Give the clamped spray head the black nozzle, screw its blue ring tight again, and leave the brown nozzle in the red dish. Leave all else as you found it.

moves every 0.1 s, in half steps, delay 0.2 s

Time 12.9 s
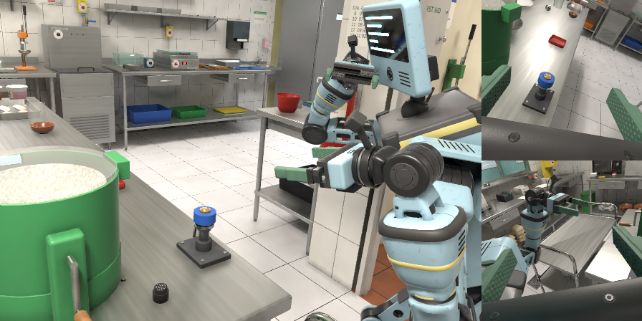C518 R575527518474512404404493525110e574582614 L531555431428522566565489575110e597616393

hold
R500494500 L500494500
R502482498e507476508 L502480498e504482499
R504464499500500502500e513456513 L504464499500500502500e508466500
R506450499e517444514 L504450499e509454498
R504446501502500500500e516438510 L502444500502500502500e505446495
R504448499502500502500e517442508 L502446500e505448495
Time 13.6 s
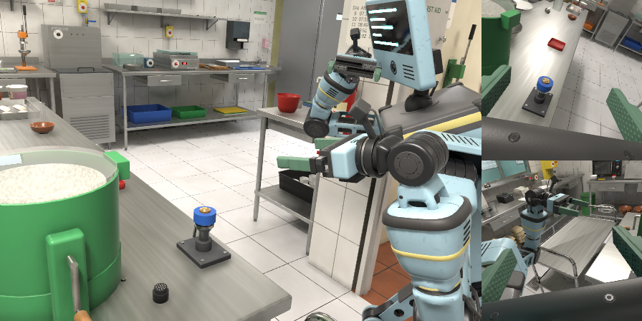C518 R576521518474512404404492525110e576576615 L532549431428522566566490575110e597612393

R502454498e519450508 L502454500e507452497
R500460500e521458509 L502460500e508456500
R500460500e523458507 L500460500e508456500
R498462502e525462508 L498462500e510456500
R496466501e529464508 L498466500e515458499
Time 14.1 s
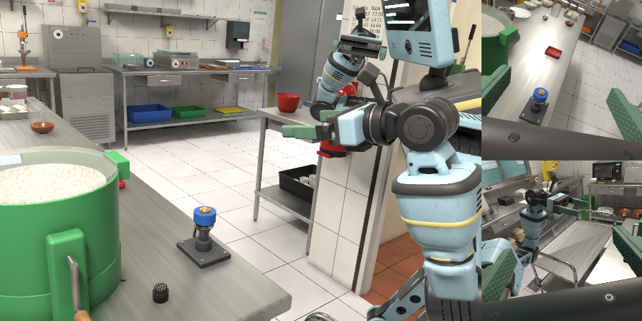C518 R577508518474513404404491525110e580561618 L532535431428521566566490575110e599598392

R493480503498500498500e534476512 L496482501498500498500e518468502
R489496504499500496500e526492510 L493500503499500496500e516480503
L494506501
R494506501
hold
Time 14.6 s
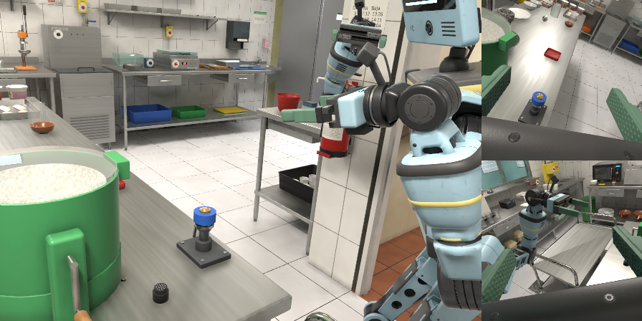C518 R576501518474512404404492525110e588553620 L532529431428522566566489575110e603588392

hold
hold
L502498502 B504499505
B512498515
B522496527
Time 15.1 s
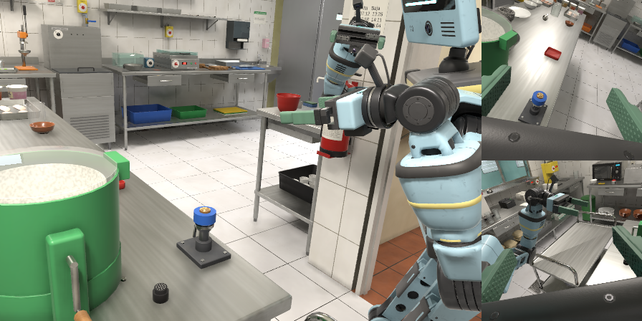C518 R575502518474513404403493525110e588554620 L531530431428522566565489575110e603589392

B532494538
B541493549
B548493558
B554493565
B558492571
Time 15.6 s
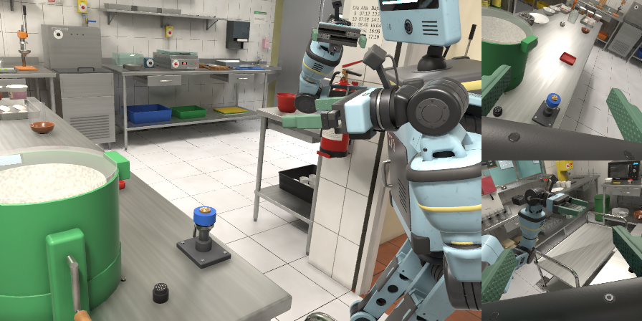C518 R561502514487513402401493512110e564554618 L529530422420522556555489583110e605589393

B562492575
B563492576
B562492575
B560492574
B557492569
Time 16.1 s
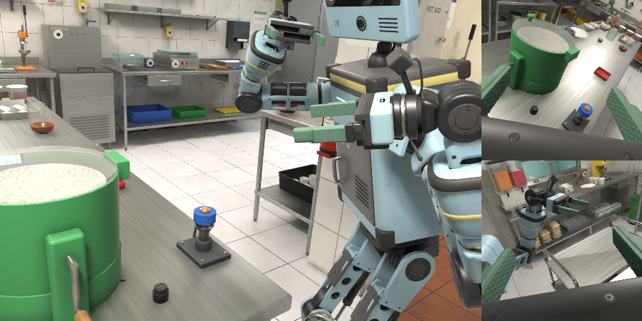C518 R533502500515512402402493484110e510554600 L529530402408522531530489595110e610589395

L502500498 B551493563
B545493555
B537494545
B528495535
B519497523
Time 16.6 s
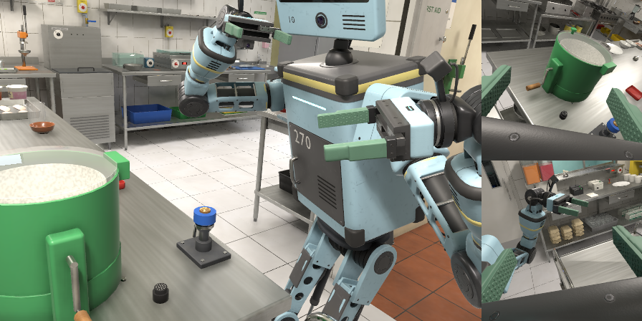C518 R514502481538513408408493461110e465554572 L533530385403522508506489599110e614589398

B509498511
hold
hold
hold
hold
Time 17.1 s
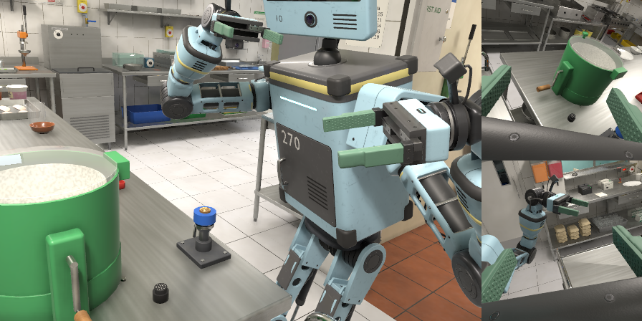C518 R510502476544513411411493455110e453554561 L535530381403522503500489599110e615589399

hold
hold
hold
R489514506504506499500 L495506511494506499500
R473534510509514498492 L489514524488514497496
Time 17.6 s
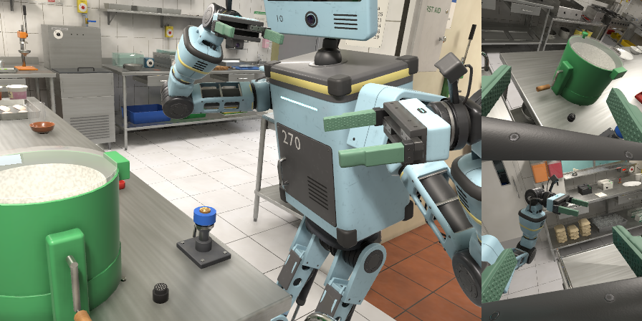C518 R510502476544513411411493455110e453554561 L535530381403522503500489599110e615589399

R455554519511522496500 L482522537484522497500
R443568524515528495492 L476526546479528495497
R439576527518530494500 L474530552477530495500
R441576528520530494495 L477530550477530495497
R439578527519530496500 L477530550477530495500
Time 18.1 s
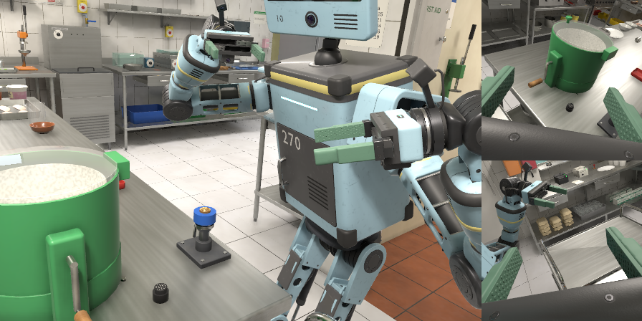C518 R500515480527521406404500472097e452558571 L530535390405527516518503598103e614590399

R439576527519532496495 L479530551477530495497
R439576527520532494500 L477532548477530495500
R440576530518532494495 L477532548477530495497
R440578530517530496500 L477532548477530495500
R440578530519530496495 L479530549477530495497
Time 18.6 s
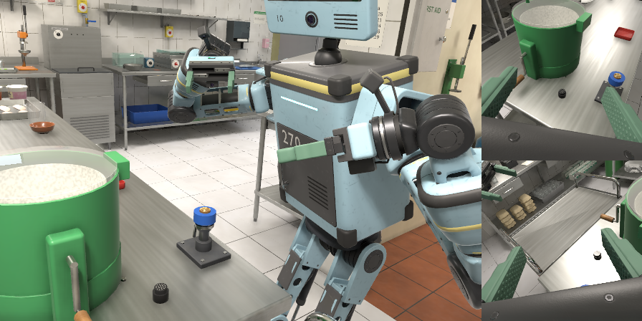C518 R483536488501537407400508502082e453565588 L524544404414538535545523586094e612589398

R440578530520530494500 L479530547477530495500
R440578532520532494495 L479532547477530495500
R440576532519532496500 L479532547477530495500
R442576532519532496494 L479530547477530495495
R441576534518532494500 L478532544477530495500
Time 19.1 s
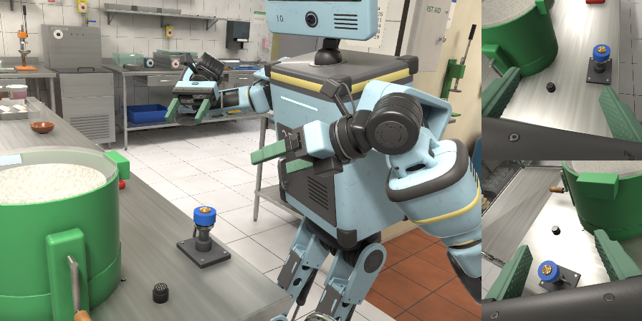C518 R467558496477553418406509533072e457570601 L518553417429552548569537563091e609583394

R443576535518530494495 L478532544477528495497
R443576535519530496500 L480530545477528495500
R443576535519532496495 L480530545477530495497
R444576533518530494500 L480532545477530495500
R448570532517528496500e505508505 L480532545474530496497
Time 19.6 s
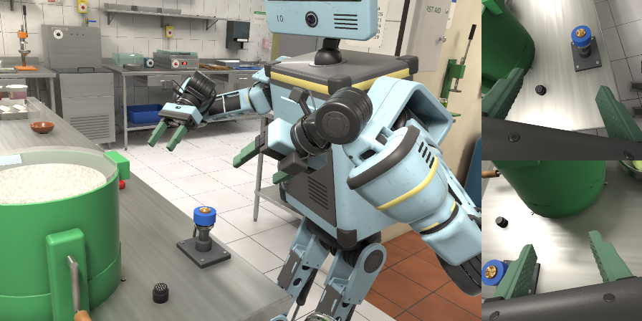C518 R451579505459567438420506560056e461575607 L512562429446567552584543532080e600576390

R461552526513522497500 L480530543476530497500
R476532517509514498500 L481528541479528495500
R488516508504508499500 L485522530482522496500
L490514518488514497500
R502500500 L496508509494506499500
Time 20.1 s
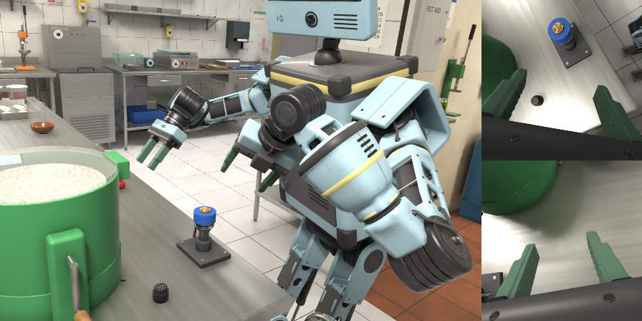C518 R440593512451575456434500575056e462578608 L506570441464580548591542498077e581577390

hold
hold
hold
hold
L498500502500502500500
L496500507500508502500
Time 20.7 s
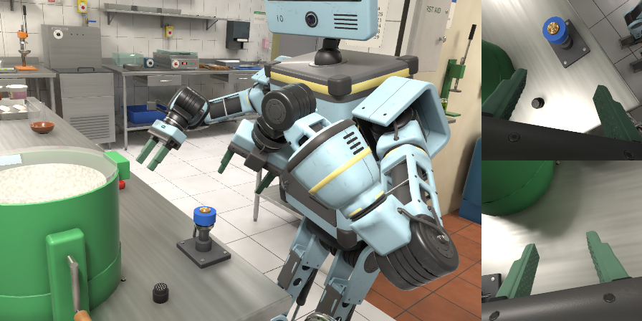C518 R440593512450575457434500575056e462578608 L505572443466582546591541492077e576577391

L491502514497514503500e485498503
L487504522495520505500e477492503
L483506531492526508500e469490503
L479508538492532510500e462488506
L478508544489538512500e456484507
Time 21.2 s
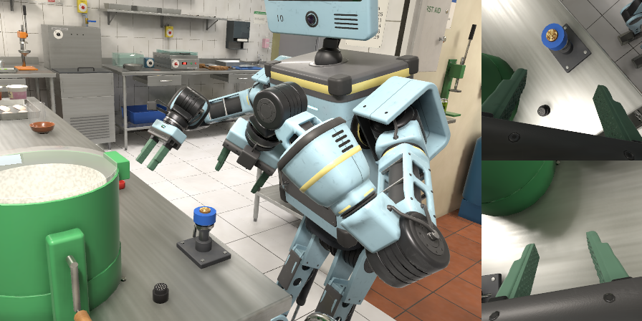C518 R440593512450575457434500575056e462578608 L503572446470582548588544480077e572576391

L477510550487544513500e451478510
L476514554485550513500e446474513
L478514554482552515500e444466514
L480520555480554514500e443464516
L482524555480556514500e443458518
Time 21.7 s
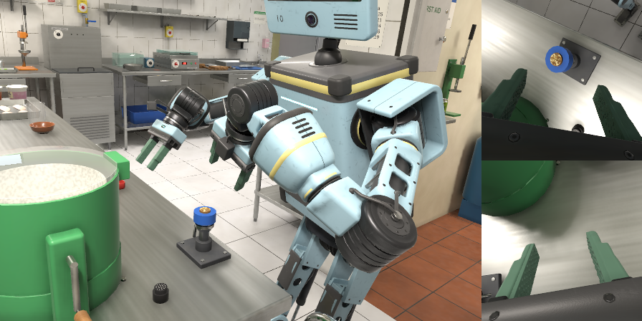C518 R440593512450575457434500575056e462578608 L496575460480586548566548442077e560571394

L483526549479558514500e446452521
L484530544477558513500e448450523
L486530536475556511500e452448524
L488534528475554509500e456448525
L489532520475552509500e459446526
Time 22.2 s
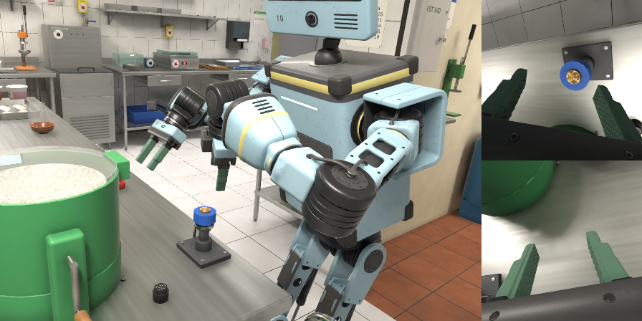C518 R440593512450575457434500575056e462578608 L491583473493593536518537409077e544559399

L490532510476548507500e466448525
L491530502476544505500e472450525
L491526496477538503500e476452523
L492524492479532503500e481458522
L492518490483528502500e485466519
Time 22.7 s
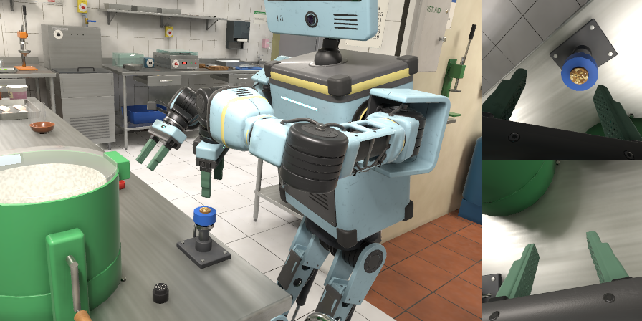C518 R440593512450575457434500575056e462578608 L488591477499599515472514405077e534545406

L492512488485522501500e488472516
L494510489490516500500e491478512
L497506495494510501500e494488507
L498502498
hold
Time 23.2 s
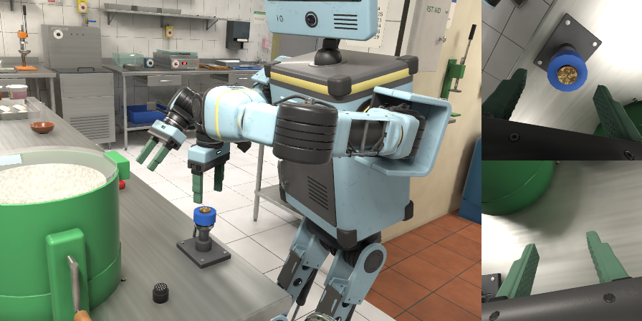C518 R440593512450575457434500575056e462578608 L486596474500600501452501412077e530536411

hold
hold
L498510498500506500500
L497524497500512500497
L495538495500516500500
L493546494500520500495
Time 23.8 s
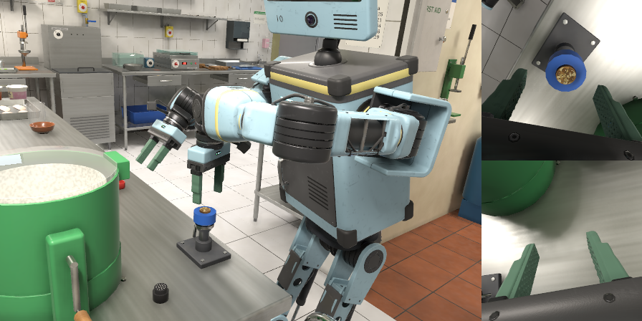C518 R440593512450575457434500575056e462578608 L486597474500600500450500414077e530536411

L495546497500520500500
L498542500500516500500
L500530500500510500500
L500518500500506500500
L500508500
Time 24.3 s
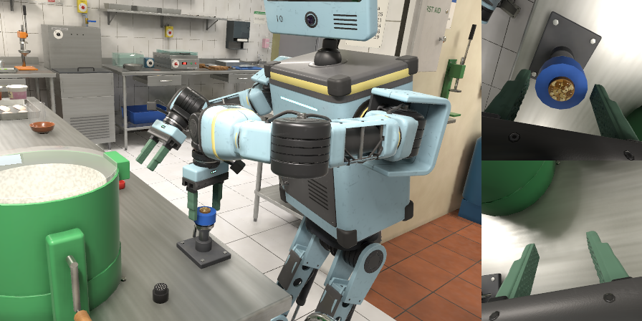C518 R440593512450575457434500575056e462578608 L485607473500600500437500422070e529543411

L500504500
hold
L500500500500500500460
L500500500500500500460
L500500500500500500460
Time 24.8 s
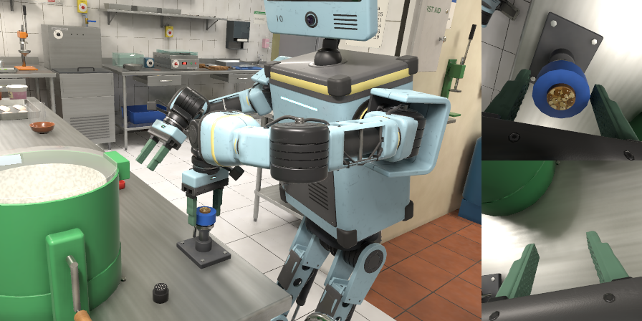C518 R440593512450575457434500575056e462578608 L485611473500600500434500425070e529545411

L500500500500500500490
L500500500500490500490
L500500500500470500490
L500498500500442500500e500492500
L500498500498412500500
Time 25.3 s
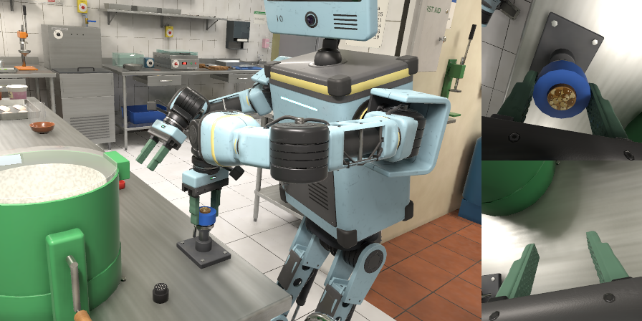C518 R440593512450575457434500575056e462578608 L485611473500600500436500423055e529545411

L500498500498394500500
L500498500498390500500
L500498500498390500500
R500500500 L500498500498392500500
L500498500498392500500e500494502
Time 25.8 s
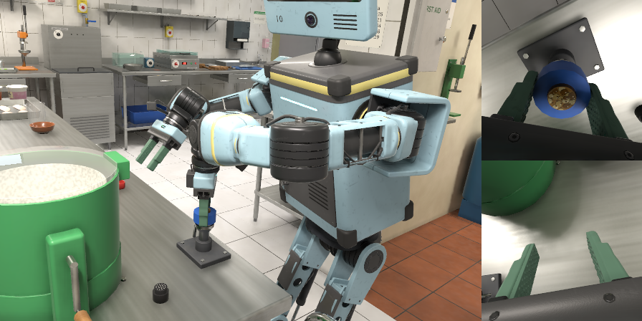C518 R440593512450575457434500575056e462578608 L485611473500600500501500400055e529544411

L500498500498390500500
L500498500498390500500
L500500500498390500500
L500500500498390498500e497494503
L500500500498390498500
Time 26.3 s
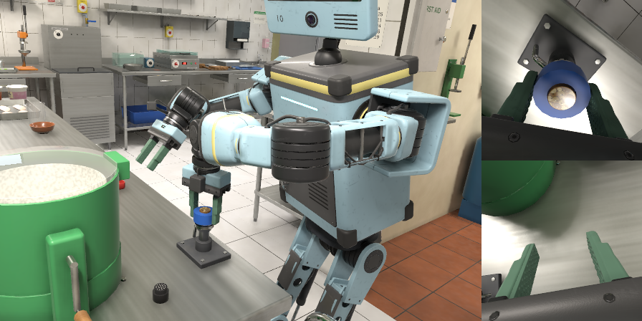C518 R440593512450575457434500575056e462578608 L485611473500600501591501459055e529544411

L500500500498390498500
L500498500498390498500
L500498500498390498500
L500500500498390498500
L498500500500390498500e498496502
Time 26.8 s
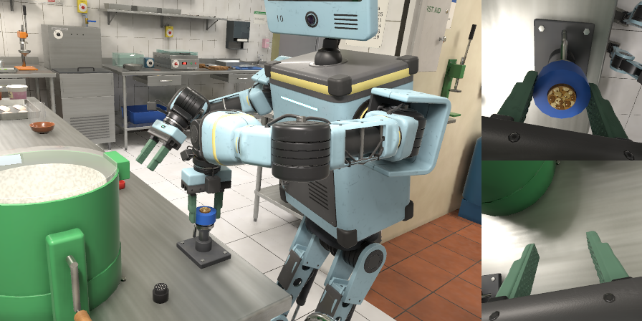C518 R440593512450575457434500575056e462578608 L485611473499600500581501558055e529544411

L498500500500390498500
L498498500500390498500
L498498500500390500500
L498498500500388500500
L498496500500390500500e502494500
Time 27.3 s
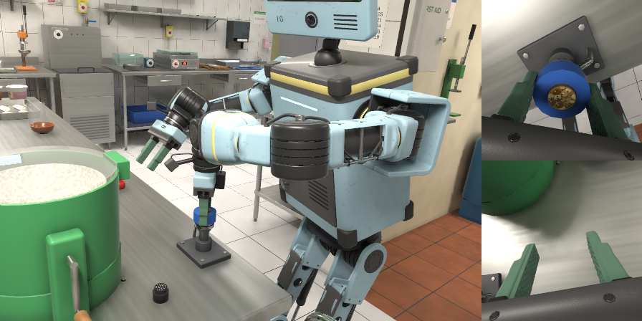C518 R440593512450575457434500575056e462578608 L485611473500600500491500600055e529544411

L498496500500390500500
L498494500498390500500
L498494500498390500500
L498494500498390500500
L498494500498414500500
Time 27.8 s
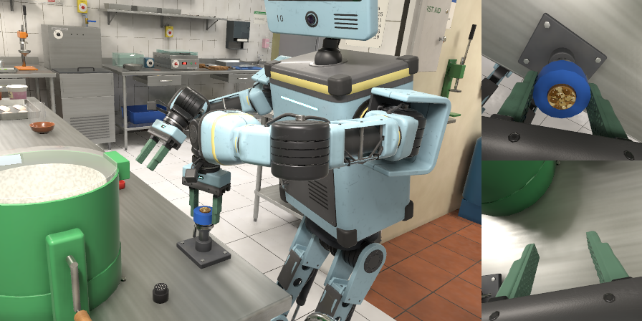C518 R440593512450575457434500575056e462578608 L485610473500600500409500542055e529544411

L498494500498460500500e500490502
L498494500500490500500
hold
hold
L500496500500520500512
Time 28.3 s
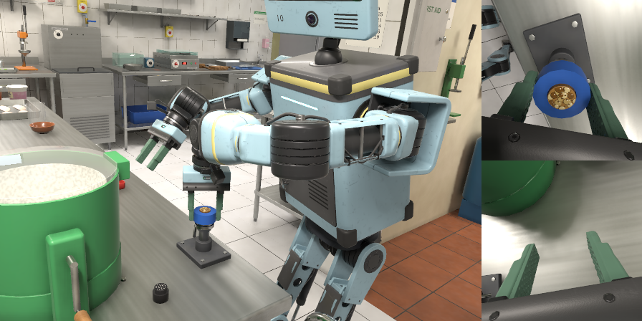C518 R440593512450575457434500575056e462578608 L485610473500600500401500483055e529543411

L500496500500542500500
L502502500500570498500
L500504500500594498500
L500502500500606500500
L500502500500606500500e498496500
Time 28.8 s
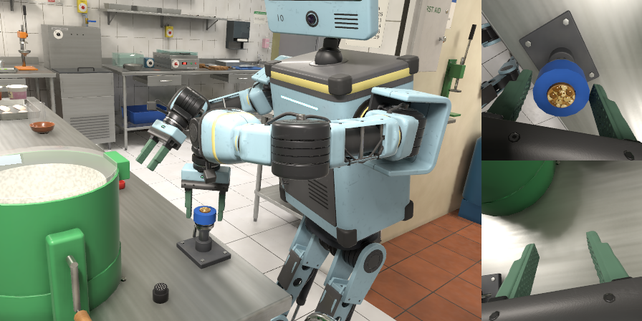C518 R440593512450575457434500575056e462578608 L485610473500600500401500513067e529543411

L500502500500606500500
L500500500502606500500
L500498500502606500500
L500500498500606500500
L500500500500606500500e500494500
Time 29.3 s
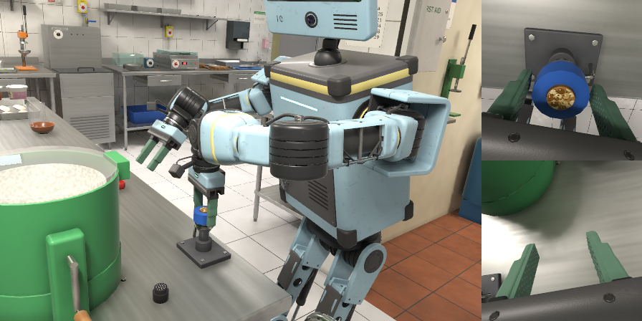C518 R440593512450575457434500575056e462578608 L485610473500600500458500591067e529544411

L500500500502606500500
L500500500502608500500
L500500500500608500500
L500500500500606500500
L500500500502606500500e500496500
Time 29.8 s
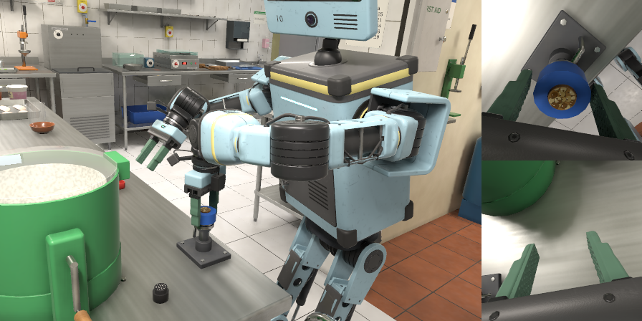C518 R440593512450575457434500575056e462578608 L485610473500600500555500584067e529544411

L500500500502606500500
L500498500500606500500
L500498500500604500500
L500500500500606500500
L500502500500606500500e500498500
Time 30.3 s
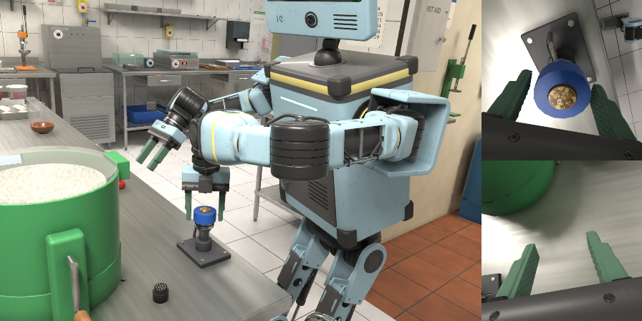C518 R440593512450575457434500575056e462578608 L485610473500600500600500498067e529544411

L500500500502606500500
L500498500502606498500
L500500500500606500500
L500502500500606500500e500496502
L500500500500606500500
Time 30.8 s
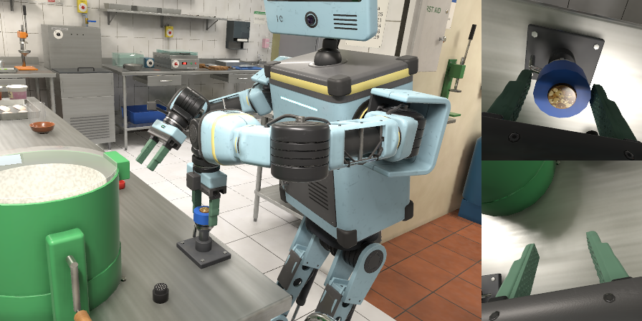C518 R440593512450575457434500575056e462578608 L485610473500600500552500415067e529544411

L500498500500606500500
L502500500500602500500
L500500500500580500500
L500500500500550500460
L500500500500510500460
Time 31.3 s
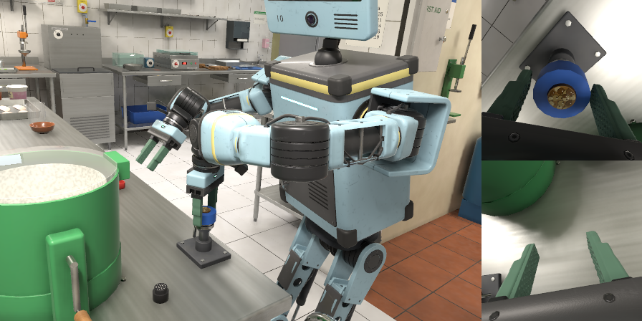C518 R440593512450575457434500575056e462578608 L485610473500600500456500410067e529544411

L500500500500470500460
L500500500500430500490e500494500
L500500500500402500490
L500500500500392500490
L500500500500392500500
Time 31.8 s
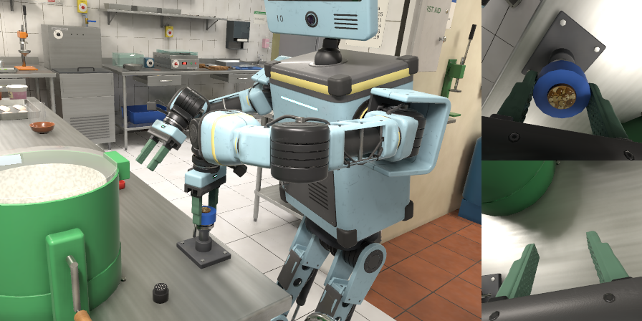C518 R440593512450575457434500575056e462578608 L485610473500600500461500408055e529544411

L500500500498392500500
L500500500498392500500e500494502
L500500500498392500500
L500500500498392500500
L500500500498392498500
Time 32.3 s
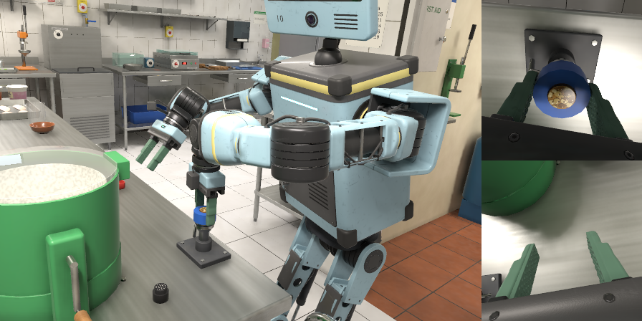C518 R440593512450575457434500575056e462578608 L485610473500600500559501419055e529544411

L500500500498390498500
L500500500498390498500e498494502
L500500500498392498500
L500500500498392498500
L500498500498392498500
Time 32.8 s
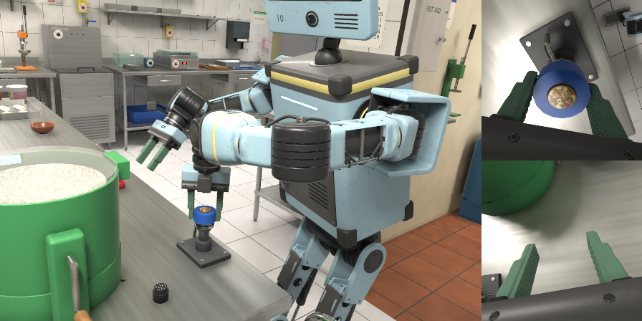C518 R440593512450575457434500575056e462578608 L485610473499600500600501509055e529544411

L500498500498390498500
L500498500500390498500e500494502
L500496500500392500500
L500496500500392500500
L500496500500392500500
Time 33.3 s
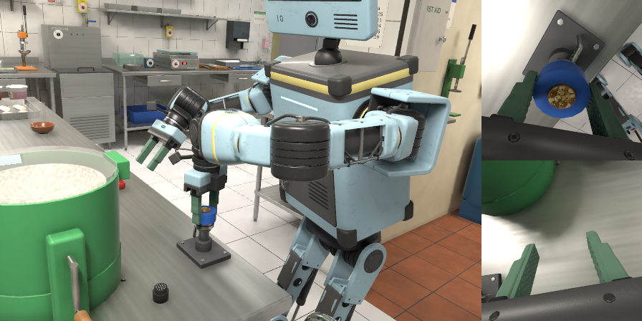C518 R440593512450575457434500575056e462578608 L485610473500600500552500585055e529543411

L500496500498400500500
L500496500500436500500
hold
hold
hold
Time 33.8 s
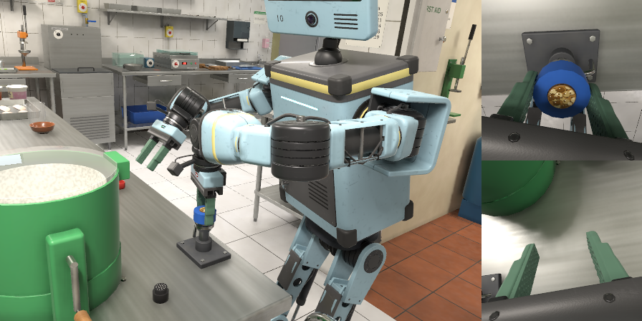C518 R440593512450575457434500575056e462578608 L485610473499600500458500591055e529544411

L500496500500518500511
L500498500500542500500
L500502500500570498500e498494502
L500506500500592498500
L500502500500602500500
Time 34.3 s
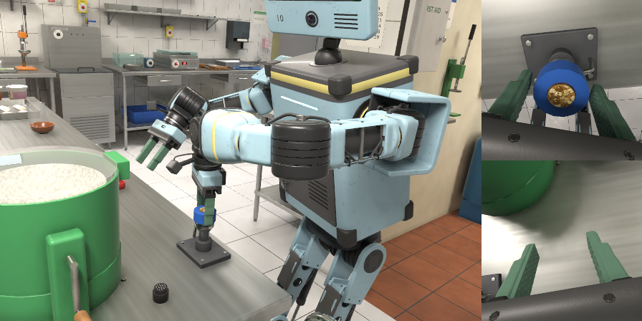C518 R440593512450575457434500575056e462578608 L485609473499600500471500596066e529544411

L500500500500604500500
L500500500500604500500
L500500500502604500500
L500500500502604500500e500496498
L500500500500604500500
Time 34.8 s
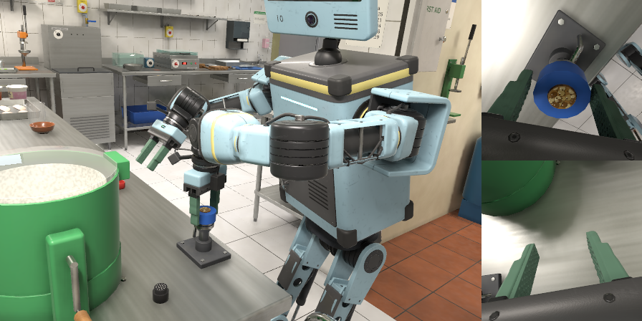C518 R440593512450575457434500575056e462578608 L485610473500600500560500580066e529544412

L500500500500604500500
L500498500502604500500
L500500500502604500500
L500500500500604500500e500496502
L500502500500604500500
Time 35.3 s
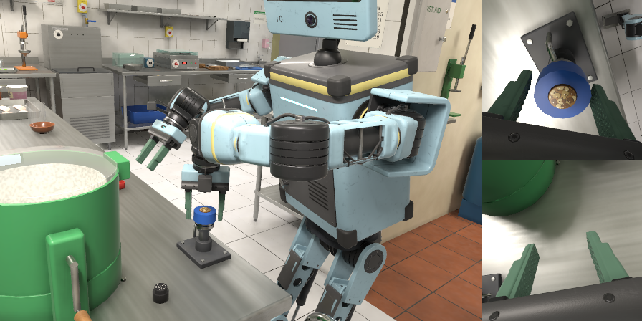C518 R440593512450575457434500575056e462578608 L485610473500600500600500494066e529544411

L500500500500604500500
L502500500500604500500
L500500500500604500500
L500500500500604498500e500496502
L500500500500606500500
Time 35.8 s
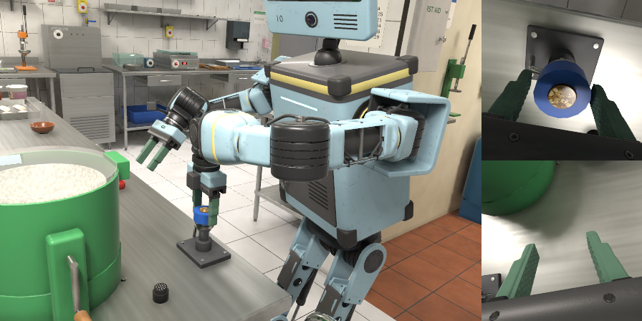C518 R440593512450575457434500575056e462578608 L485610473500600500550500413066e529544411

L500500500500604500500
L500502500500600500500
L500500500502578500500
L500500500500550500460
L500500500500508500460
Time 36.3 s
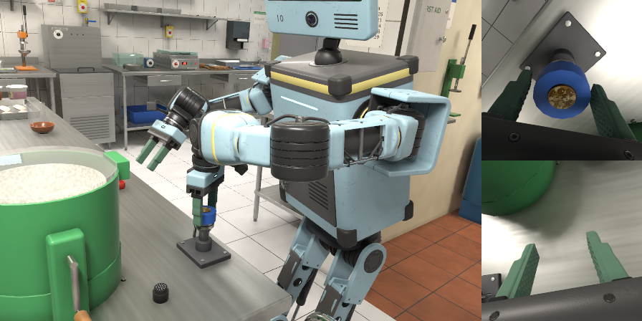C518 R440593512450575457434500575056e462578608 L485610473500600500456500410066e529544411

L500498500500468500460
L500498500500428500490e498492502
L500498500500402500490
L500498500500392500490
L500498500498392500500
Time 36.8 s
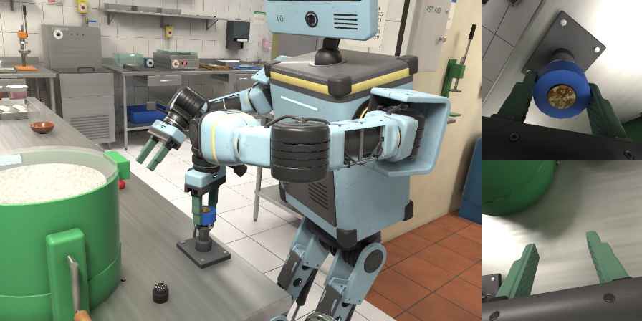C518 R440593512450575457434500575056e462578608 L485610473500600500462500407055e529544411

L500498500498390500500
L500498500498390500500e500494502
L500498500498390500500
L500498500498390500500
L500498500498390498500
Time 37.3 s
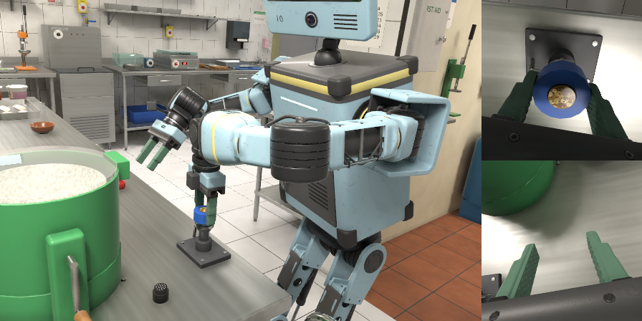C518 R440593512450575457434500575056e462578608 L485610473500600500560501420055e529544411

L500498500498390498500e497496503
L500498500498390498500
L500498500498392498500
L500498500500392498500
L500498500500390498500e498494502
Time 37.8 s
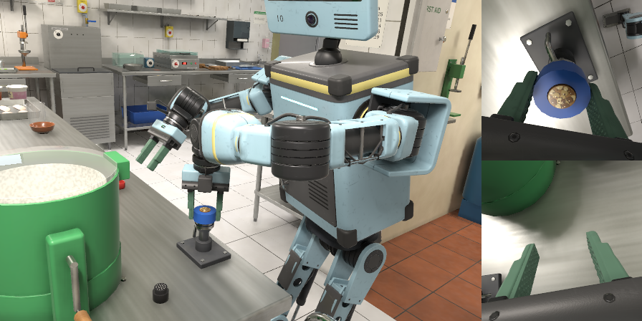C518 R440593512450575457434500575056e462578608 L485610473499600500599501512055e529544411

L500498500500390498500
L500498502500390500500
L500498500500390500500
L500498500500390498500
L500498500500390498500
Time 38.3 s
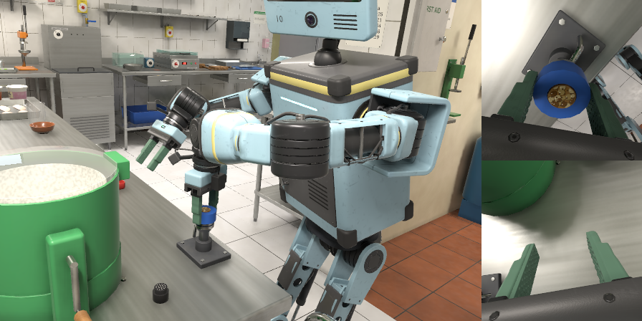C518 R440593512450575457434500575056e462578608 L485610473499600500540500592055e529543411

L498498500500390500500e500492502
L498496500498390500500
L500496500498392500500
L500494500498392500500
L500494500498390500500
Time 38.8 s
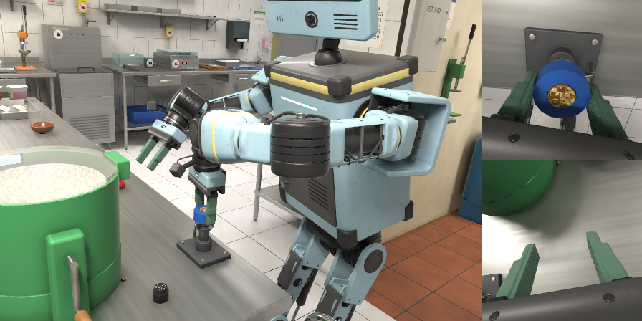C518 R440593512450575457434500575056e462578608 L485610473500600500449500586055e529543411

L500494500498390500500
L500494500498398498500e499490504
L500494500498436498500
hold
L500494500500496500500
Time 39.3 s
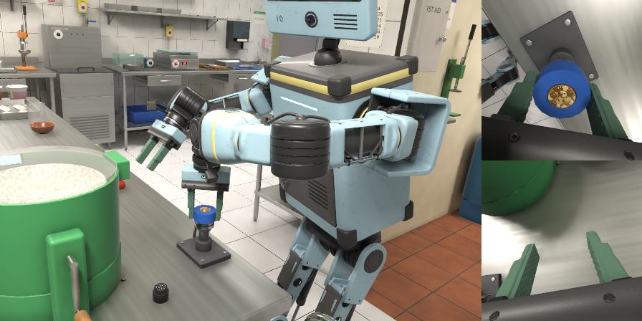C518 R440593512450575457434500575056e462578608 L485610473499600500400499492055e529543411

hold
hold
L500496500500520500512
L500496500500542498500
L502502500500572498500
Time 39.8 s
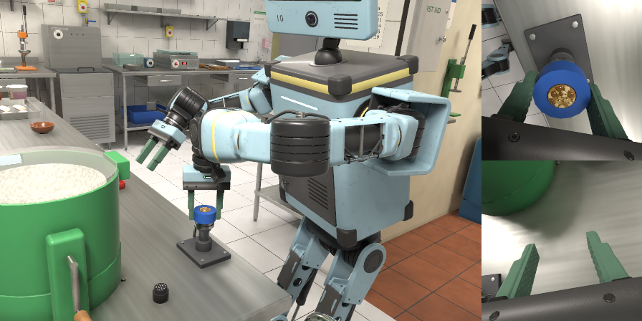C518 R440593512450575457434500575056e462578608 L485610473500600500402500482055e529542412

L500506500500596500500
L500504500500606500500
L502500500500608500500
L502500500502610500500e500496500
L500500500502610500500
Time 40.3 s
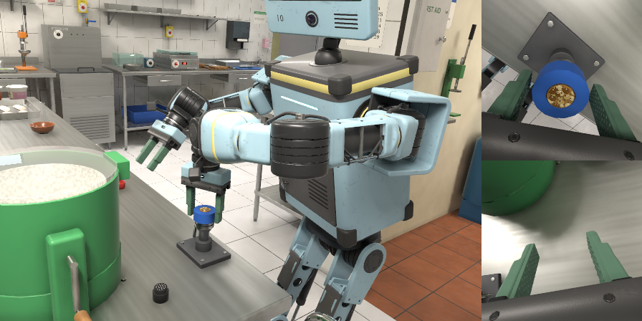C518 R440593512450575457434500575056e462578608 L485610473500600500414500551067e529543412

L500500498500610500500
L500500500500610500500
L500500500500608500500
L500500500500608500500
L500500500502608500500e500496500
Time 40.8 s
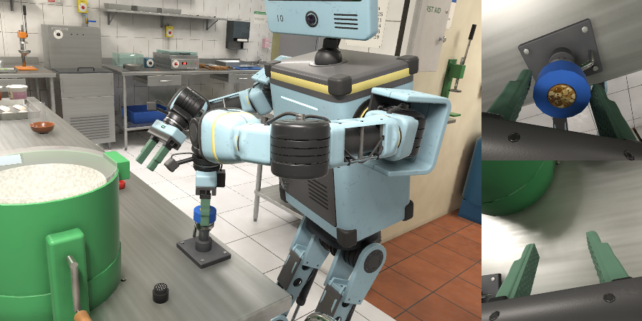C518 R440593512450575457434500575056e462578608 L485610473500600500501500600067e529543411

L500500500502610500500
L500500500500610500500
L500500500500608500500
L500500500500608500500
L500500500500610500500
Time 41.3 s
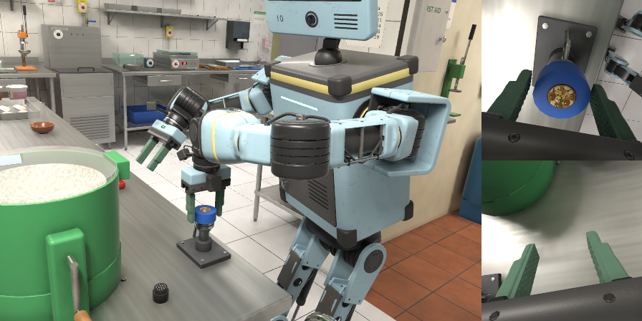C518 R440593512450575457434500575056e462578608 L485610473500600500586500550067e529543411

L500500500500608498500e500496500
L500500500502608498500
L500498500502608500500
L500500500500606500500
L500500500500582500500
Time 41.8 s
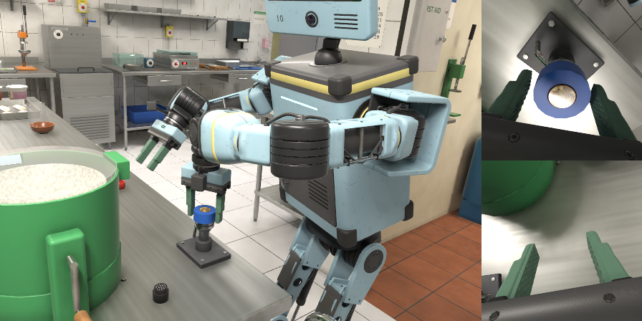C518 R440593512450575457434500575056e462578608 L485610473500600500588500452067e529544411

L500500500500552500460
L500500500500508500460e500492500
L500500500500468500460
L500500500500432500490
L500500500500408500490
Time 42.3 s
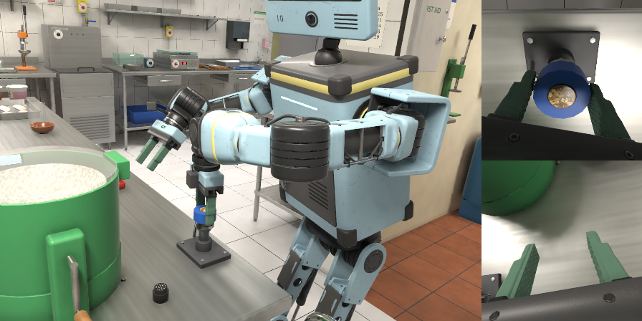C518 R440593512450575457434500575056e462578608 L485610473500600500545500411056e529544411

L500500500500398500490
L500500500498398500500
L500500500498398500500e498494502
L500500500498398500500
L500500500498398500500
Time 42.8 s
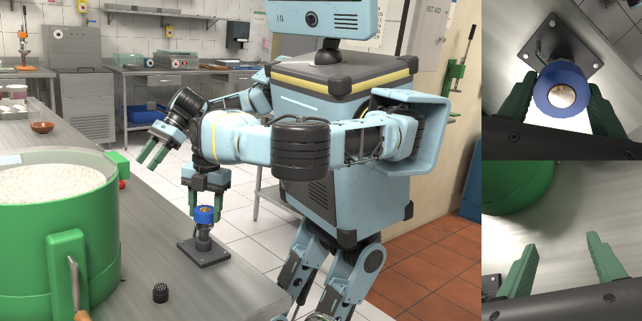C518 R440593512450575457434500575056e462578608 L485610473500600500593500463055e529544411

L500500500498398500500
L500500500498396500500
L500500500498396500500e500494502
L500500500500396500500
L500500500500398500500
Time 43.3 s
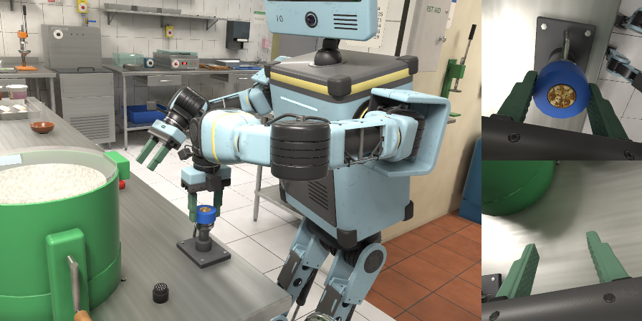C518 R440593512450575457434500575056e462578608 L485610473500600500577500564055e529544411

L500500500498398500500
L500500500498396498500
L500498500498396498500e498492502
L500498500498396500500
L500498500498396500500
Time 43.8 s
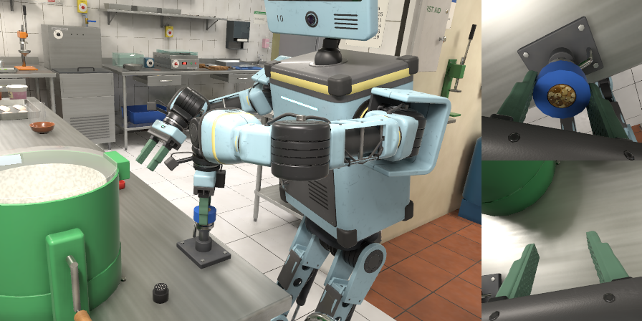C518 R440593512450575457434500575056e462578608 L485610473500600500490500599055e529544411

L500496500498396500500
L500496500498398500500
L500496500498398500500e499492504
L500498500498396500500
L500500500500404500500
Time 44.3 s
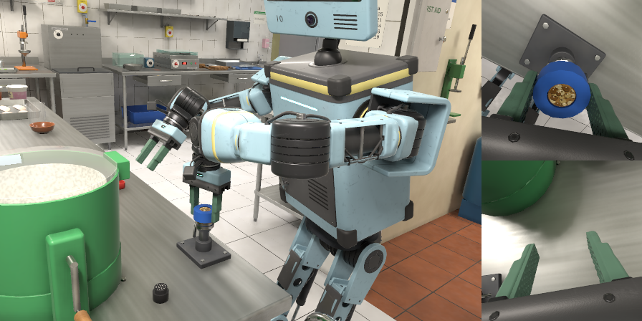C518 R440593512450575457434500575056e462578608 L485609473500600500412500547055e529543411

L500502500500440498500
hold
hold
hold
L500490500
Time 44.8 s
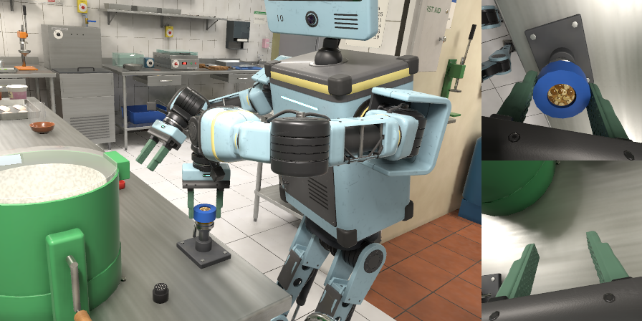C518 R440593512450575457434500575056e462578608 L485609473501600500402500483055e529542412

L500476500
L500460500
L503452497
L512456482
R503500497 L526466465
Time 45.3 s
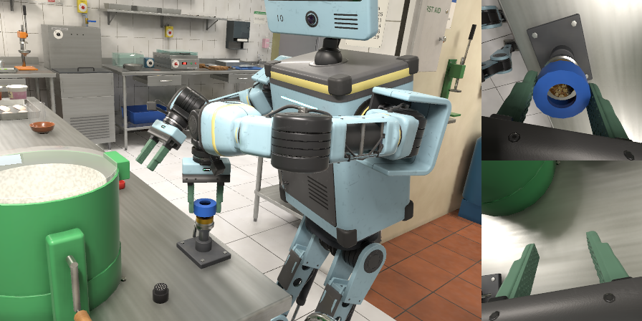C518 R440593512450575457434500575056e462578608 L485604473500600500401500483055e529540412

R518502483502494500500 L544482442e554484450
R536502465502490500500 L556492424
R560504444502484498500 L562498415
R575504429500480498500 L562498413500500500500
R583506422500478500500 L562500413
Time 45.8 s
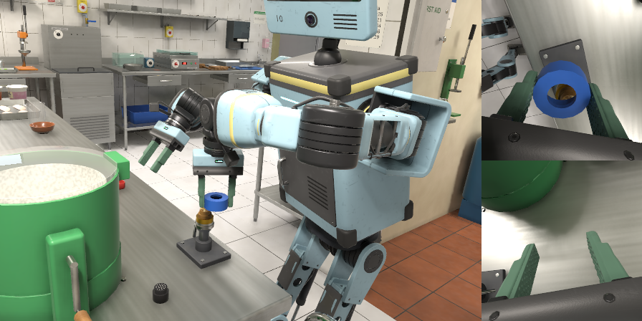C518 R444594509452575455431500573056e461579604 L494596461500600500401500483055e541535401

R583506422502478500500 L562498415
R585506422502478498500 L561498417
R584508424502476498500 L558498423e600504473
R582506426500476498500 L544500442
R577504429500478498500 L527498463
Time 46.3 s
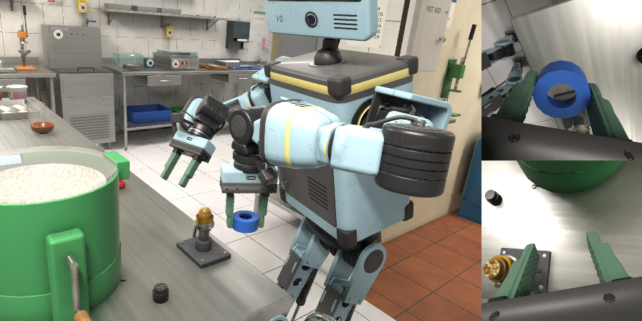C518 R466595488463576447418500557056e460584581 L511596438500600500401500483055e569538387

R557506447500484500500 L512502482
R536504465500490500500
R518502483
L500498502
hold
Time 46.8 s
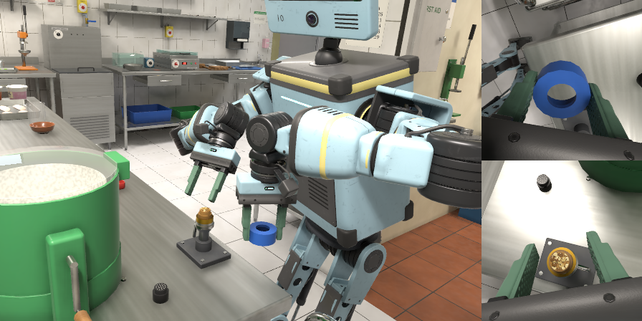C518 R483596472473577443410500543056e463586563 L518596428500600500401500483055e581539385

hold
R505506505
R508514508500500500497
R508524508
R507532506
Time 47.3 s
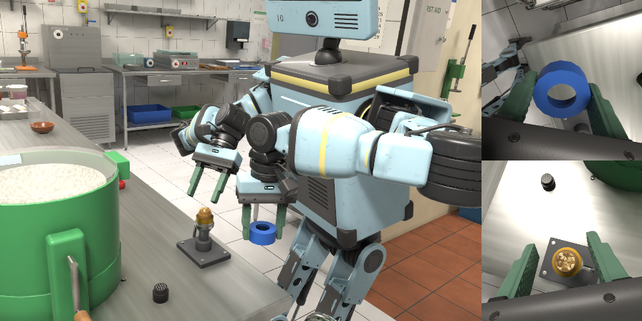C518 R485597472473577442409500542056e463586563 L518596428500600500401500483055e581538385

R503536503
R500534502
R498526502
R500514500500500500497
R500506500
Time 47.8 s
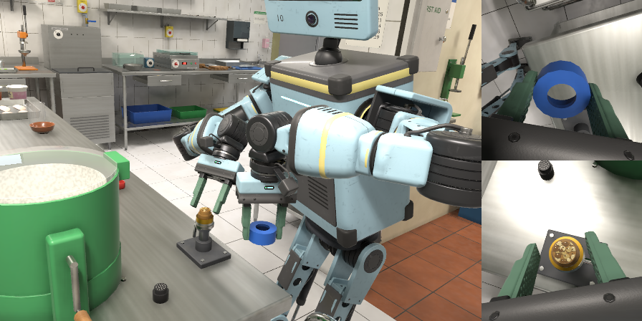C518 R486605473473577443409500542053e465590566 L518596428500600500401500483055e581538385

Re494496501
R500500500
R500500500500500500460
R500498500500500500460
R500500500500500500464
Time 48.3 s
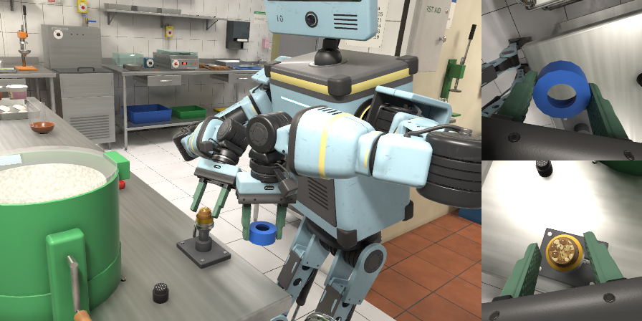C518 R486607473473577443409500542050e465591567 L518596428500600500401500483055e581539385

hold
R500498500
R500488500
R500476500
R494464507500502500500
R482462518500506500500
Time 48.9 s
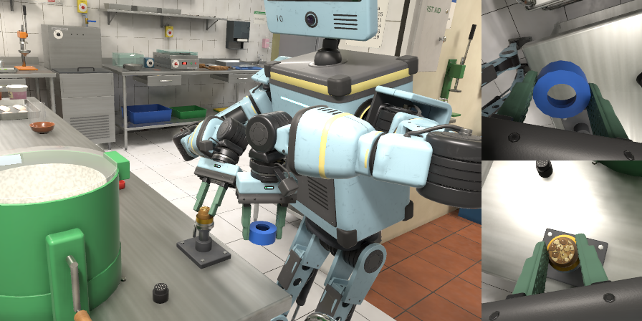C518 R486606473473577442409500542032e464590566 L518596428500600500401500483055e581539385

R456478540500512500500
R434496559500520500500
R422508573500524500500
R417510578500526502500
R415512579500526502500
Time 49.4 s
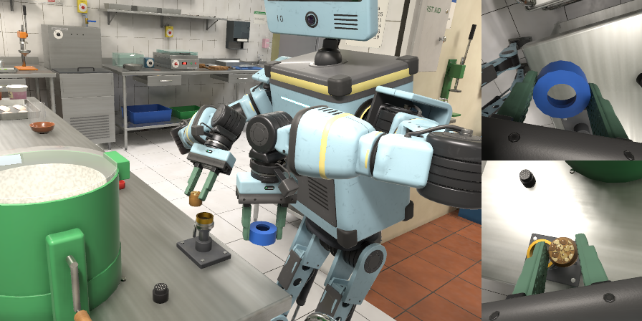C518 R479599479469577444413500549032e461587573 L518596428500600500401500483055e581539385

R417512580500526502500
R417512580500526502500e509482590
R415512579500528502500e512478585
R417514580500528502500e517480580
R417514580498526502500e519482574
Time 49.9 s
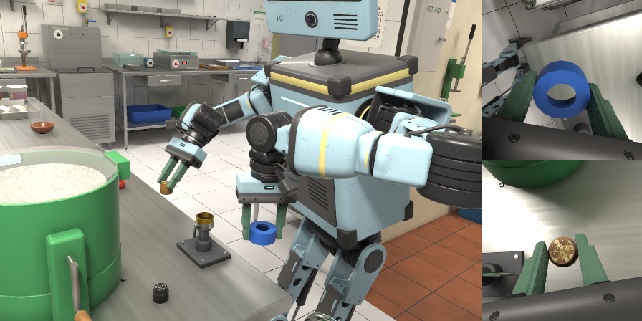C518 R454602503454576454429499570032e462585599 L518596428500600500401500483055e581539385

R417512580498526500500e520480568
R419512580500526500500e520478560
R419510580500526502500
R418514582500526502500
R419512580500526502500
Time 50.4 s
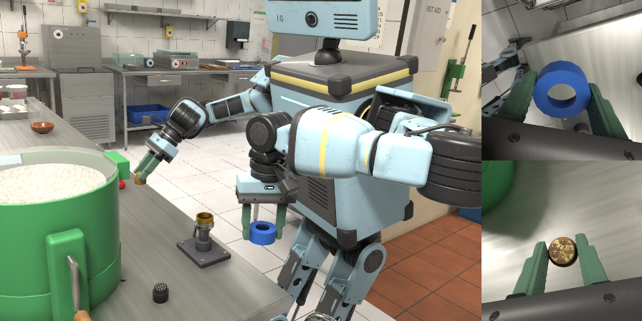C518 R431606525444576466448500586032e467579618 L518595428500600500401500483055e581538385

R419514580500526502500 L500500500
R421520581500526502500
R423524579500524502500
R426530576500524502500
R433534569500522500500e503496507
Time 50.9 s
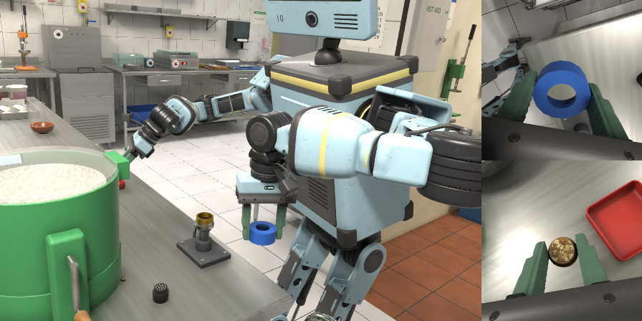C518 R409610547437575481471500596032e472575628 L518596428500600500401500483055e581539385

R450528552500516500500
R466520533500510502500
R484510515
hold
R500500500
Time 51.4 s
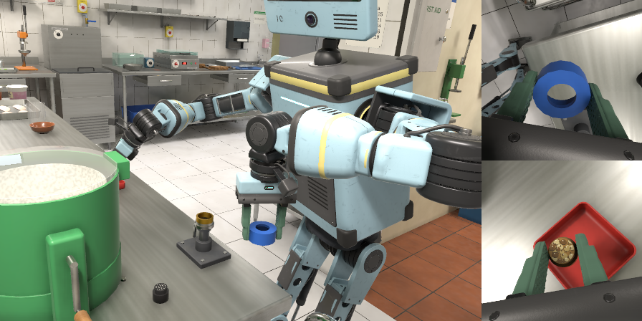C518 R393618562434574492488500599032e473574630 L518596428500600500401500483055e581539385

hold
R500502500
R499514506
R495528511
R495540513
R495542511
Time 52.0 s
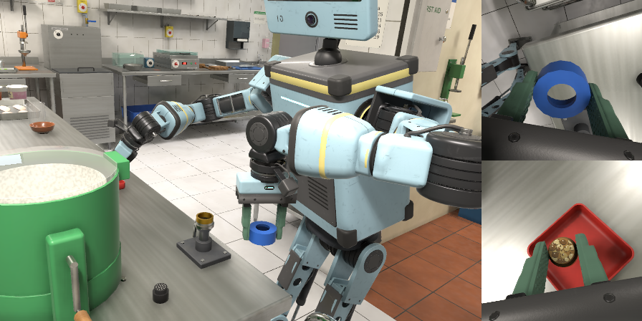C518 R392620564433574492488500599032e474575630 L518596428500600500401500483055e581539385

R497532505
R500520500500500500518
R500510498
hold
hold
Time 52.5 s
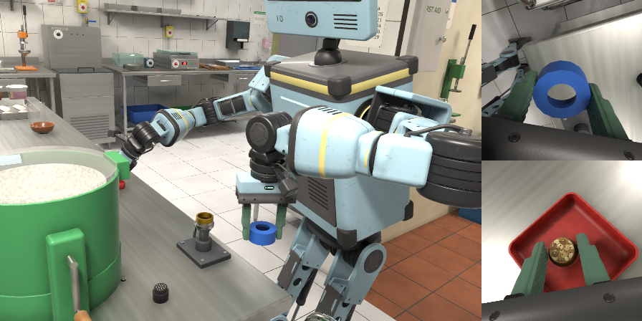C518 R391629566434574492488500599042e475577630 L518596428500600500401500483055e581539385

R500498500
R500482500
R500462500
R506444493500498500500
R515438481500494500500
R532448458500488498500
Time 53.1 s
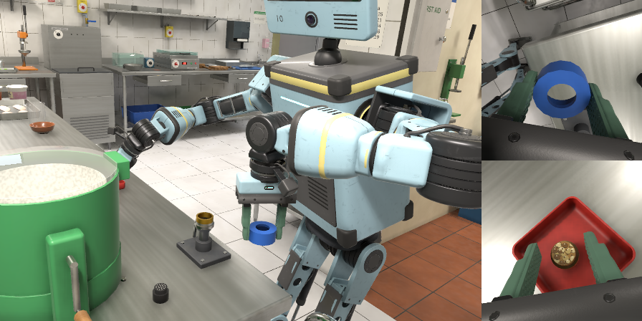C518 R391625566433574492488500599050e475576630 L518596428500600500401500483055e581539385

R549466437500482498500
R560478421500478500500e488500487
R564484414502476500500
R567486412502474498500
R568486413500474498500
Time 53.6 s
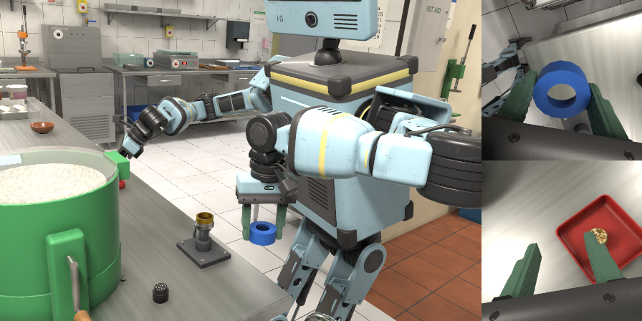C518 R402613553435574483475500597050e473574629 L518596428500600500401500483055e581539385

R568486413500474498500
R568486413500474498500
R568486413500474498500
R568486413500474500503e481512449
R568486413500474500500
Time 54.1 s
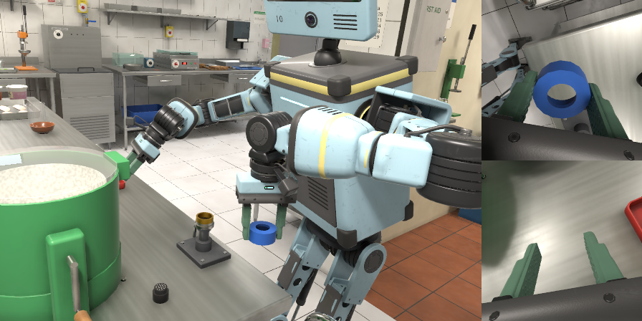C518 R420609529442575469452499588050e468579620 L518596428500600500401500483055e581539385

R568486413500474498500
R570488413500474498500
R570484413500474500500
R570486415500474498500
R570488413500474498500e484502423
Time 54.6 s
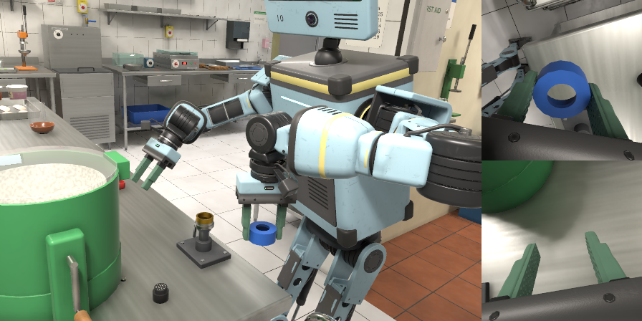C518 R439605505452576456432499573053e463583603 L518596428500600500401500483055e581539385

R565490412500474500500e487500419
R561492411500474500500e496502417
R555496410500476498500
R547500408500476498500
R544508405502476498500
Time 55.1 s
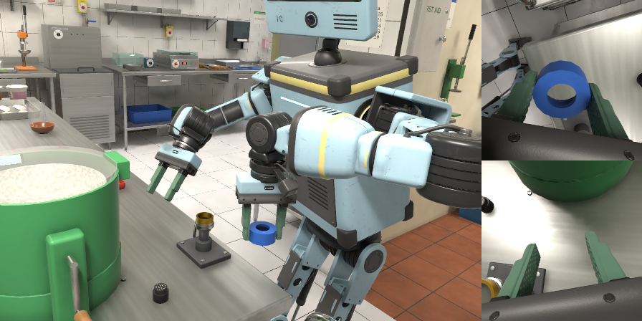C518 R456602484463576447418499557053e460585581 L518596428500600500401500483055e581539385

R538510402500478500500
R530514400500480500500
R524520401500480500500
R515528403498482500500
R508538408498486500500
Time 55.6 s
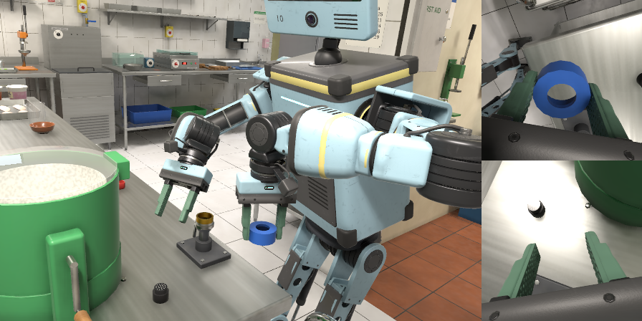C518 R469604455477577441407499536053e463584558 L518596428500600500401500483055e581539385

R499550414500492500500
R492556426500496500500
R489548446
R491534467
R495516487
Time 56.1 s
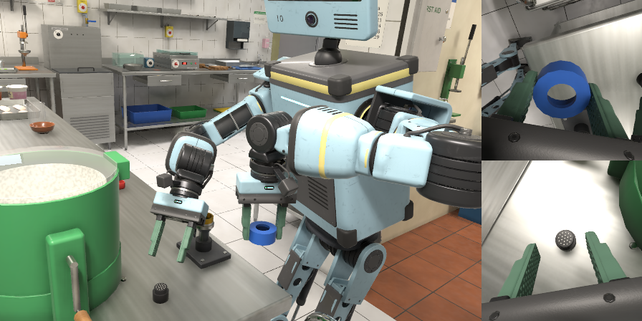C518 R470615430484578439403500525053e472584539 L518596428500600500401500483055e581539385

hold
R498502502
hold
hold
hold
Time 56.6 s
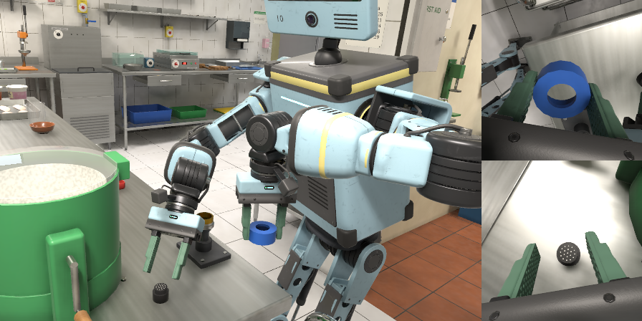C518 R469620425484577439403500525053e475584535 L518596428500600500401500483055e581539385

R500512500
R498524500500500500497
R498536500
R498540500
R500534500
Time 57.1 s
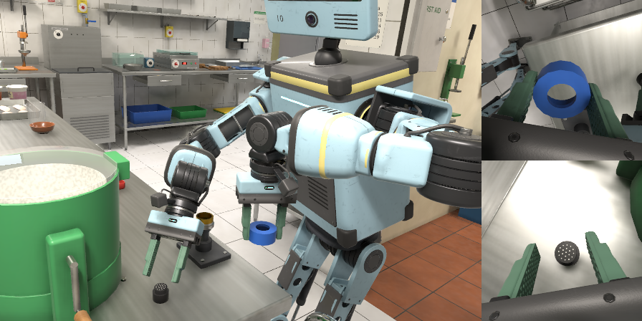C518 R469623425484577439403500525050e475585536 L518596428500600500401500483055e581539385

R500520500
R500510500
hold
hold
R500500500500500500460
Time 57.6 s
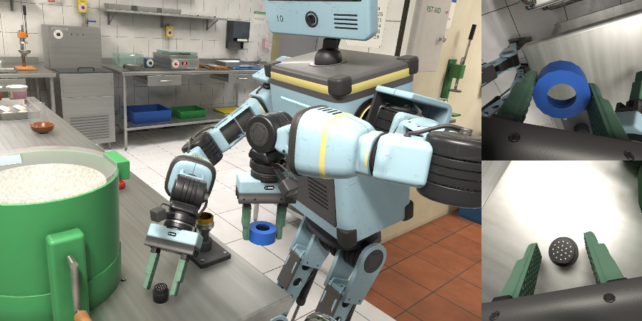C518 R469630425484577439403500525050e477588536 L518596428500600500401500483055e581539385

R500500500500500500460
R500500500500500500460
R500500500500500500490
R500490500500500500490
R500474500500500500490
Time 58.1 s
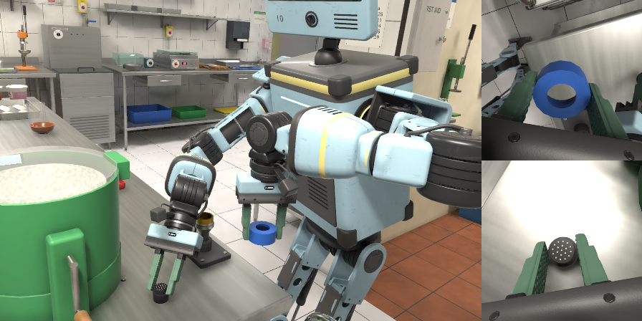C518 R469630425484577439403500525032e477588536 L518596428500600500401500483055e581539385

R500452500
R502430500
R504420509500502500500
R507424522
R514436538500506500500
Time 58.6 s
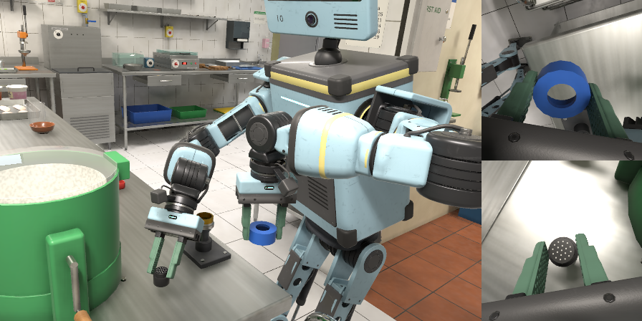C518 R469617426484577438403500525032e474584535 L518596428500600500401500483055e581539385

R520444558500510500500
R526454575500510500500
R530460587500512500500
R533466591500512498500
R533470591502512498500
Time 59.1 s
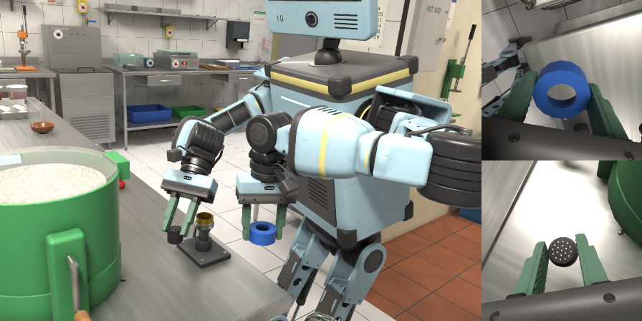C518 R474601441479577439405500532032e468581544 L518596428500600500401500483055e581539385

R530480585502512500500
R528494576502510500500
R524510567
R522524556500502498500
R517528545
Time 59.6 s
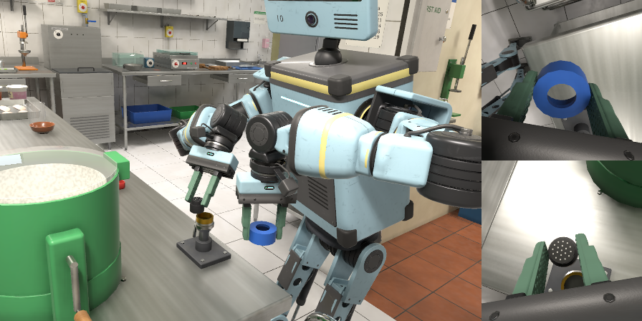C518 R482596462473577442409500541032e463583556 L518596428500600500401500483055e581539385

R512524529
R507514516
hold
hold
hold
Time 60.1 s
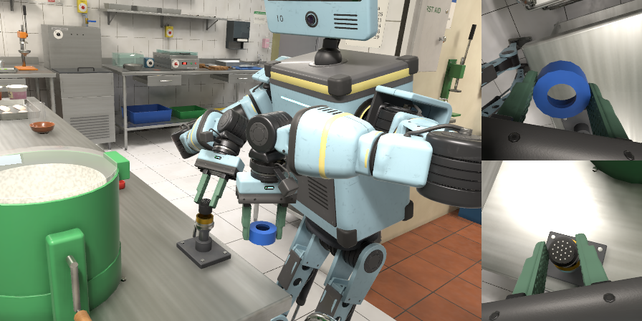C518 R486601473473577442409500542032e464588565 L518596428500600500401500483055e581539385

R500502500
R500508500
R500512500
R500512500
R500512500
R500512500
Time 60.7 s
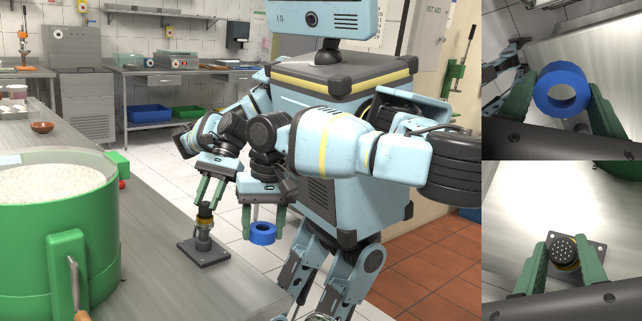C518 R486603473473577442409500542032e464589565 L518596428500600500401500483055e581539385

R500510500
R500512500
R500512500
R500510500
R500508500
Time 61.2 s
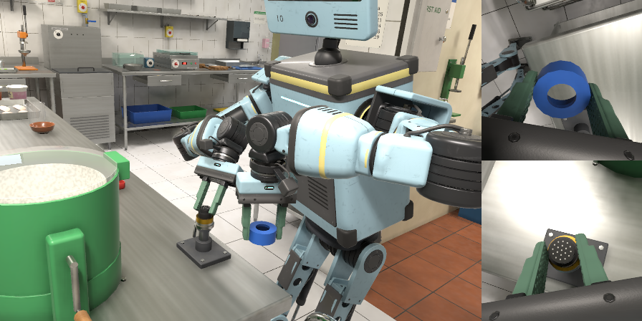C518 R486606473473577442409500542032e465590567 L518596428500600500401500483055e581539385

R500506500
hold
R500500500
hold
hold
hold
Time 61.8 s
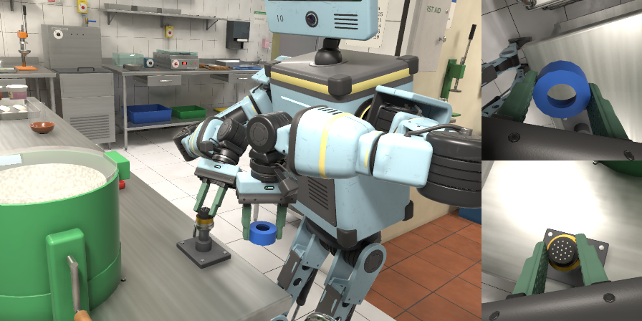C518 R486607473473577442409500542032e465591567 L518596428500600500401500483055e581539385

hold
hold
R500500500500500500520
hold
hold
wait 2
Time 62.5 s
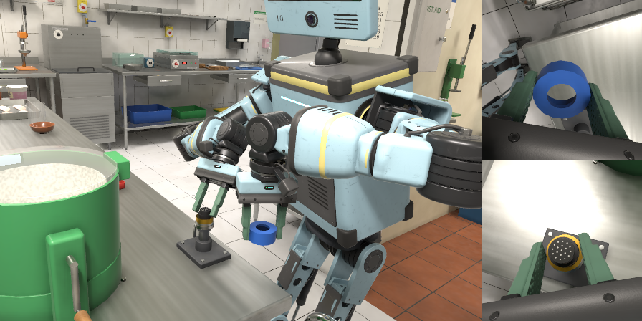C518 R486607473473577442409500542046e465591567 L518596428500600500401500483055e581539385

hold
R500494500
R500482500
R497466503
R492454507500502500500
R477456520500508500500 L494500509
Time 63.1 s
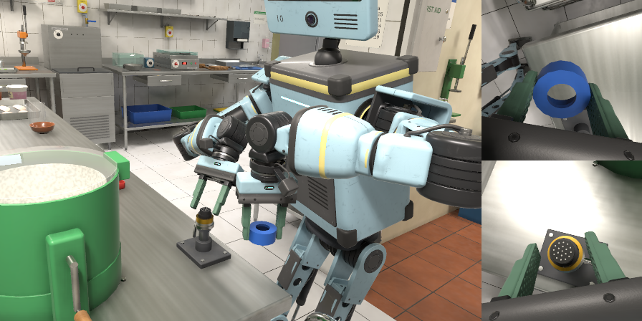C518 R486604473474577442409500542052e464590566 L518596428500600500401500483055e581539385

R454470539500512500500 L482500525
R435486555500516500500 L465500548500502500500
R424494565500520502500 L448500570500504500500
R419496568498520502500 L439502583500504500500
R419496568498520502500 L438502585500504500500e394488542
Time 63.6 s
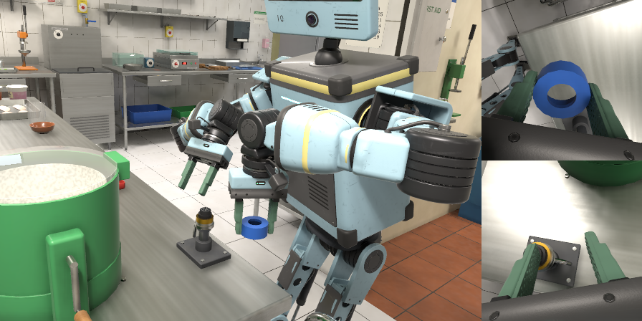C518 R475596483467577445414500551052e461586573 L512596436500600500401500484055e573538386

R422496567500522502500 L438502585500504500500e401484548
R422498567500522500500 L441500583500504502500
R422498567498520500500 L441502583
R424498565498520502500 L442504579502504500500
R436498556500516502500 L450510567
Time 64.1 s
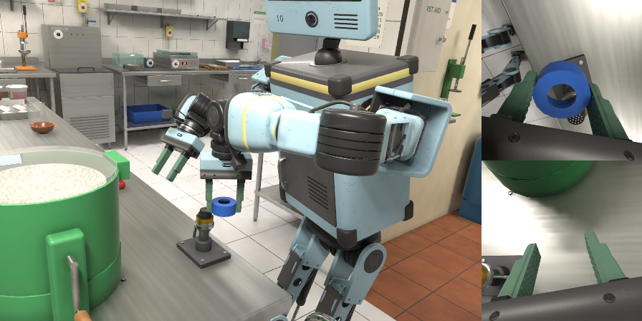C518 R453595501456576452426500567052e461583595 L495596459500600499401500488055e545535398

R456498540500512500500 L464520549500502502500
R477498520500506500500 L479532528
R490498506 L492538510
L498536500
L500526498
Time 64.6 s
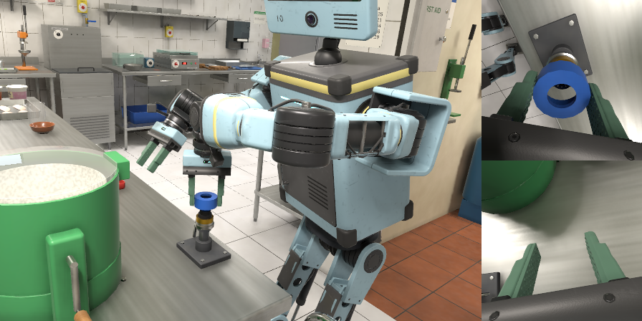C518 R440595512451575456434500575052e463579608 L485602473500600499401500489055e530538411

L500514500
L502506500
hold
hold
hold
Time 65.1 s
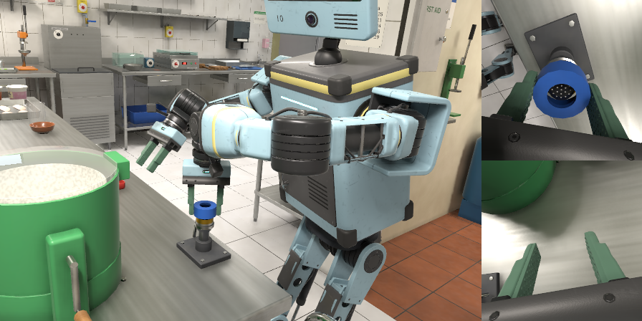C518 R440594512451575456434500575052e463579608 L485607473500600499401500489055e529541411

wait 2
L500504500
L500506500
L500508500
L500508498
hold
R500502500 L497506497
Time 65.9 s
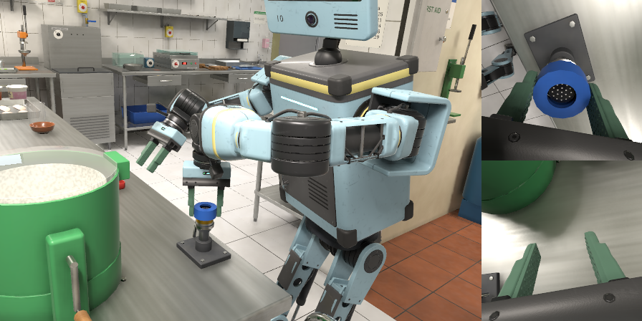C518 R440594512451575456434500575052e463579608 L485608473500600499401500489055e529542411

L496506499
L496506501
L497506503
L501506504
L502504502500500500500
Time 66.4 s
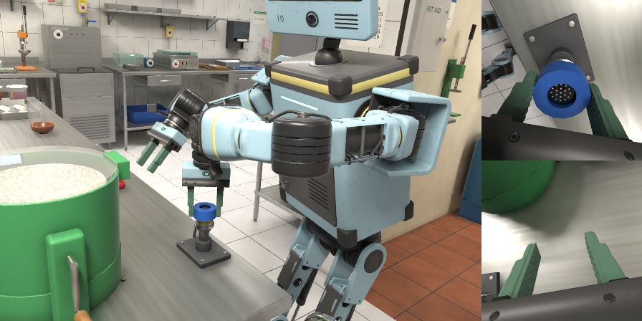C518 R440595512451575456434500575052e463579608 L485608473500600500401500489055e529542411

L502502498
L500506498
L500510498
L500510498500522500500
L500512498500560500500
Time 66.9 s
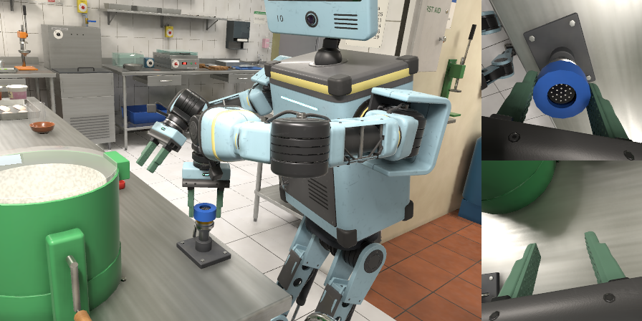C518 R440595512451575456434500575052e463579608 L485608473500600500401500489055e529543412

L498500500500486500500
hold
hold
hold
hold
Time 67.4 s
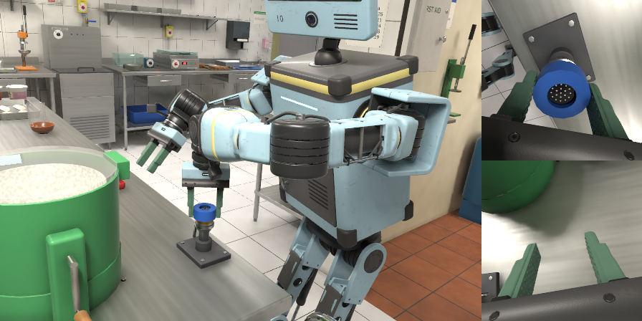C518 R440595512451575457434500575052e463580608 L485608473500600499401500490055e529543412

hold
L500498500
L502494500
L502492498502500500500
L500492498
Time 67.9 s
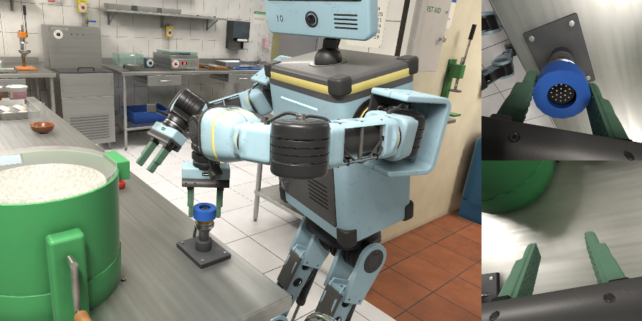C518 R440595512451575456434500575052e463579608 L485608473500600500401500490055e529543412

hold
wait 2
R500500500
L500502500
L500504502
L500506502
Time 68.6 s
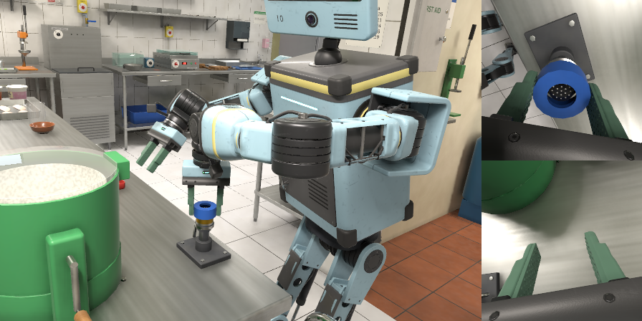C518 R440595512451575456434500575052e463579608 L485607473500600500401500490055e529542411

L500508500
L500508498
L498506498
hold
L498502502
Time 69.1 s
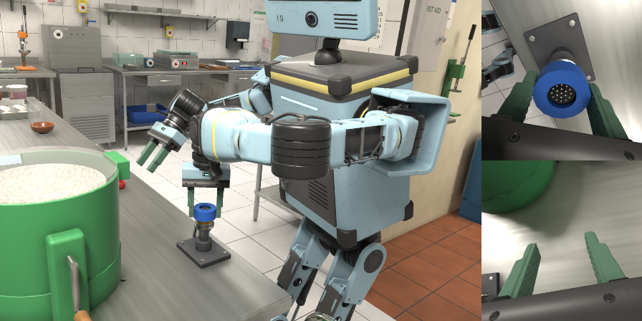C518 R440595512451575456434500575052e463579608 L485608473500600500401500490055e529543411

L497500503
L499500504
L503500505
L503500503
L500500500
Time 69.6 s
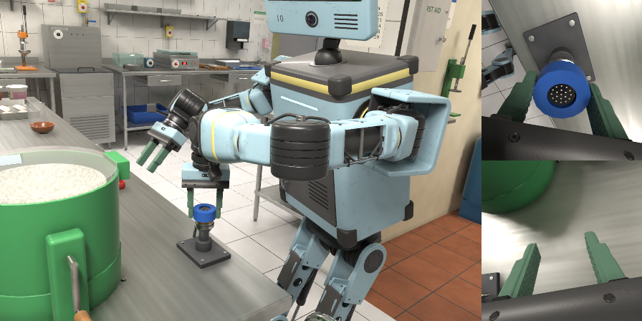C518 R440595512451575456434500575052e463579608 L485609473500600500401500490055e529544411

L500504498
L500508498
L500508498500522500500
L500504500500560500500e498496502
L500504500500564500500
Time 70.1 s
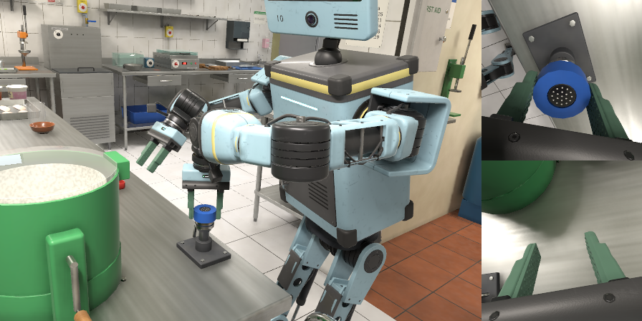C518 R440595512451575456434500575052e463579608 L485610473500600500401500490055e529544411

L500504500500536500500
hold
hold
L500504500500460500500
L500502500500424500500
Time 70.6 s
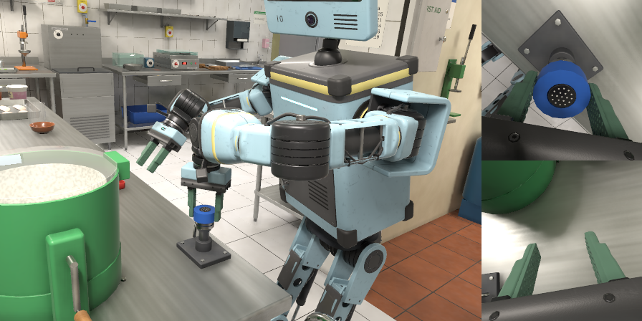C518 R440595512451575456434500575052e463580608 L485610473500600500403500525055e529543411

L500500500500432500500
L500498500500454500500
L500496500500476500500
L500494500500494498500
L500496500500514498500
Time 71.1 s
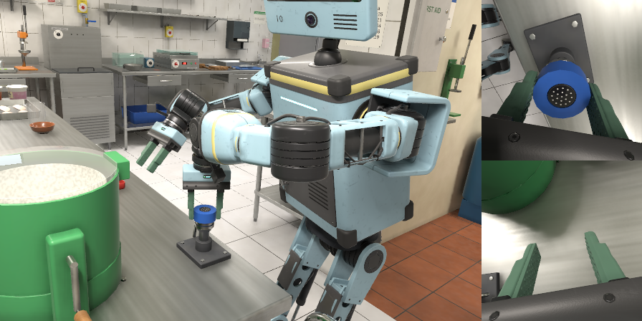C518 R440595512451575456434500575052e463580608 L485609473500600500402500479055e529544411

L500498500500526500500
L500500500500520502500
hold
L500500502
L501500504
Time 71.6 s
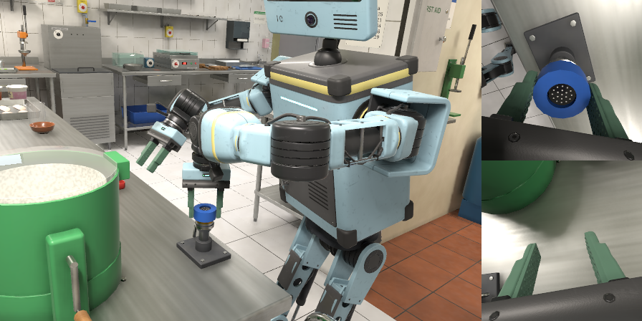C518 R440595512451575456434500575052e463580608 L485609473500600500401500489055e529544411

L504502501
L504500499
L503500497500500498500
L501500496
L498502498
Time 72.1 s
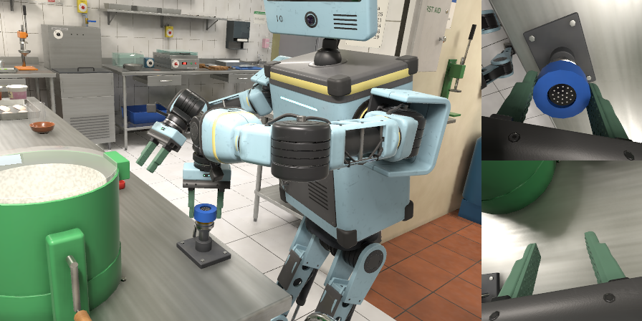C518 R440595512451575456434500575052e463580608 L485609473499600500401499489055e529544411

L498502500
L500506502
L500508502500506500500
L500506500500540500500e500496502
L500504500500570500500
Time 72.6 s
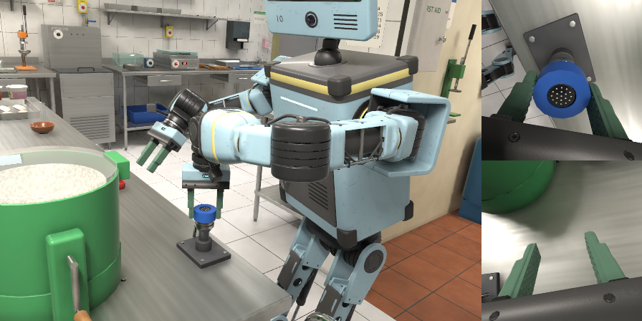C518 R440595512451575456434500575052e463580608 L485609473500600501401500489055e529544411

L500504500500552500500
L500504500500520500500
hold
hold
L500504500500518500500
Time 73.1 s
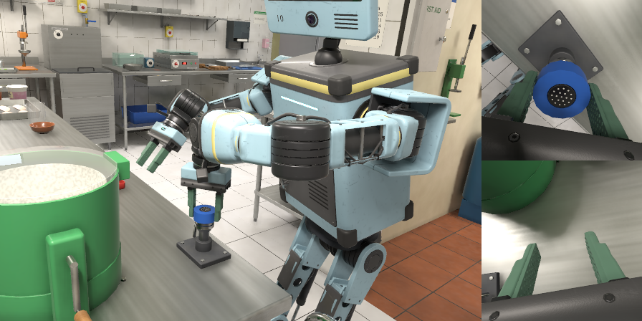C518 R440595512451575456434500575052e463579608 L485610473500600500403500525055e529544411

L500504500500542500500
L500504500500572500500
L500504500500596500500
L500504500500608500500
L500504500500610500500e500496502
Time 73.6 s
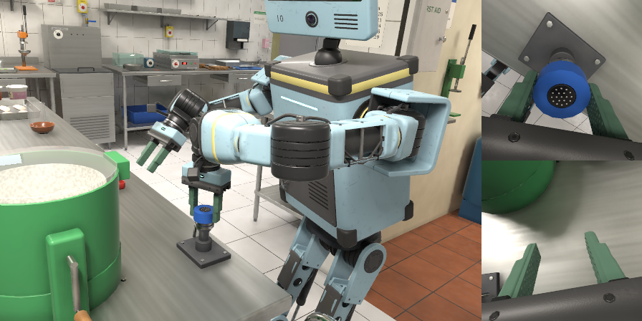C518 R440595512451575456434500575052e463579608 L485610473500600500415500553055e529544411

L500504500500612498500
L500504500500612498500
L500504500502610500500
L500504500502610500500
L500504500502610498500
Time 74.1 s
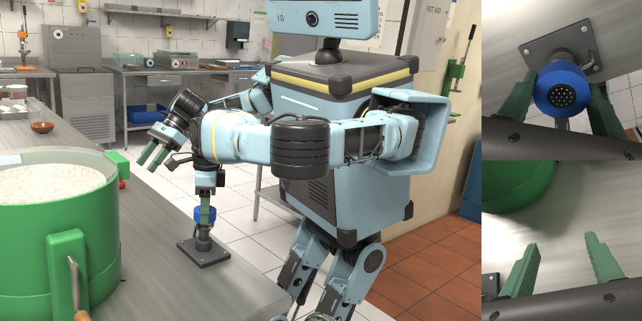C518 R440595512451575456434500575052e463579608 L485610473500600499502501600055e529544412

L500504500502612498500e500496500
L500504500502610498500
L500504500502610498500
L500504500500610498500
L500504500500610498500
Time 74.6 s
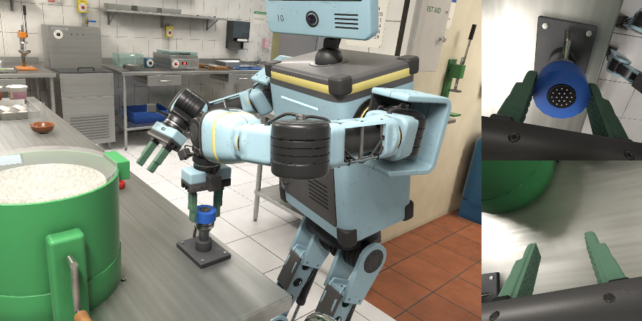C518 R440595512451575456434500575052e463579608 L485610473499600499587501549055e529543412

L500504500500612498500
L500504500500612498500e500498500
L500504500500610498500
L500504500500610498500
L500504500500610498500
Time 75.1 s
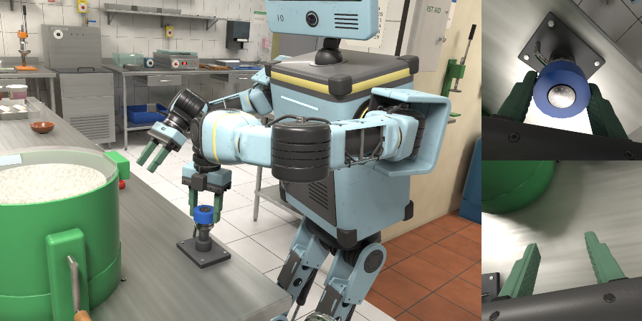C518 R440595512451575456434500575052e463579608 L485610473499600500586501449055e529544411

L500504500500610498500
L500504500500610498500e498498502
L500504500500610498500
L500504500500610500500
L500504500500604500500
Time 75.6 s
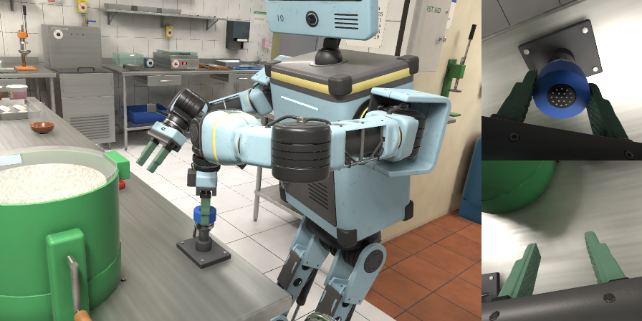C518 R440595512451575456434500575052e463579608 L485610473499600500510500401055e529544411

L500504500500566500500
hold
hold
hold
L500500500
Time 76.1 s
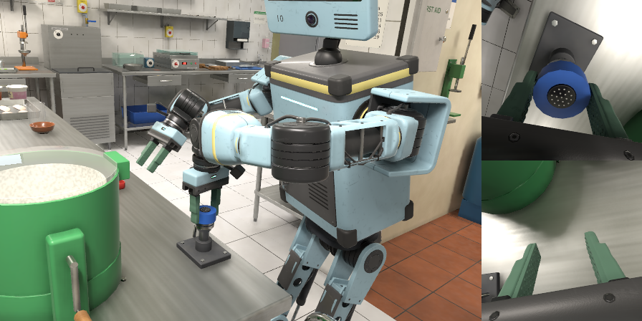C518 R440594512451575456434500575052e463579608 L485610473499600500435500424055e529544411

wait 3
L500500500500482500511
L500500500500458500500
L500502500500430500500
L500502500500406500500
L500500500500396500500
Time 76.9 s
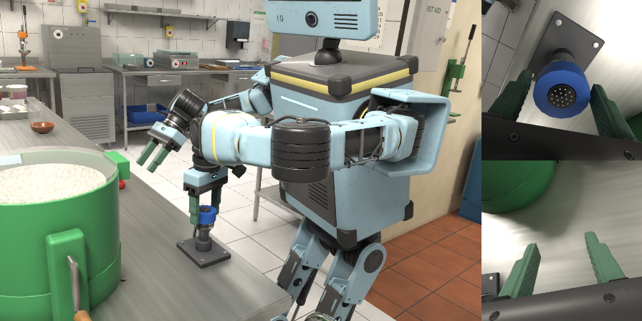C518 R440594512451575456434500575052e463579608 L485610473499600500447500415066e529545411

L500498500500394500500e498496502
L500500500498394500500
L500500500500394500500
L500500500500394500500
L500500500500394500500
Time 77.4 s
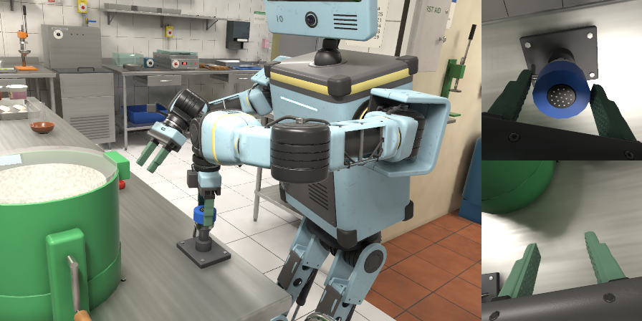C518 R440595512451575457434500575052e463580608 L485610473500600500539500408066e529545411

L500500500500394500500e500496502
L500500500500394500500
L500500500500394500500
L500502500500392500500
L500500500498394500500
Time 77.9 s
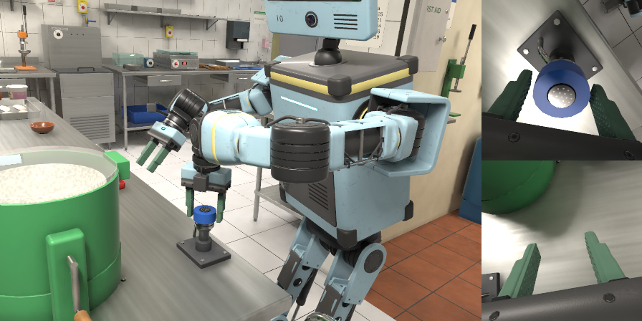C518 R440594512451575456434500575052e463579608 L485610473500600500597500474066e529545411

L500500500498394500500e500496502
L500500500500394500500
L500500500500394500500
L500502500500394500500
L500500500498394500500
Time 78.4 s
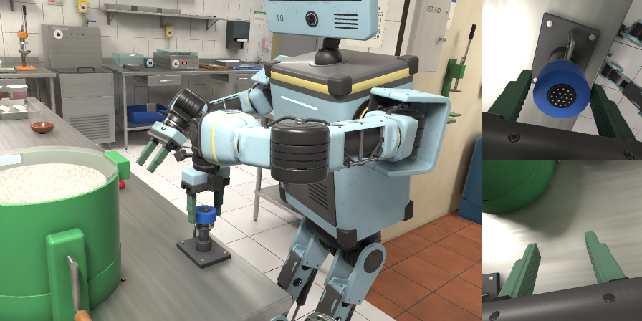C518 R440594512451575456434500575052e463579608 L485610473500600500566500575066e529545411

L500500500498394500500e498494502
L500500502500392500500
L500500500500392500500
L500500500500394500500
L500500500498394500500
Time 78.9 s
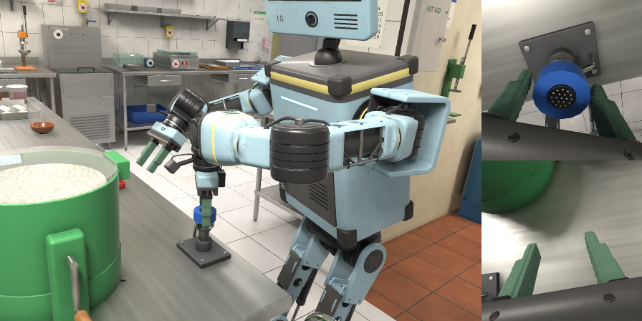C518 R440595512451575456434500575052e463580608 L485610473500600500471500596066e529545411

L500500500498394500500
L500500500500394500500e500496500
L500500500500398500500
L500500500498420500500
L500500500500450500460
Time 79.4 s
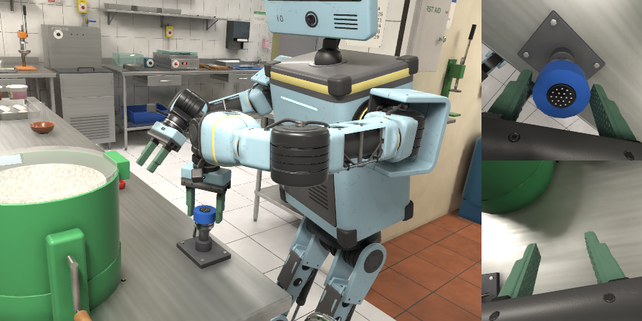C518 R440595512451575456434500575052e463579608 L485610473500600500403500526066e529546411

L500500500500494500460
L500500500500534500460
L500500500500572500490
L500500500500598500490
L500500500500608500490e500494502
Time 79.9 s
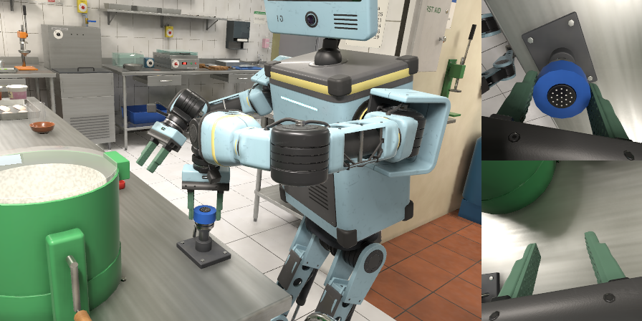C518 R440595512451575456434500575052e463579608 L485610473500600500400500498055e529546411

L500500500502610500500
L500500500502610500500
L500500500500610500500
L500500500502610500500
L500500500502610498500
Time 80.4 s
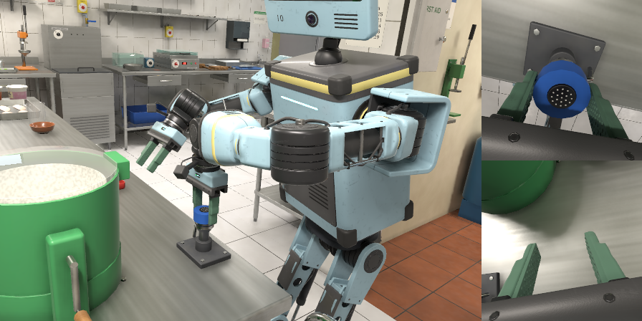C518 R440595512451575456434500575052e463579608 L485610473500600500444500583055e529545411

L500500500502610498500e498494502
L500500500502610500500
L500500500502608498500
L500500500502610498500
L500500502502610498500
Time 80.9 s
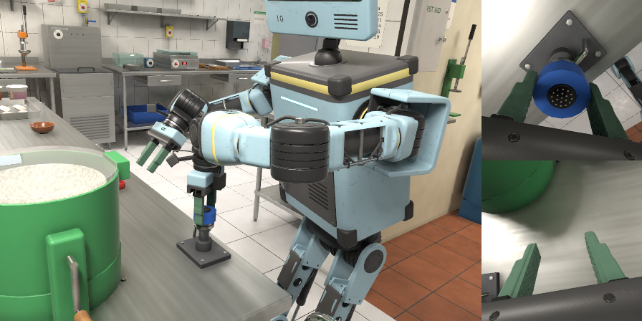C518 R440595512451575457434500575052e463580608 L485610473500600499543501590055e529545411

L500500502502610498500e500496500
L500500502502610498500
L500500502502610498500
L500500500500610498500
L500500500500610498500
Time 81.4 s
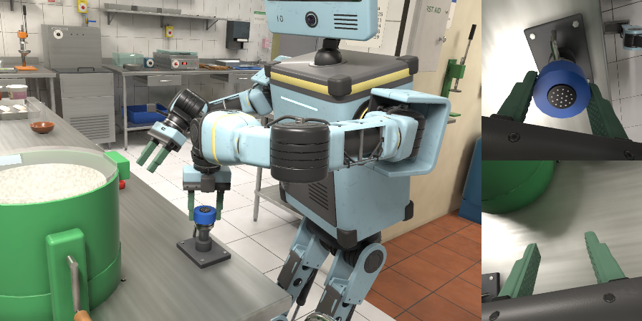C518 R440595512451575456434500575052e463580608 L485610473499600499600501509055e529545411

L500500500500610498500
L500500500500610498500e500496502
L500500500500610498500
L502500500500610498500
L502500500500608498500
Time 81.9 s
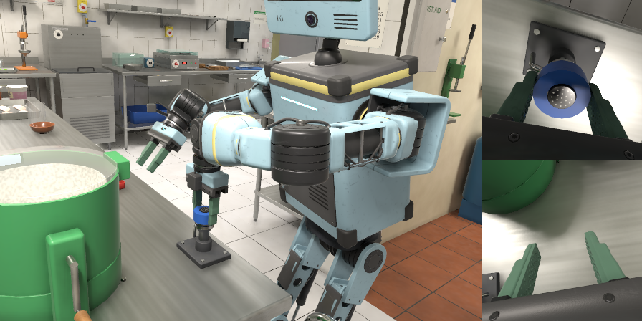C518 R440595512451575456434500575052e463579608 L485610473499600500558501418055e529545411

L502500500500610498500
L500500500498610498500e497494503
L500500500498602498500
L500500500500564498500
L500500500500522500500
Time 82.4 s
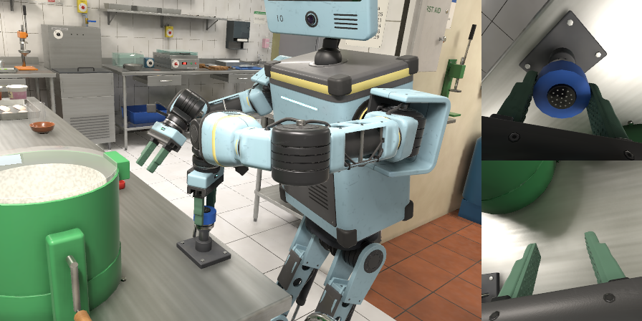C518 R440595512451575456434500575052e463579608 L485610473499600500459500409055e529545411

hold
hold
L500500500500480500511
L500500500500458500500
L500500500498430500500
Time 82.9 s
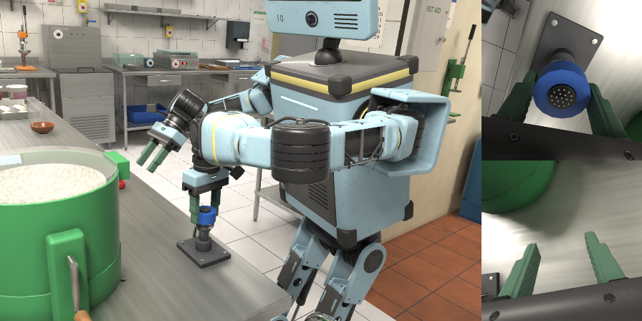C518 R440595512451575456434500575052e463579608 L485610473500600500435500424055e529545411

L500500500498406500500
L500500500500396500500e500496500
L500500500500394500500
L500500500500394500500
L500500500500394500500
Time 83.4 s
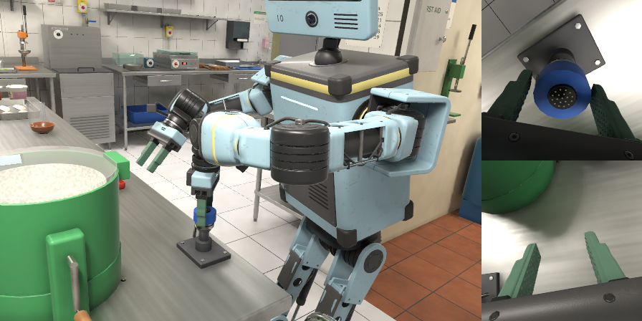C518 R440595512451575456434500575052e463579608 L485610473500600500499500400066e529545411

L500500500500392500500
L500500500500392500500e500496500
L500500500500394500500
L500500500498394500500
L500500500498394500500
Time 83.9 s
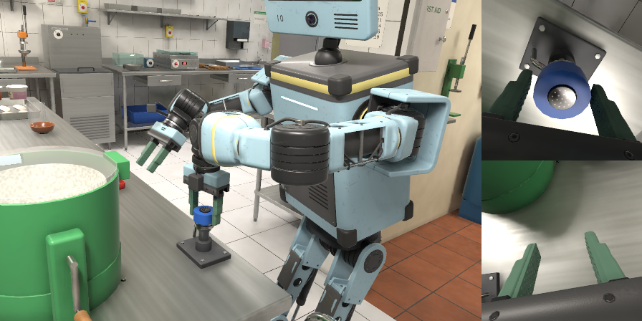C518 R440595512451575456434500575052e463579608 L485610473500600500579500438066e529545411

L500500500500394500500
L500500500500394500500e500498498
L500500500500394500500
L500500500498394500500
L500500500498392500500
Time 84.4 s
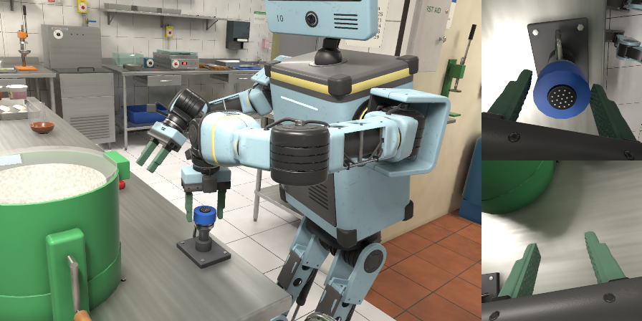C518 R440595512451575456434500575052e463579608 L485610473500600500590500543066e529545411

L500500500500392500500
L500500500500394502500e502496500
L500500500498394500500
L500500500498394500500
L502502500500394500500
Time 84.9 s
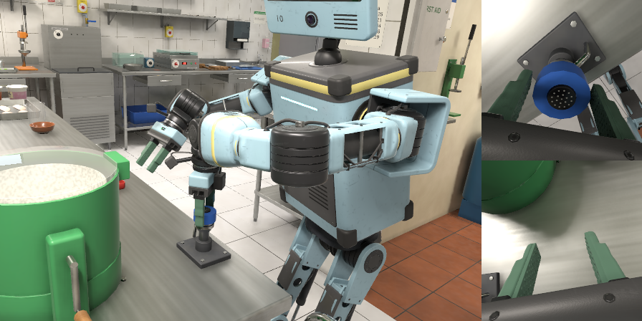C518 R440595512451575456434500575052e463579608 L485610473500600500521500598066e529546411

L500500500500394500500
L500500500500394500500e498496500
L500500500498394500500
L500500500498392500500
L500498500500398500500
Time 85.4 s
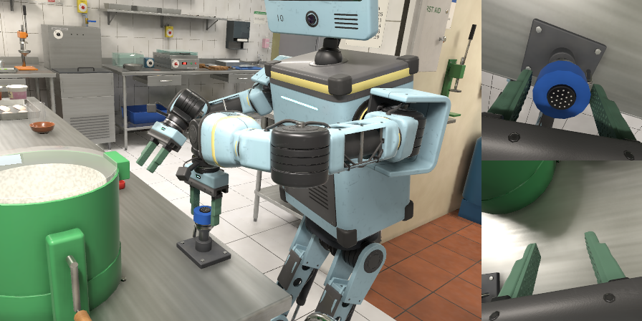C518 R440595512451575456434500575052e463579608 L485611473500600500422500562066e529546411

L500500500500420500500
L500500500500450500460
L500500500500492500460
L500500500500534500460
L500500500500572500490
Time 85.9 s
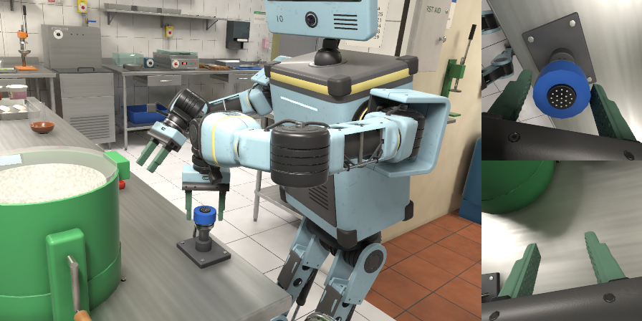C518 R440595512451575456434500575052e463580608 L485610473500600500401500487061e529546411

L500500500500598500490e500494502
L500500500500608500490
L500500500500610500500
L500500500500608500500
L500500500502610500500
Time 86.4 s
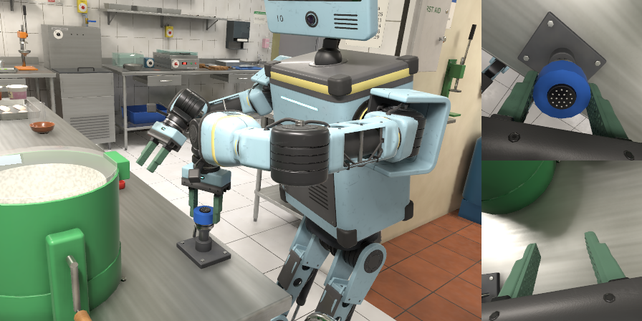C518 R440594512451575456434500575052e463579608 L485610473500600500415500552055e529546411

L500500500502610498500e500494500
L500500500502610498500
L500500500502610500500
L500500500502610500500
L500500500502610498500
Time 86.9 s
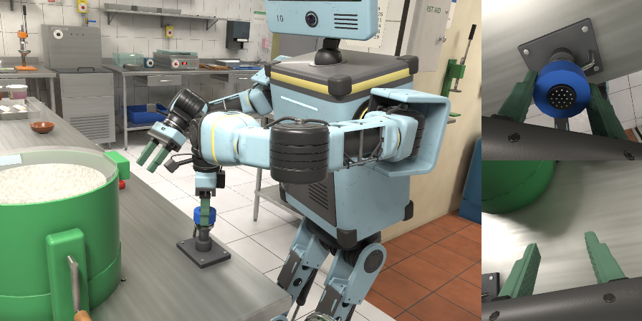C518 R440595512451575456434500575052e463579608 L485610473500600499502501600055e529545411

L500500500502610498500
L500500500502610498500e500496500
L500500500502610498500
L500500502502610498500
L500500500500610498500
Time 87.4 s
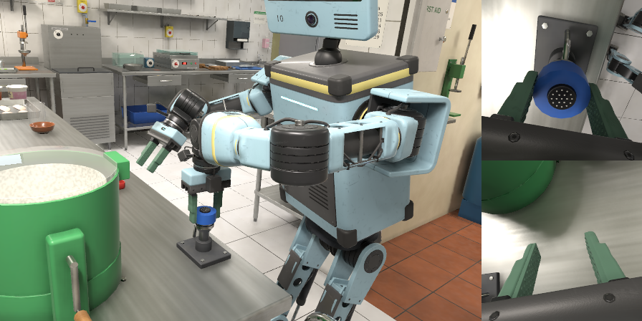C518 R440595512451575456434500575052e463579608 L485611473499600499587501549055e529545411

L500500500500610498500
L500500500500610498500e500496500
L500500500500608498500
L500500500500610498500
L500500500500610498500
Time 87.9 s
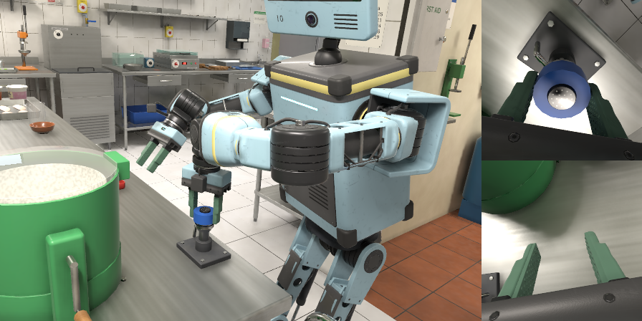C518 R440595512451575456434500575052e463579608 L485611473499600500586501449055e529545411

L500500500500610498500e500496502
L500500500500610500500
L500500500500610500500
L500500500500610500500
L500500500500602500500
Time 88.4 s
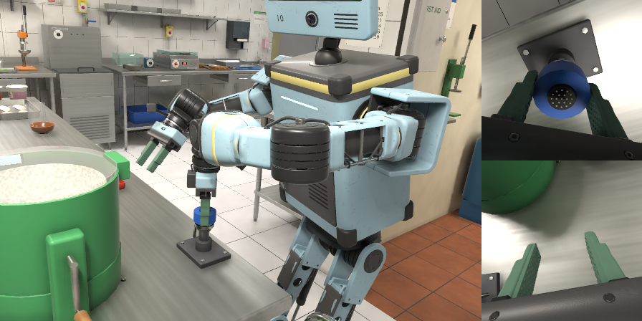C518 R440594512451575456434500575052e463579608 L485611473499600500499500400055e529545411

L500500500500564500500
hold
L500500500500504498500
hold
hold
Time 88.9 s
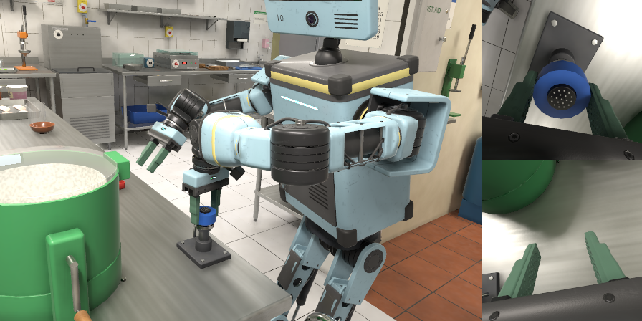C518 R440595512451575456434500575052e463579608 L485611473499600500435500424055e529545411

L500500500500480500512
L500500500500458500500e500494500
L500500500500430498500
L500500500500408498500
L500500500500398500500
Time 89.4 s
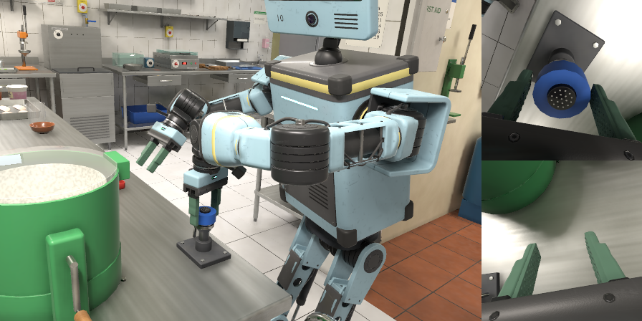C518 R440595512451575456434500575052e463579608 L485611473499600500447499415067e529545411

L500500500500394500500
L500500500500394500500e500496500
L500500500498396500500
L500500500498396500500
L500500500500396500500
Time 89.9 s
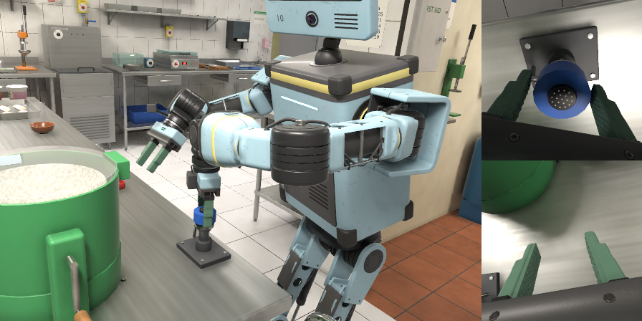C518 R440595512451575456434500575052e463579608 L485611473500600500538500408067e529545411

L500500500500396502500
L500500500500396500500e500496500
L502500500500394500500
L500500500498394500500
L500500500498396500500
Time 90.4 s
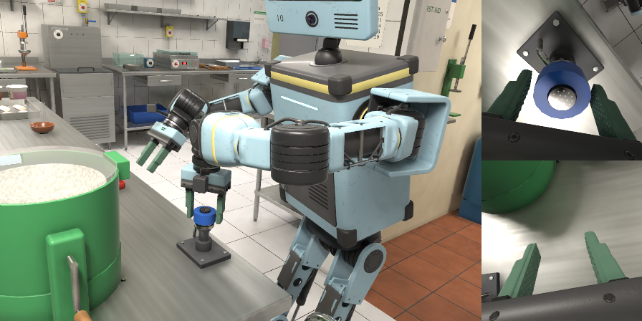C518 R440595512451575456434500575052e463579608 L485611473500600500598500481067e529545411

L500500500500396500500
L500500500500396500500
L500500500500396500500e500496500
L500500500498396500500
L500500500498398500500
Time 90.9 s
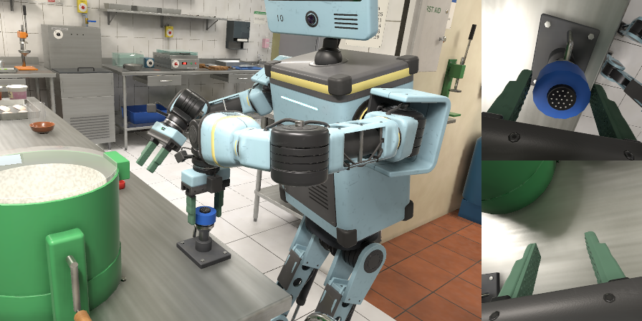C518 R440595512451575456434500575052e463579608 L485611473500600500569500572067e529546411

L500500500500420500500
L500500500500450500460
L500500500500492500460
L500500500500530500460
L500500500500564500490
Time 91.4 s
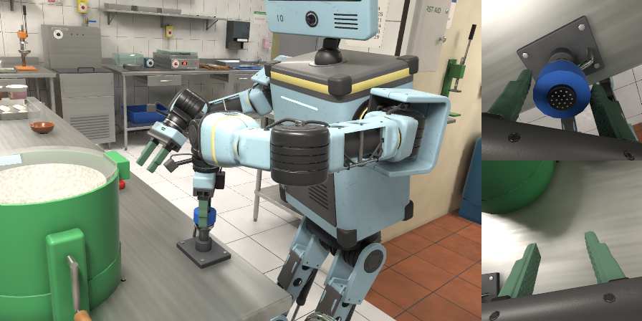C518 R440595512451575456434500575052e463579608 L485611473500600500497500600060e529546411

L500500500500586500490
L500500500502594500490
L500500500502596500500e500494500
L500500500502596500500
L500500500502596500500
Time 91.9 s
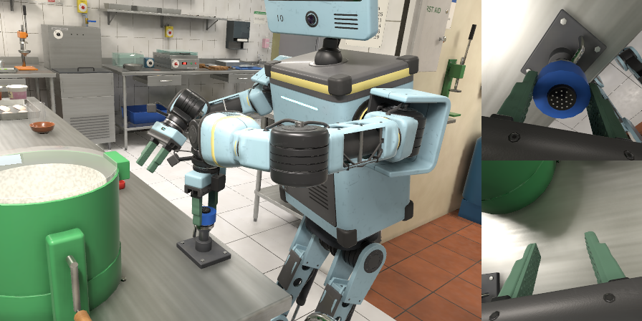C518 R440595512451575456434500575052e463579608 L485611473500600500554500584055e529546411

L500500500502596500500
L500500500502594500500
L500500500502580500500
L500500500500564500500
L500500500500558498500e500494500
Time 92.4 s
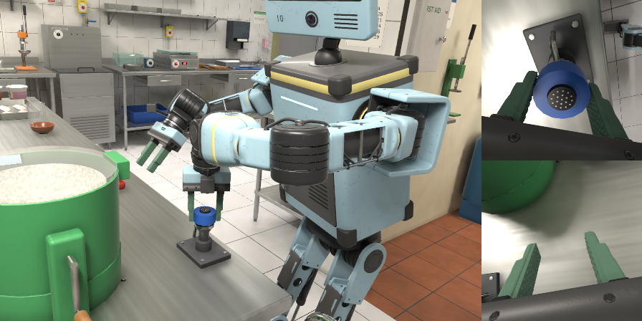C518 R440595512451575456434500575052e463579608 L485611473500600499600500510055e529546411

L500500500502558498500
L500500500500556500500
L500500500500556500500
L500500500500558498500
L500500500500558498500
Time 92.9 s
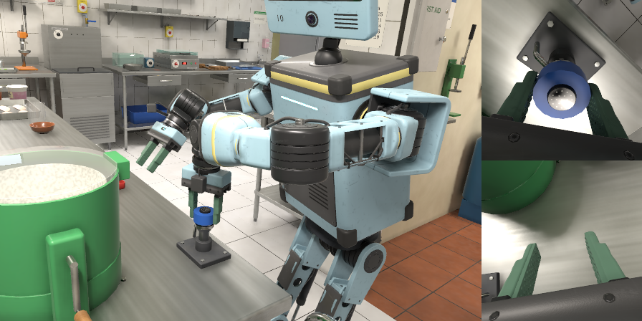C518 R440595512451575456434500575052e463579608 L485611473499600499589500454055e529545411

L500500500500558500500
L500500500500556500500
L500500500500490500500
hold
L500500500500486500500
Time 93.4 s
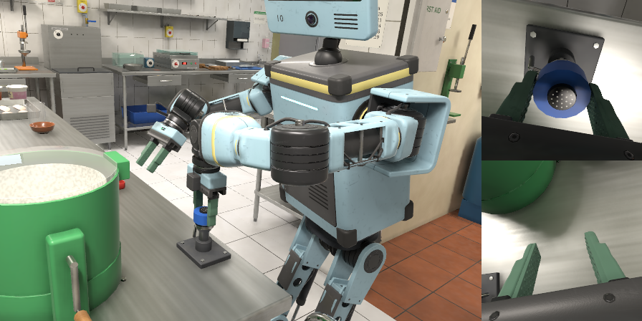C518 R440595512451575456434500575052e463579608 L485611473499600500554500416056e529545411

hold
hold
L500500500500514500500
L500500500500530498500
L500500500500538498500
L500500500500538498500
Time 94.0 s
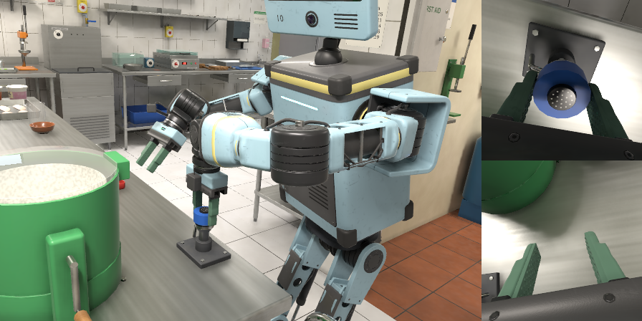C518 R440595512451575456434500575052e463579608 L485611473499600500562500422055e529546411

L502500502500540500500
L503500503500538500500
L502500500500526500500
L500500500
hold
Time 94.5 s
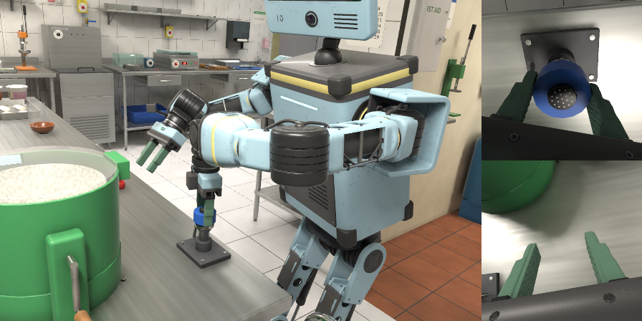C518 R440595512451575456434500575052e463579608 L485611473500600500534500406056e529546411

hold
L500500500500504500517
hold
hold
hold
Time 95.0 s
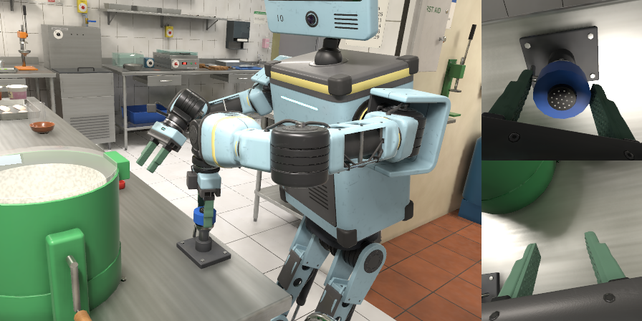C518 R440595512451575456434500575052e463579608 L485611473500600500529500404071e529546411

L500498500
L500484500
L500466500
L501450494499500504500
L505442487500500508503e518462483
L510452472500500516500e538468465
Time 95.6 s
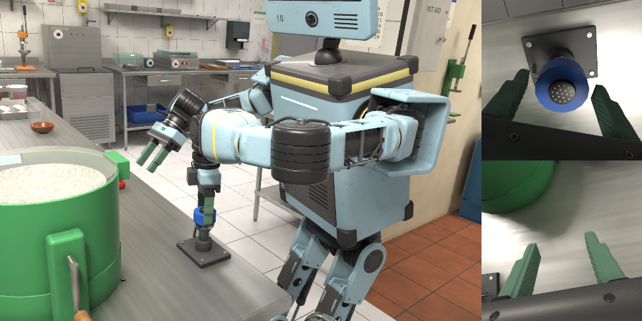C518 R440595512451575456434500575052e463579608 L485607473500600500529500404072e529544411

L514468456502500527500e558482449
L516476448503500533500
L520480447503500533503
L518476447502500535500
L518478449502500535500
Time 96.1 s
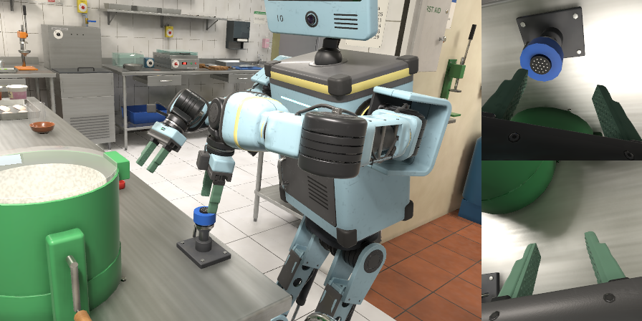C518 R440595512451575456434500575052e463580608 L488596464480598501528507404075e542538400

L518478449503500533500
L517480451501500531500
L514486462501500523500
L509490477501500515500
L503494488
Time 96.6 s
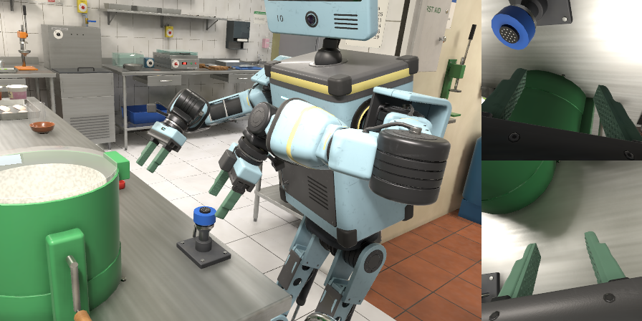C518 R440595512451575456434500575052e463579608 L493590450450586503524517404078e567541387

L498498498500500502500
hold
L500502500
hold
hold
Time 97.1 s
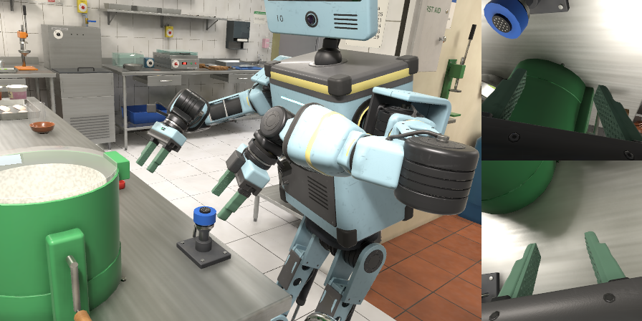C518 R440595512451575456434500575052e463579608 L494588447444583503523519404078e574542386

hold
hold
hold
hold
hold
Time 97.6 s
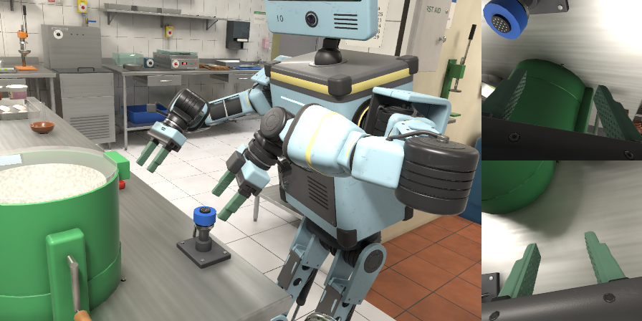C518 R440595512451575456434500575052e463579608 L494588447444583503523519404078e574542386

hold
hold
hold
hold
hold
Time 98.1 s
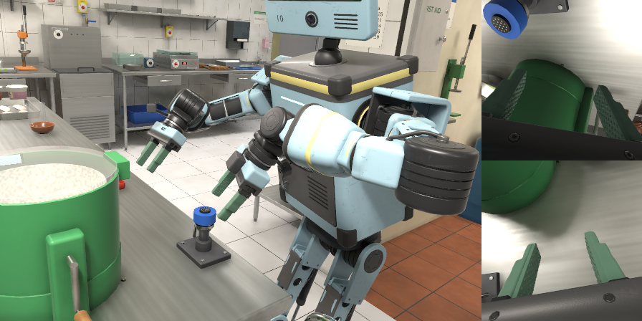C518 R440595512451575456434500575052e463579608 L494588446444583503523519404078e574542386

done
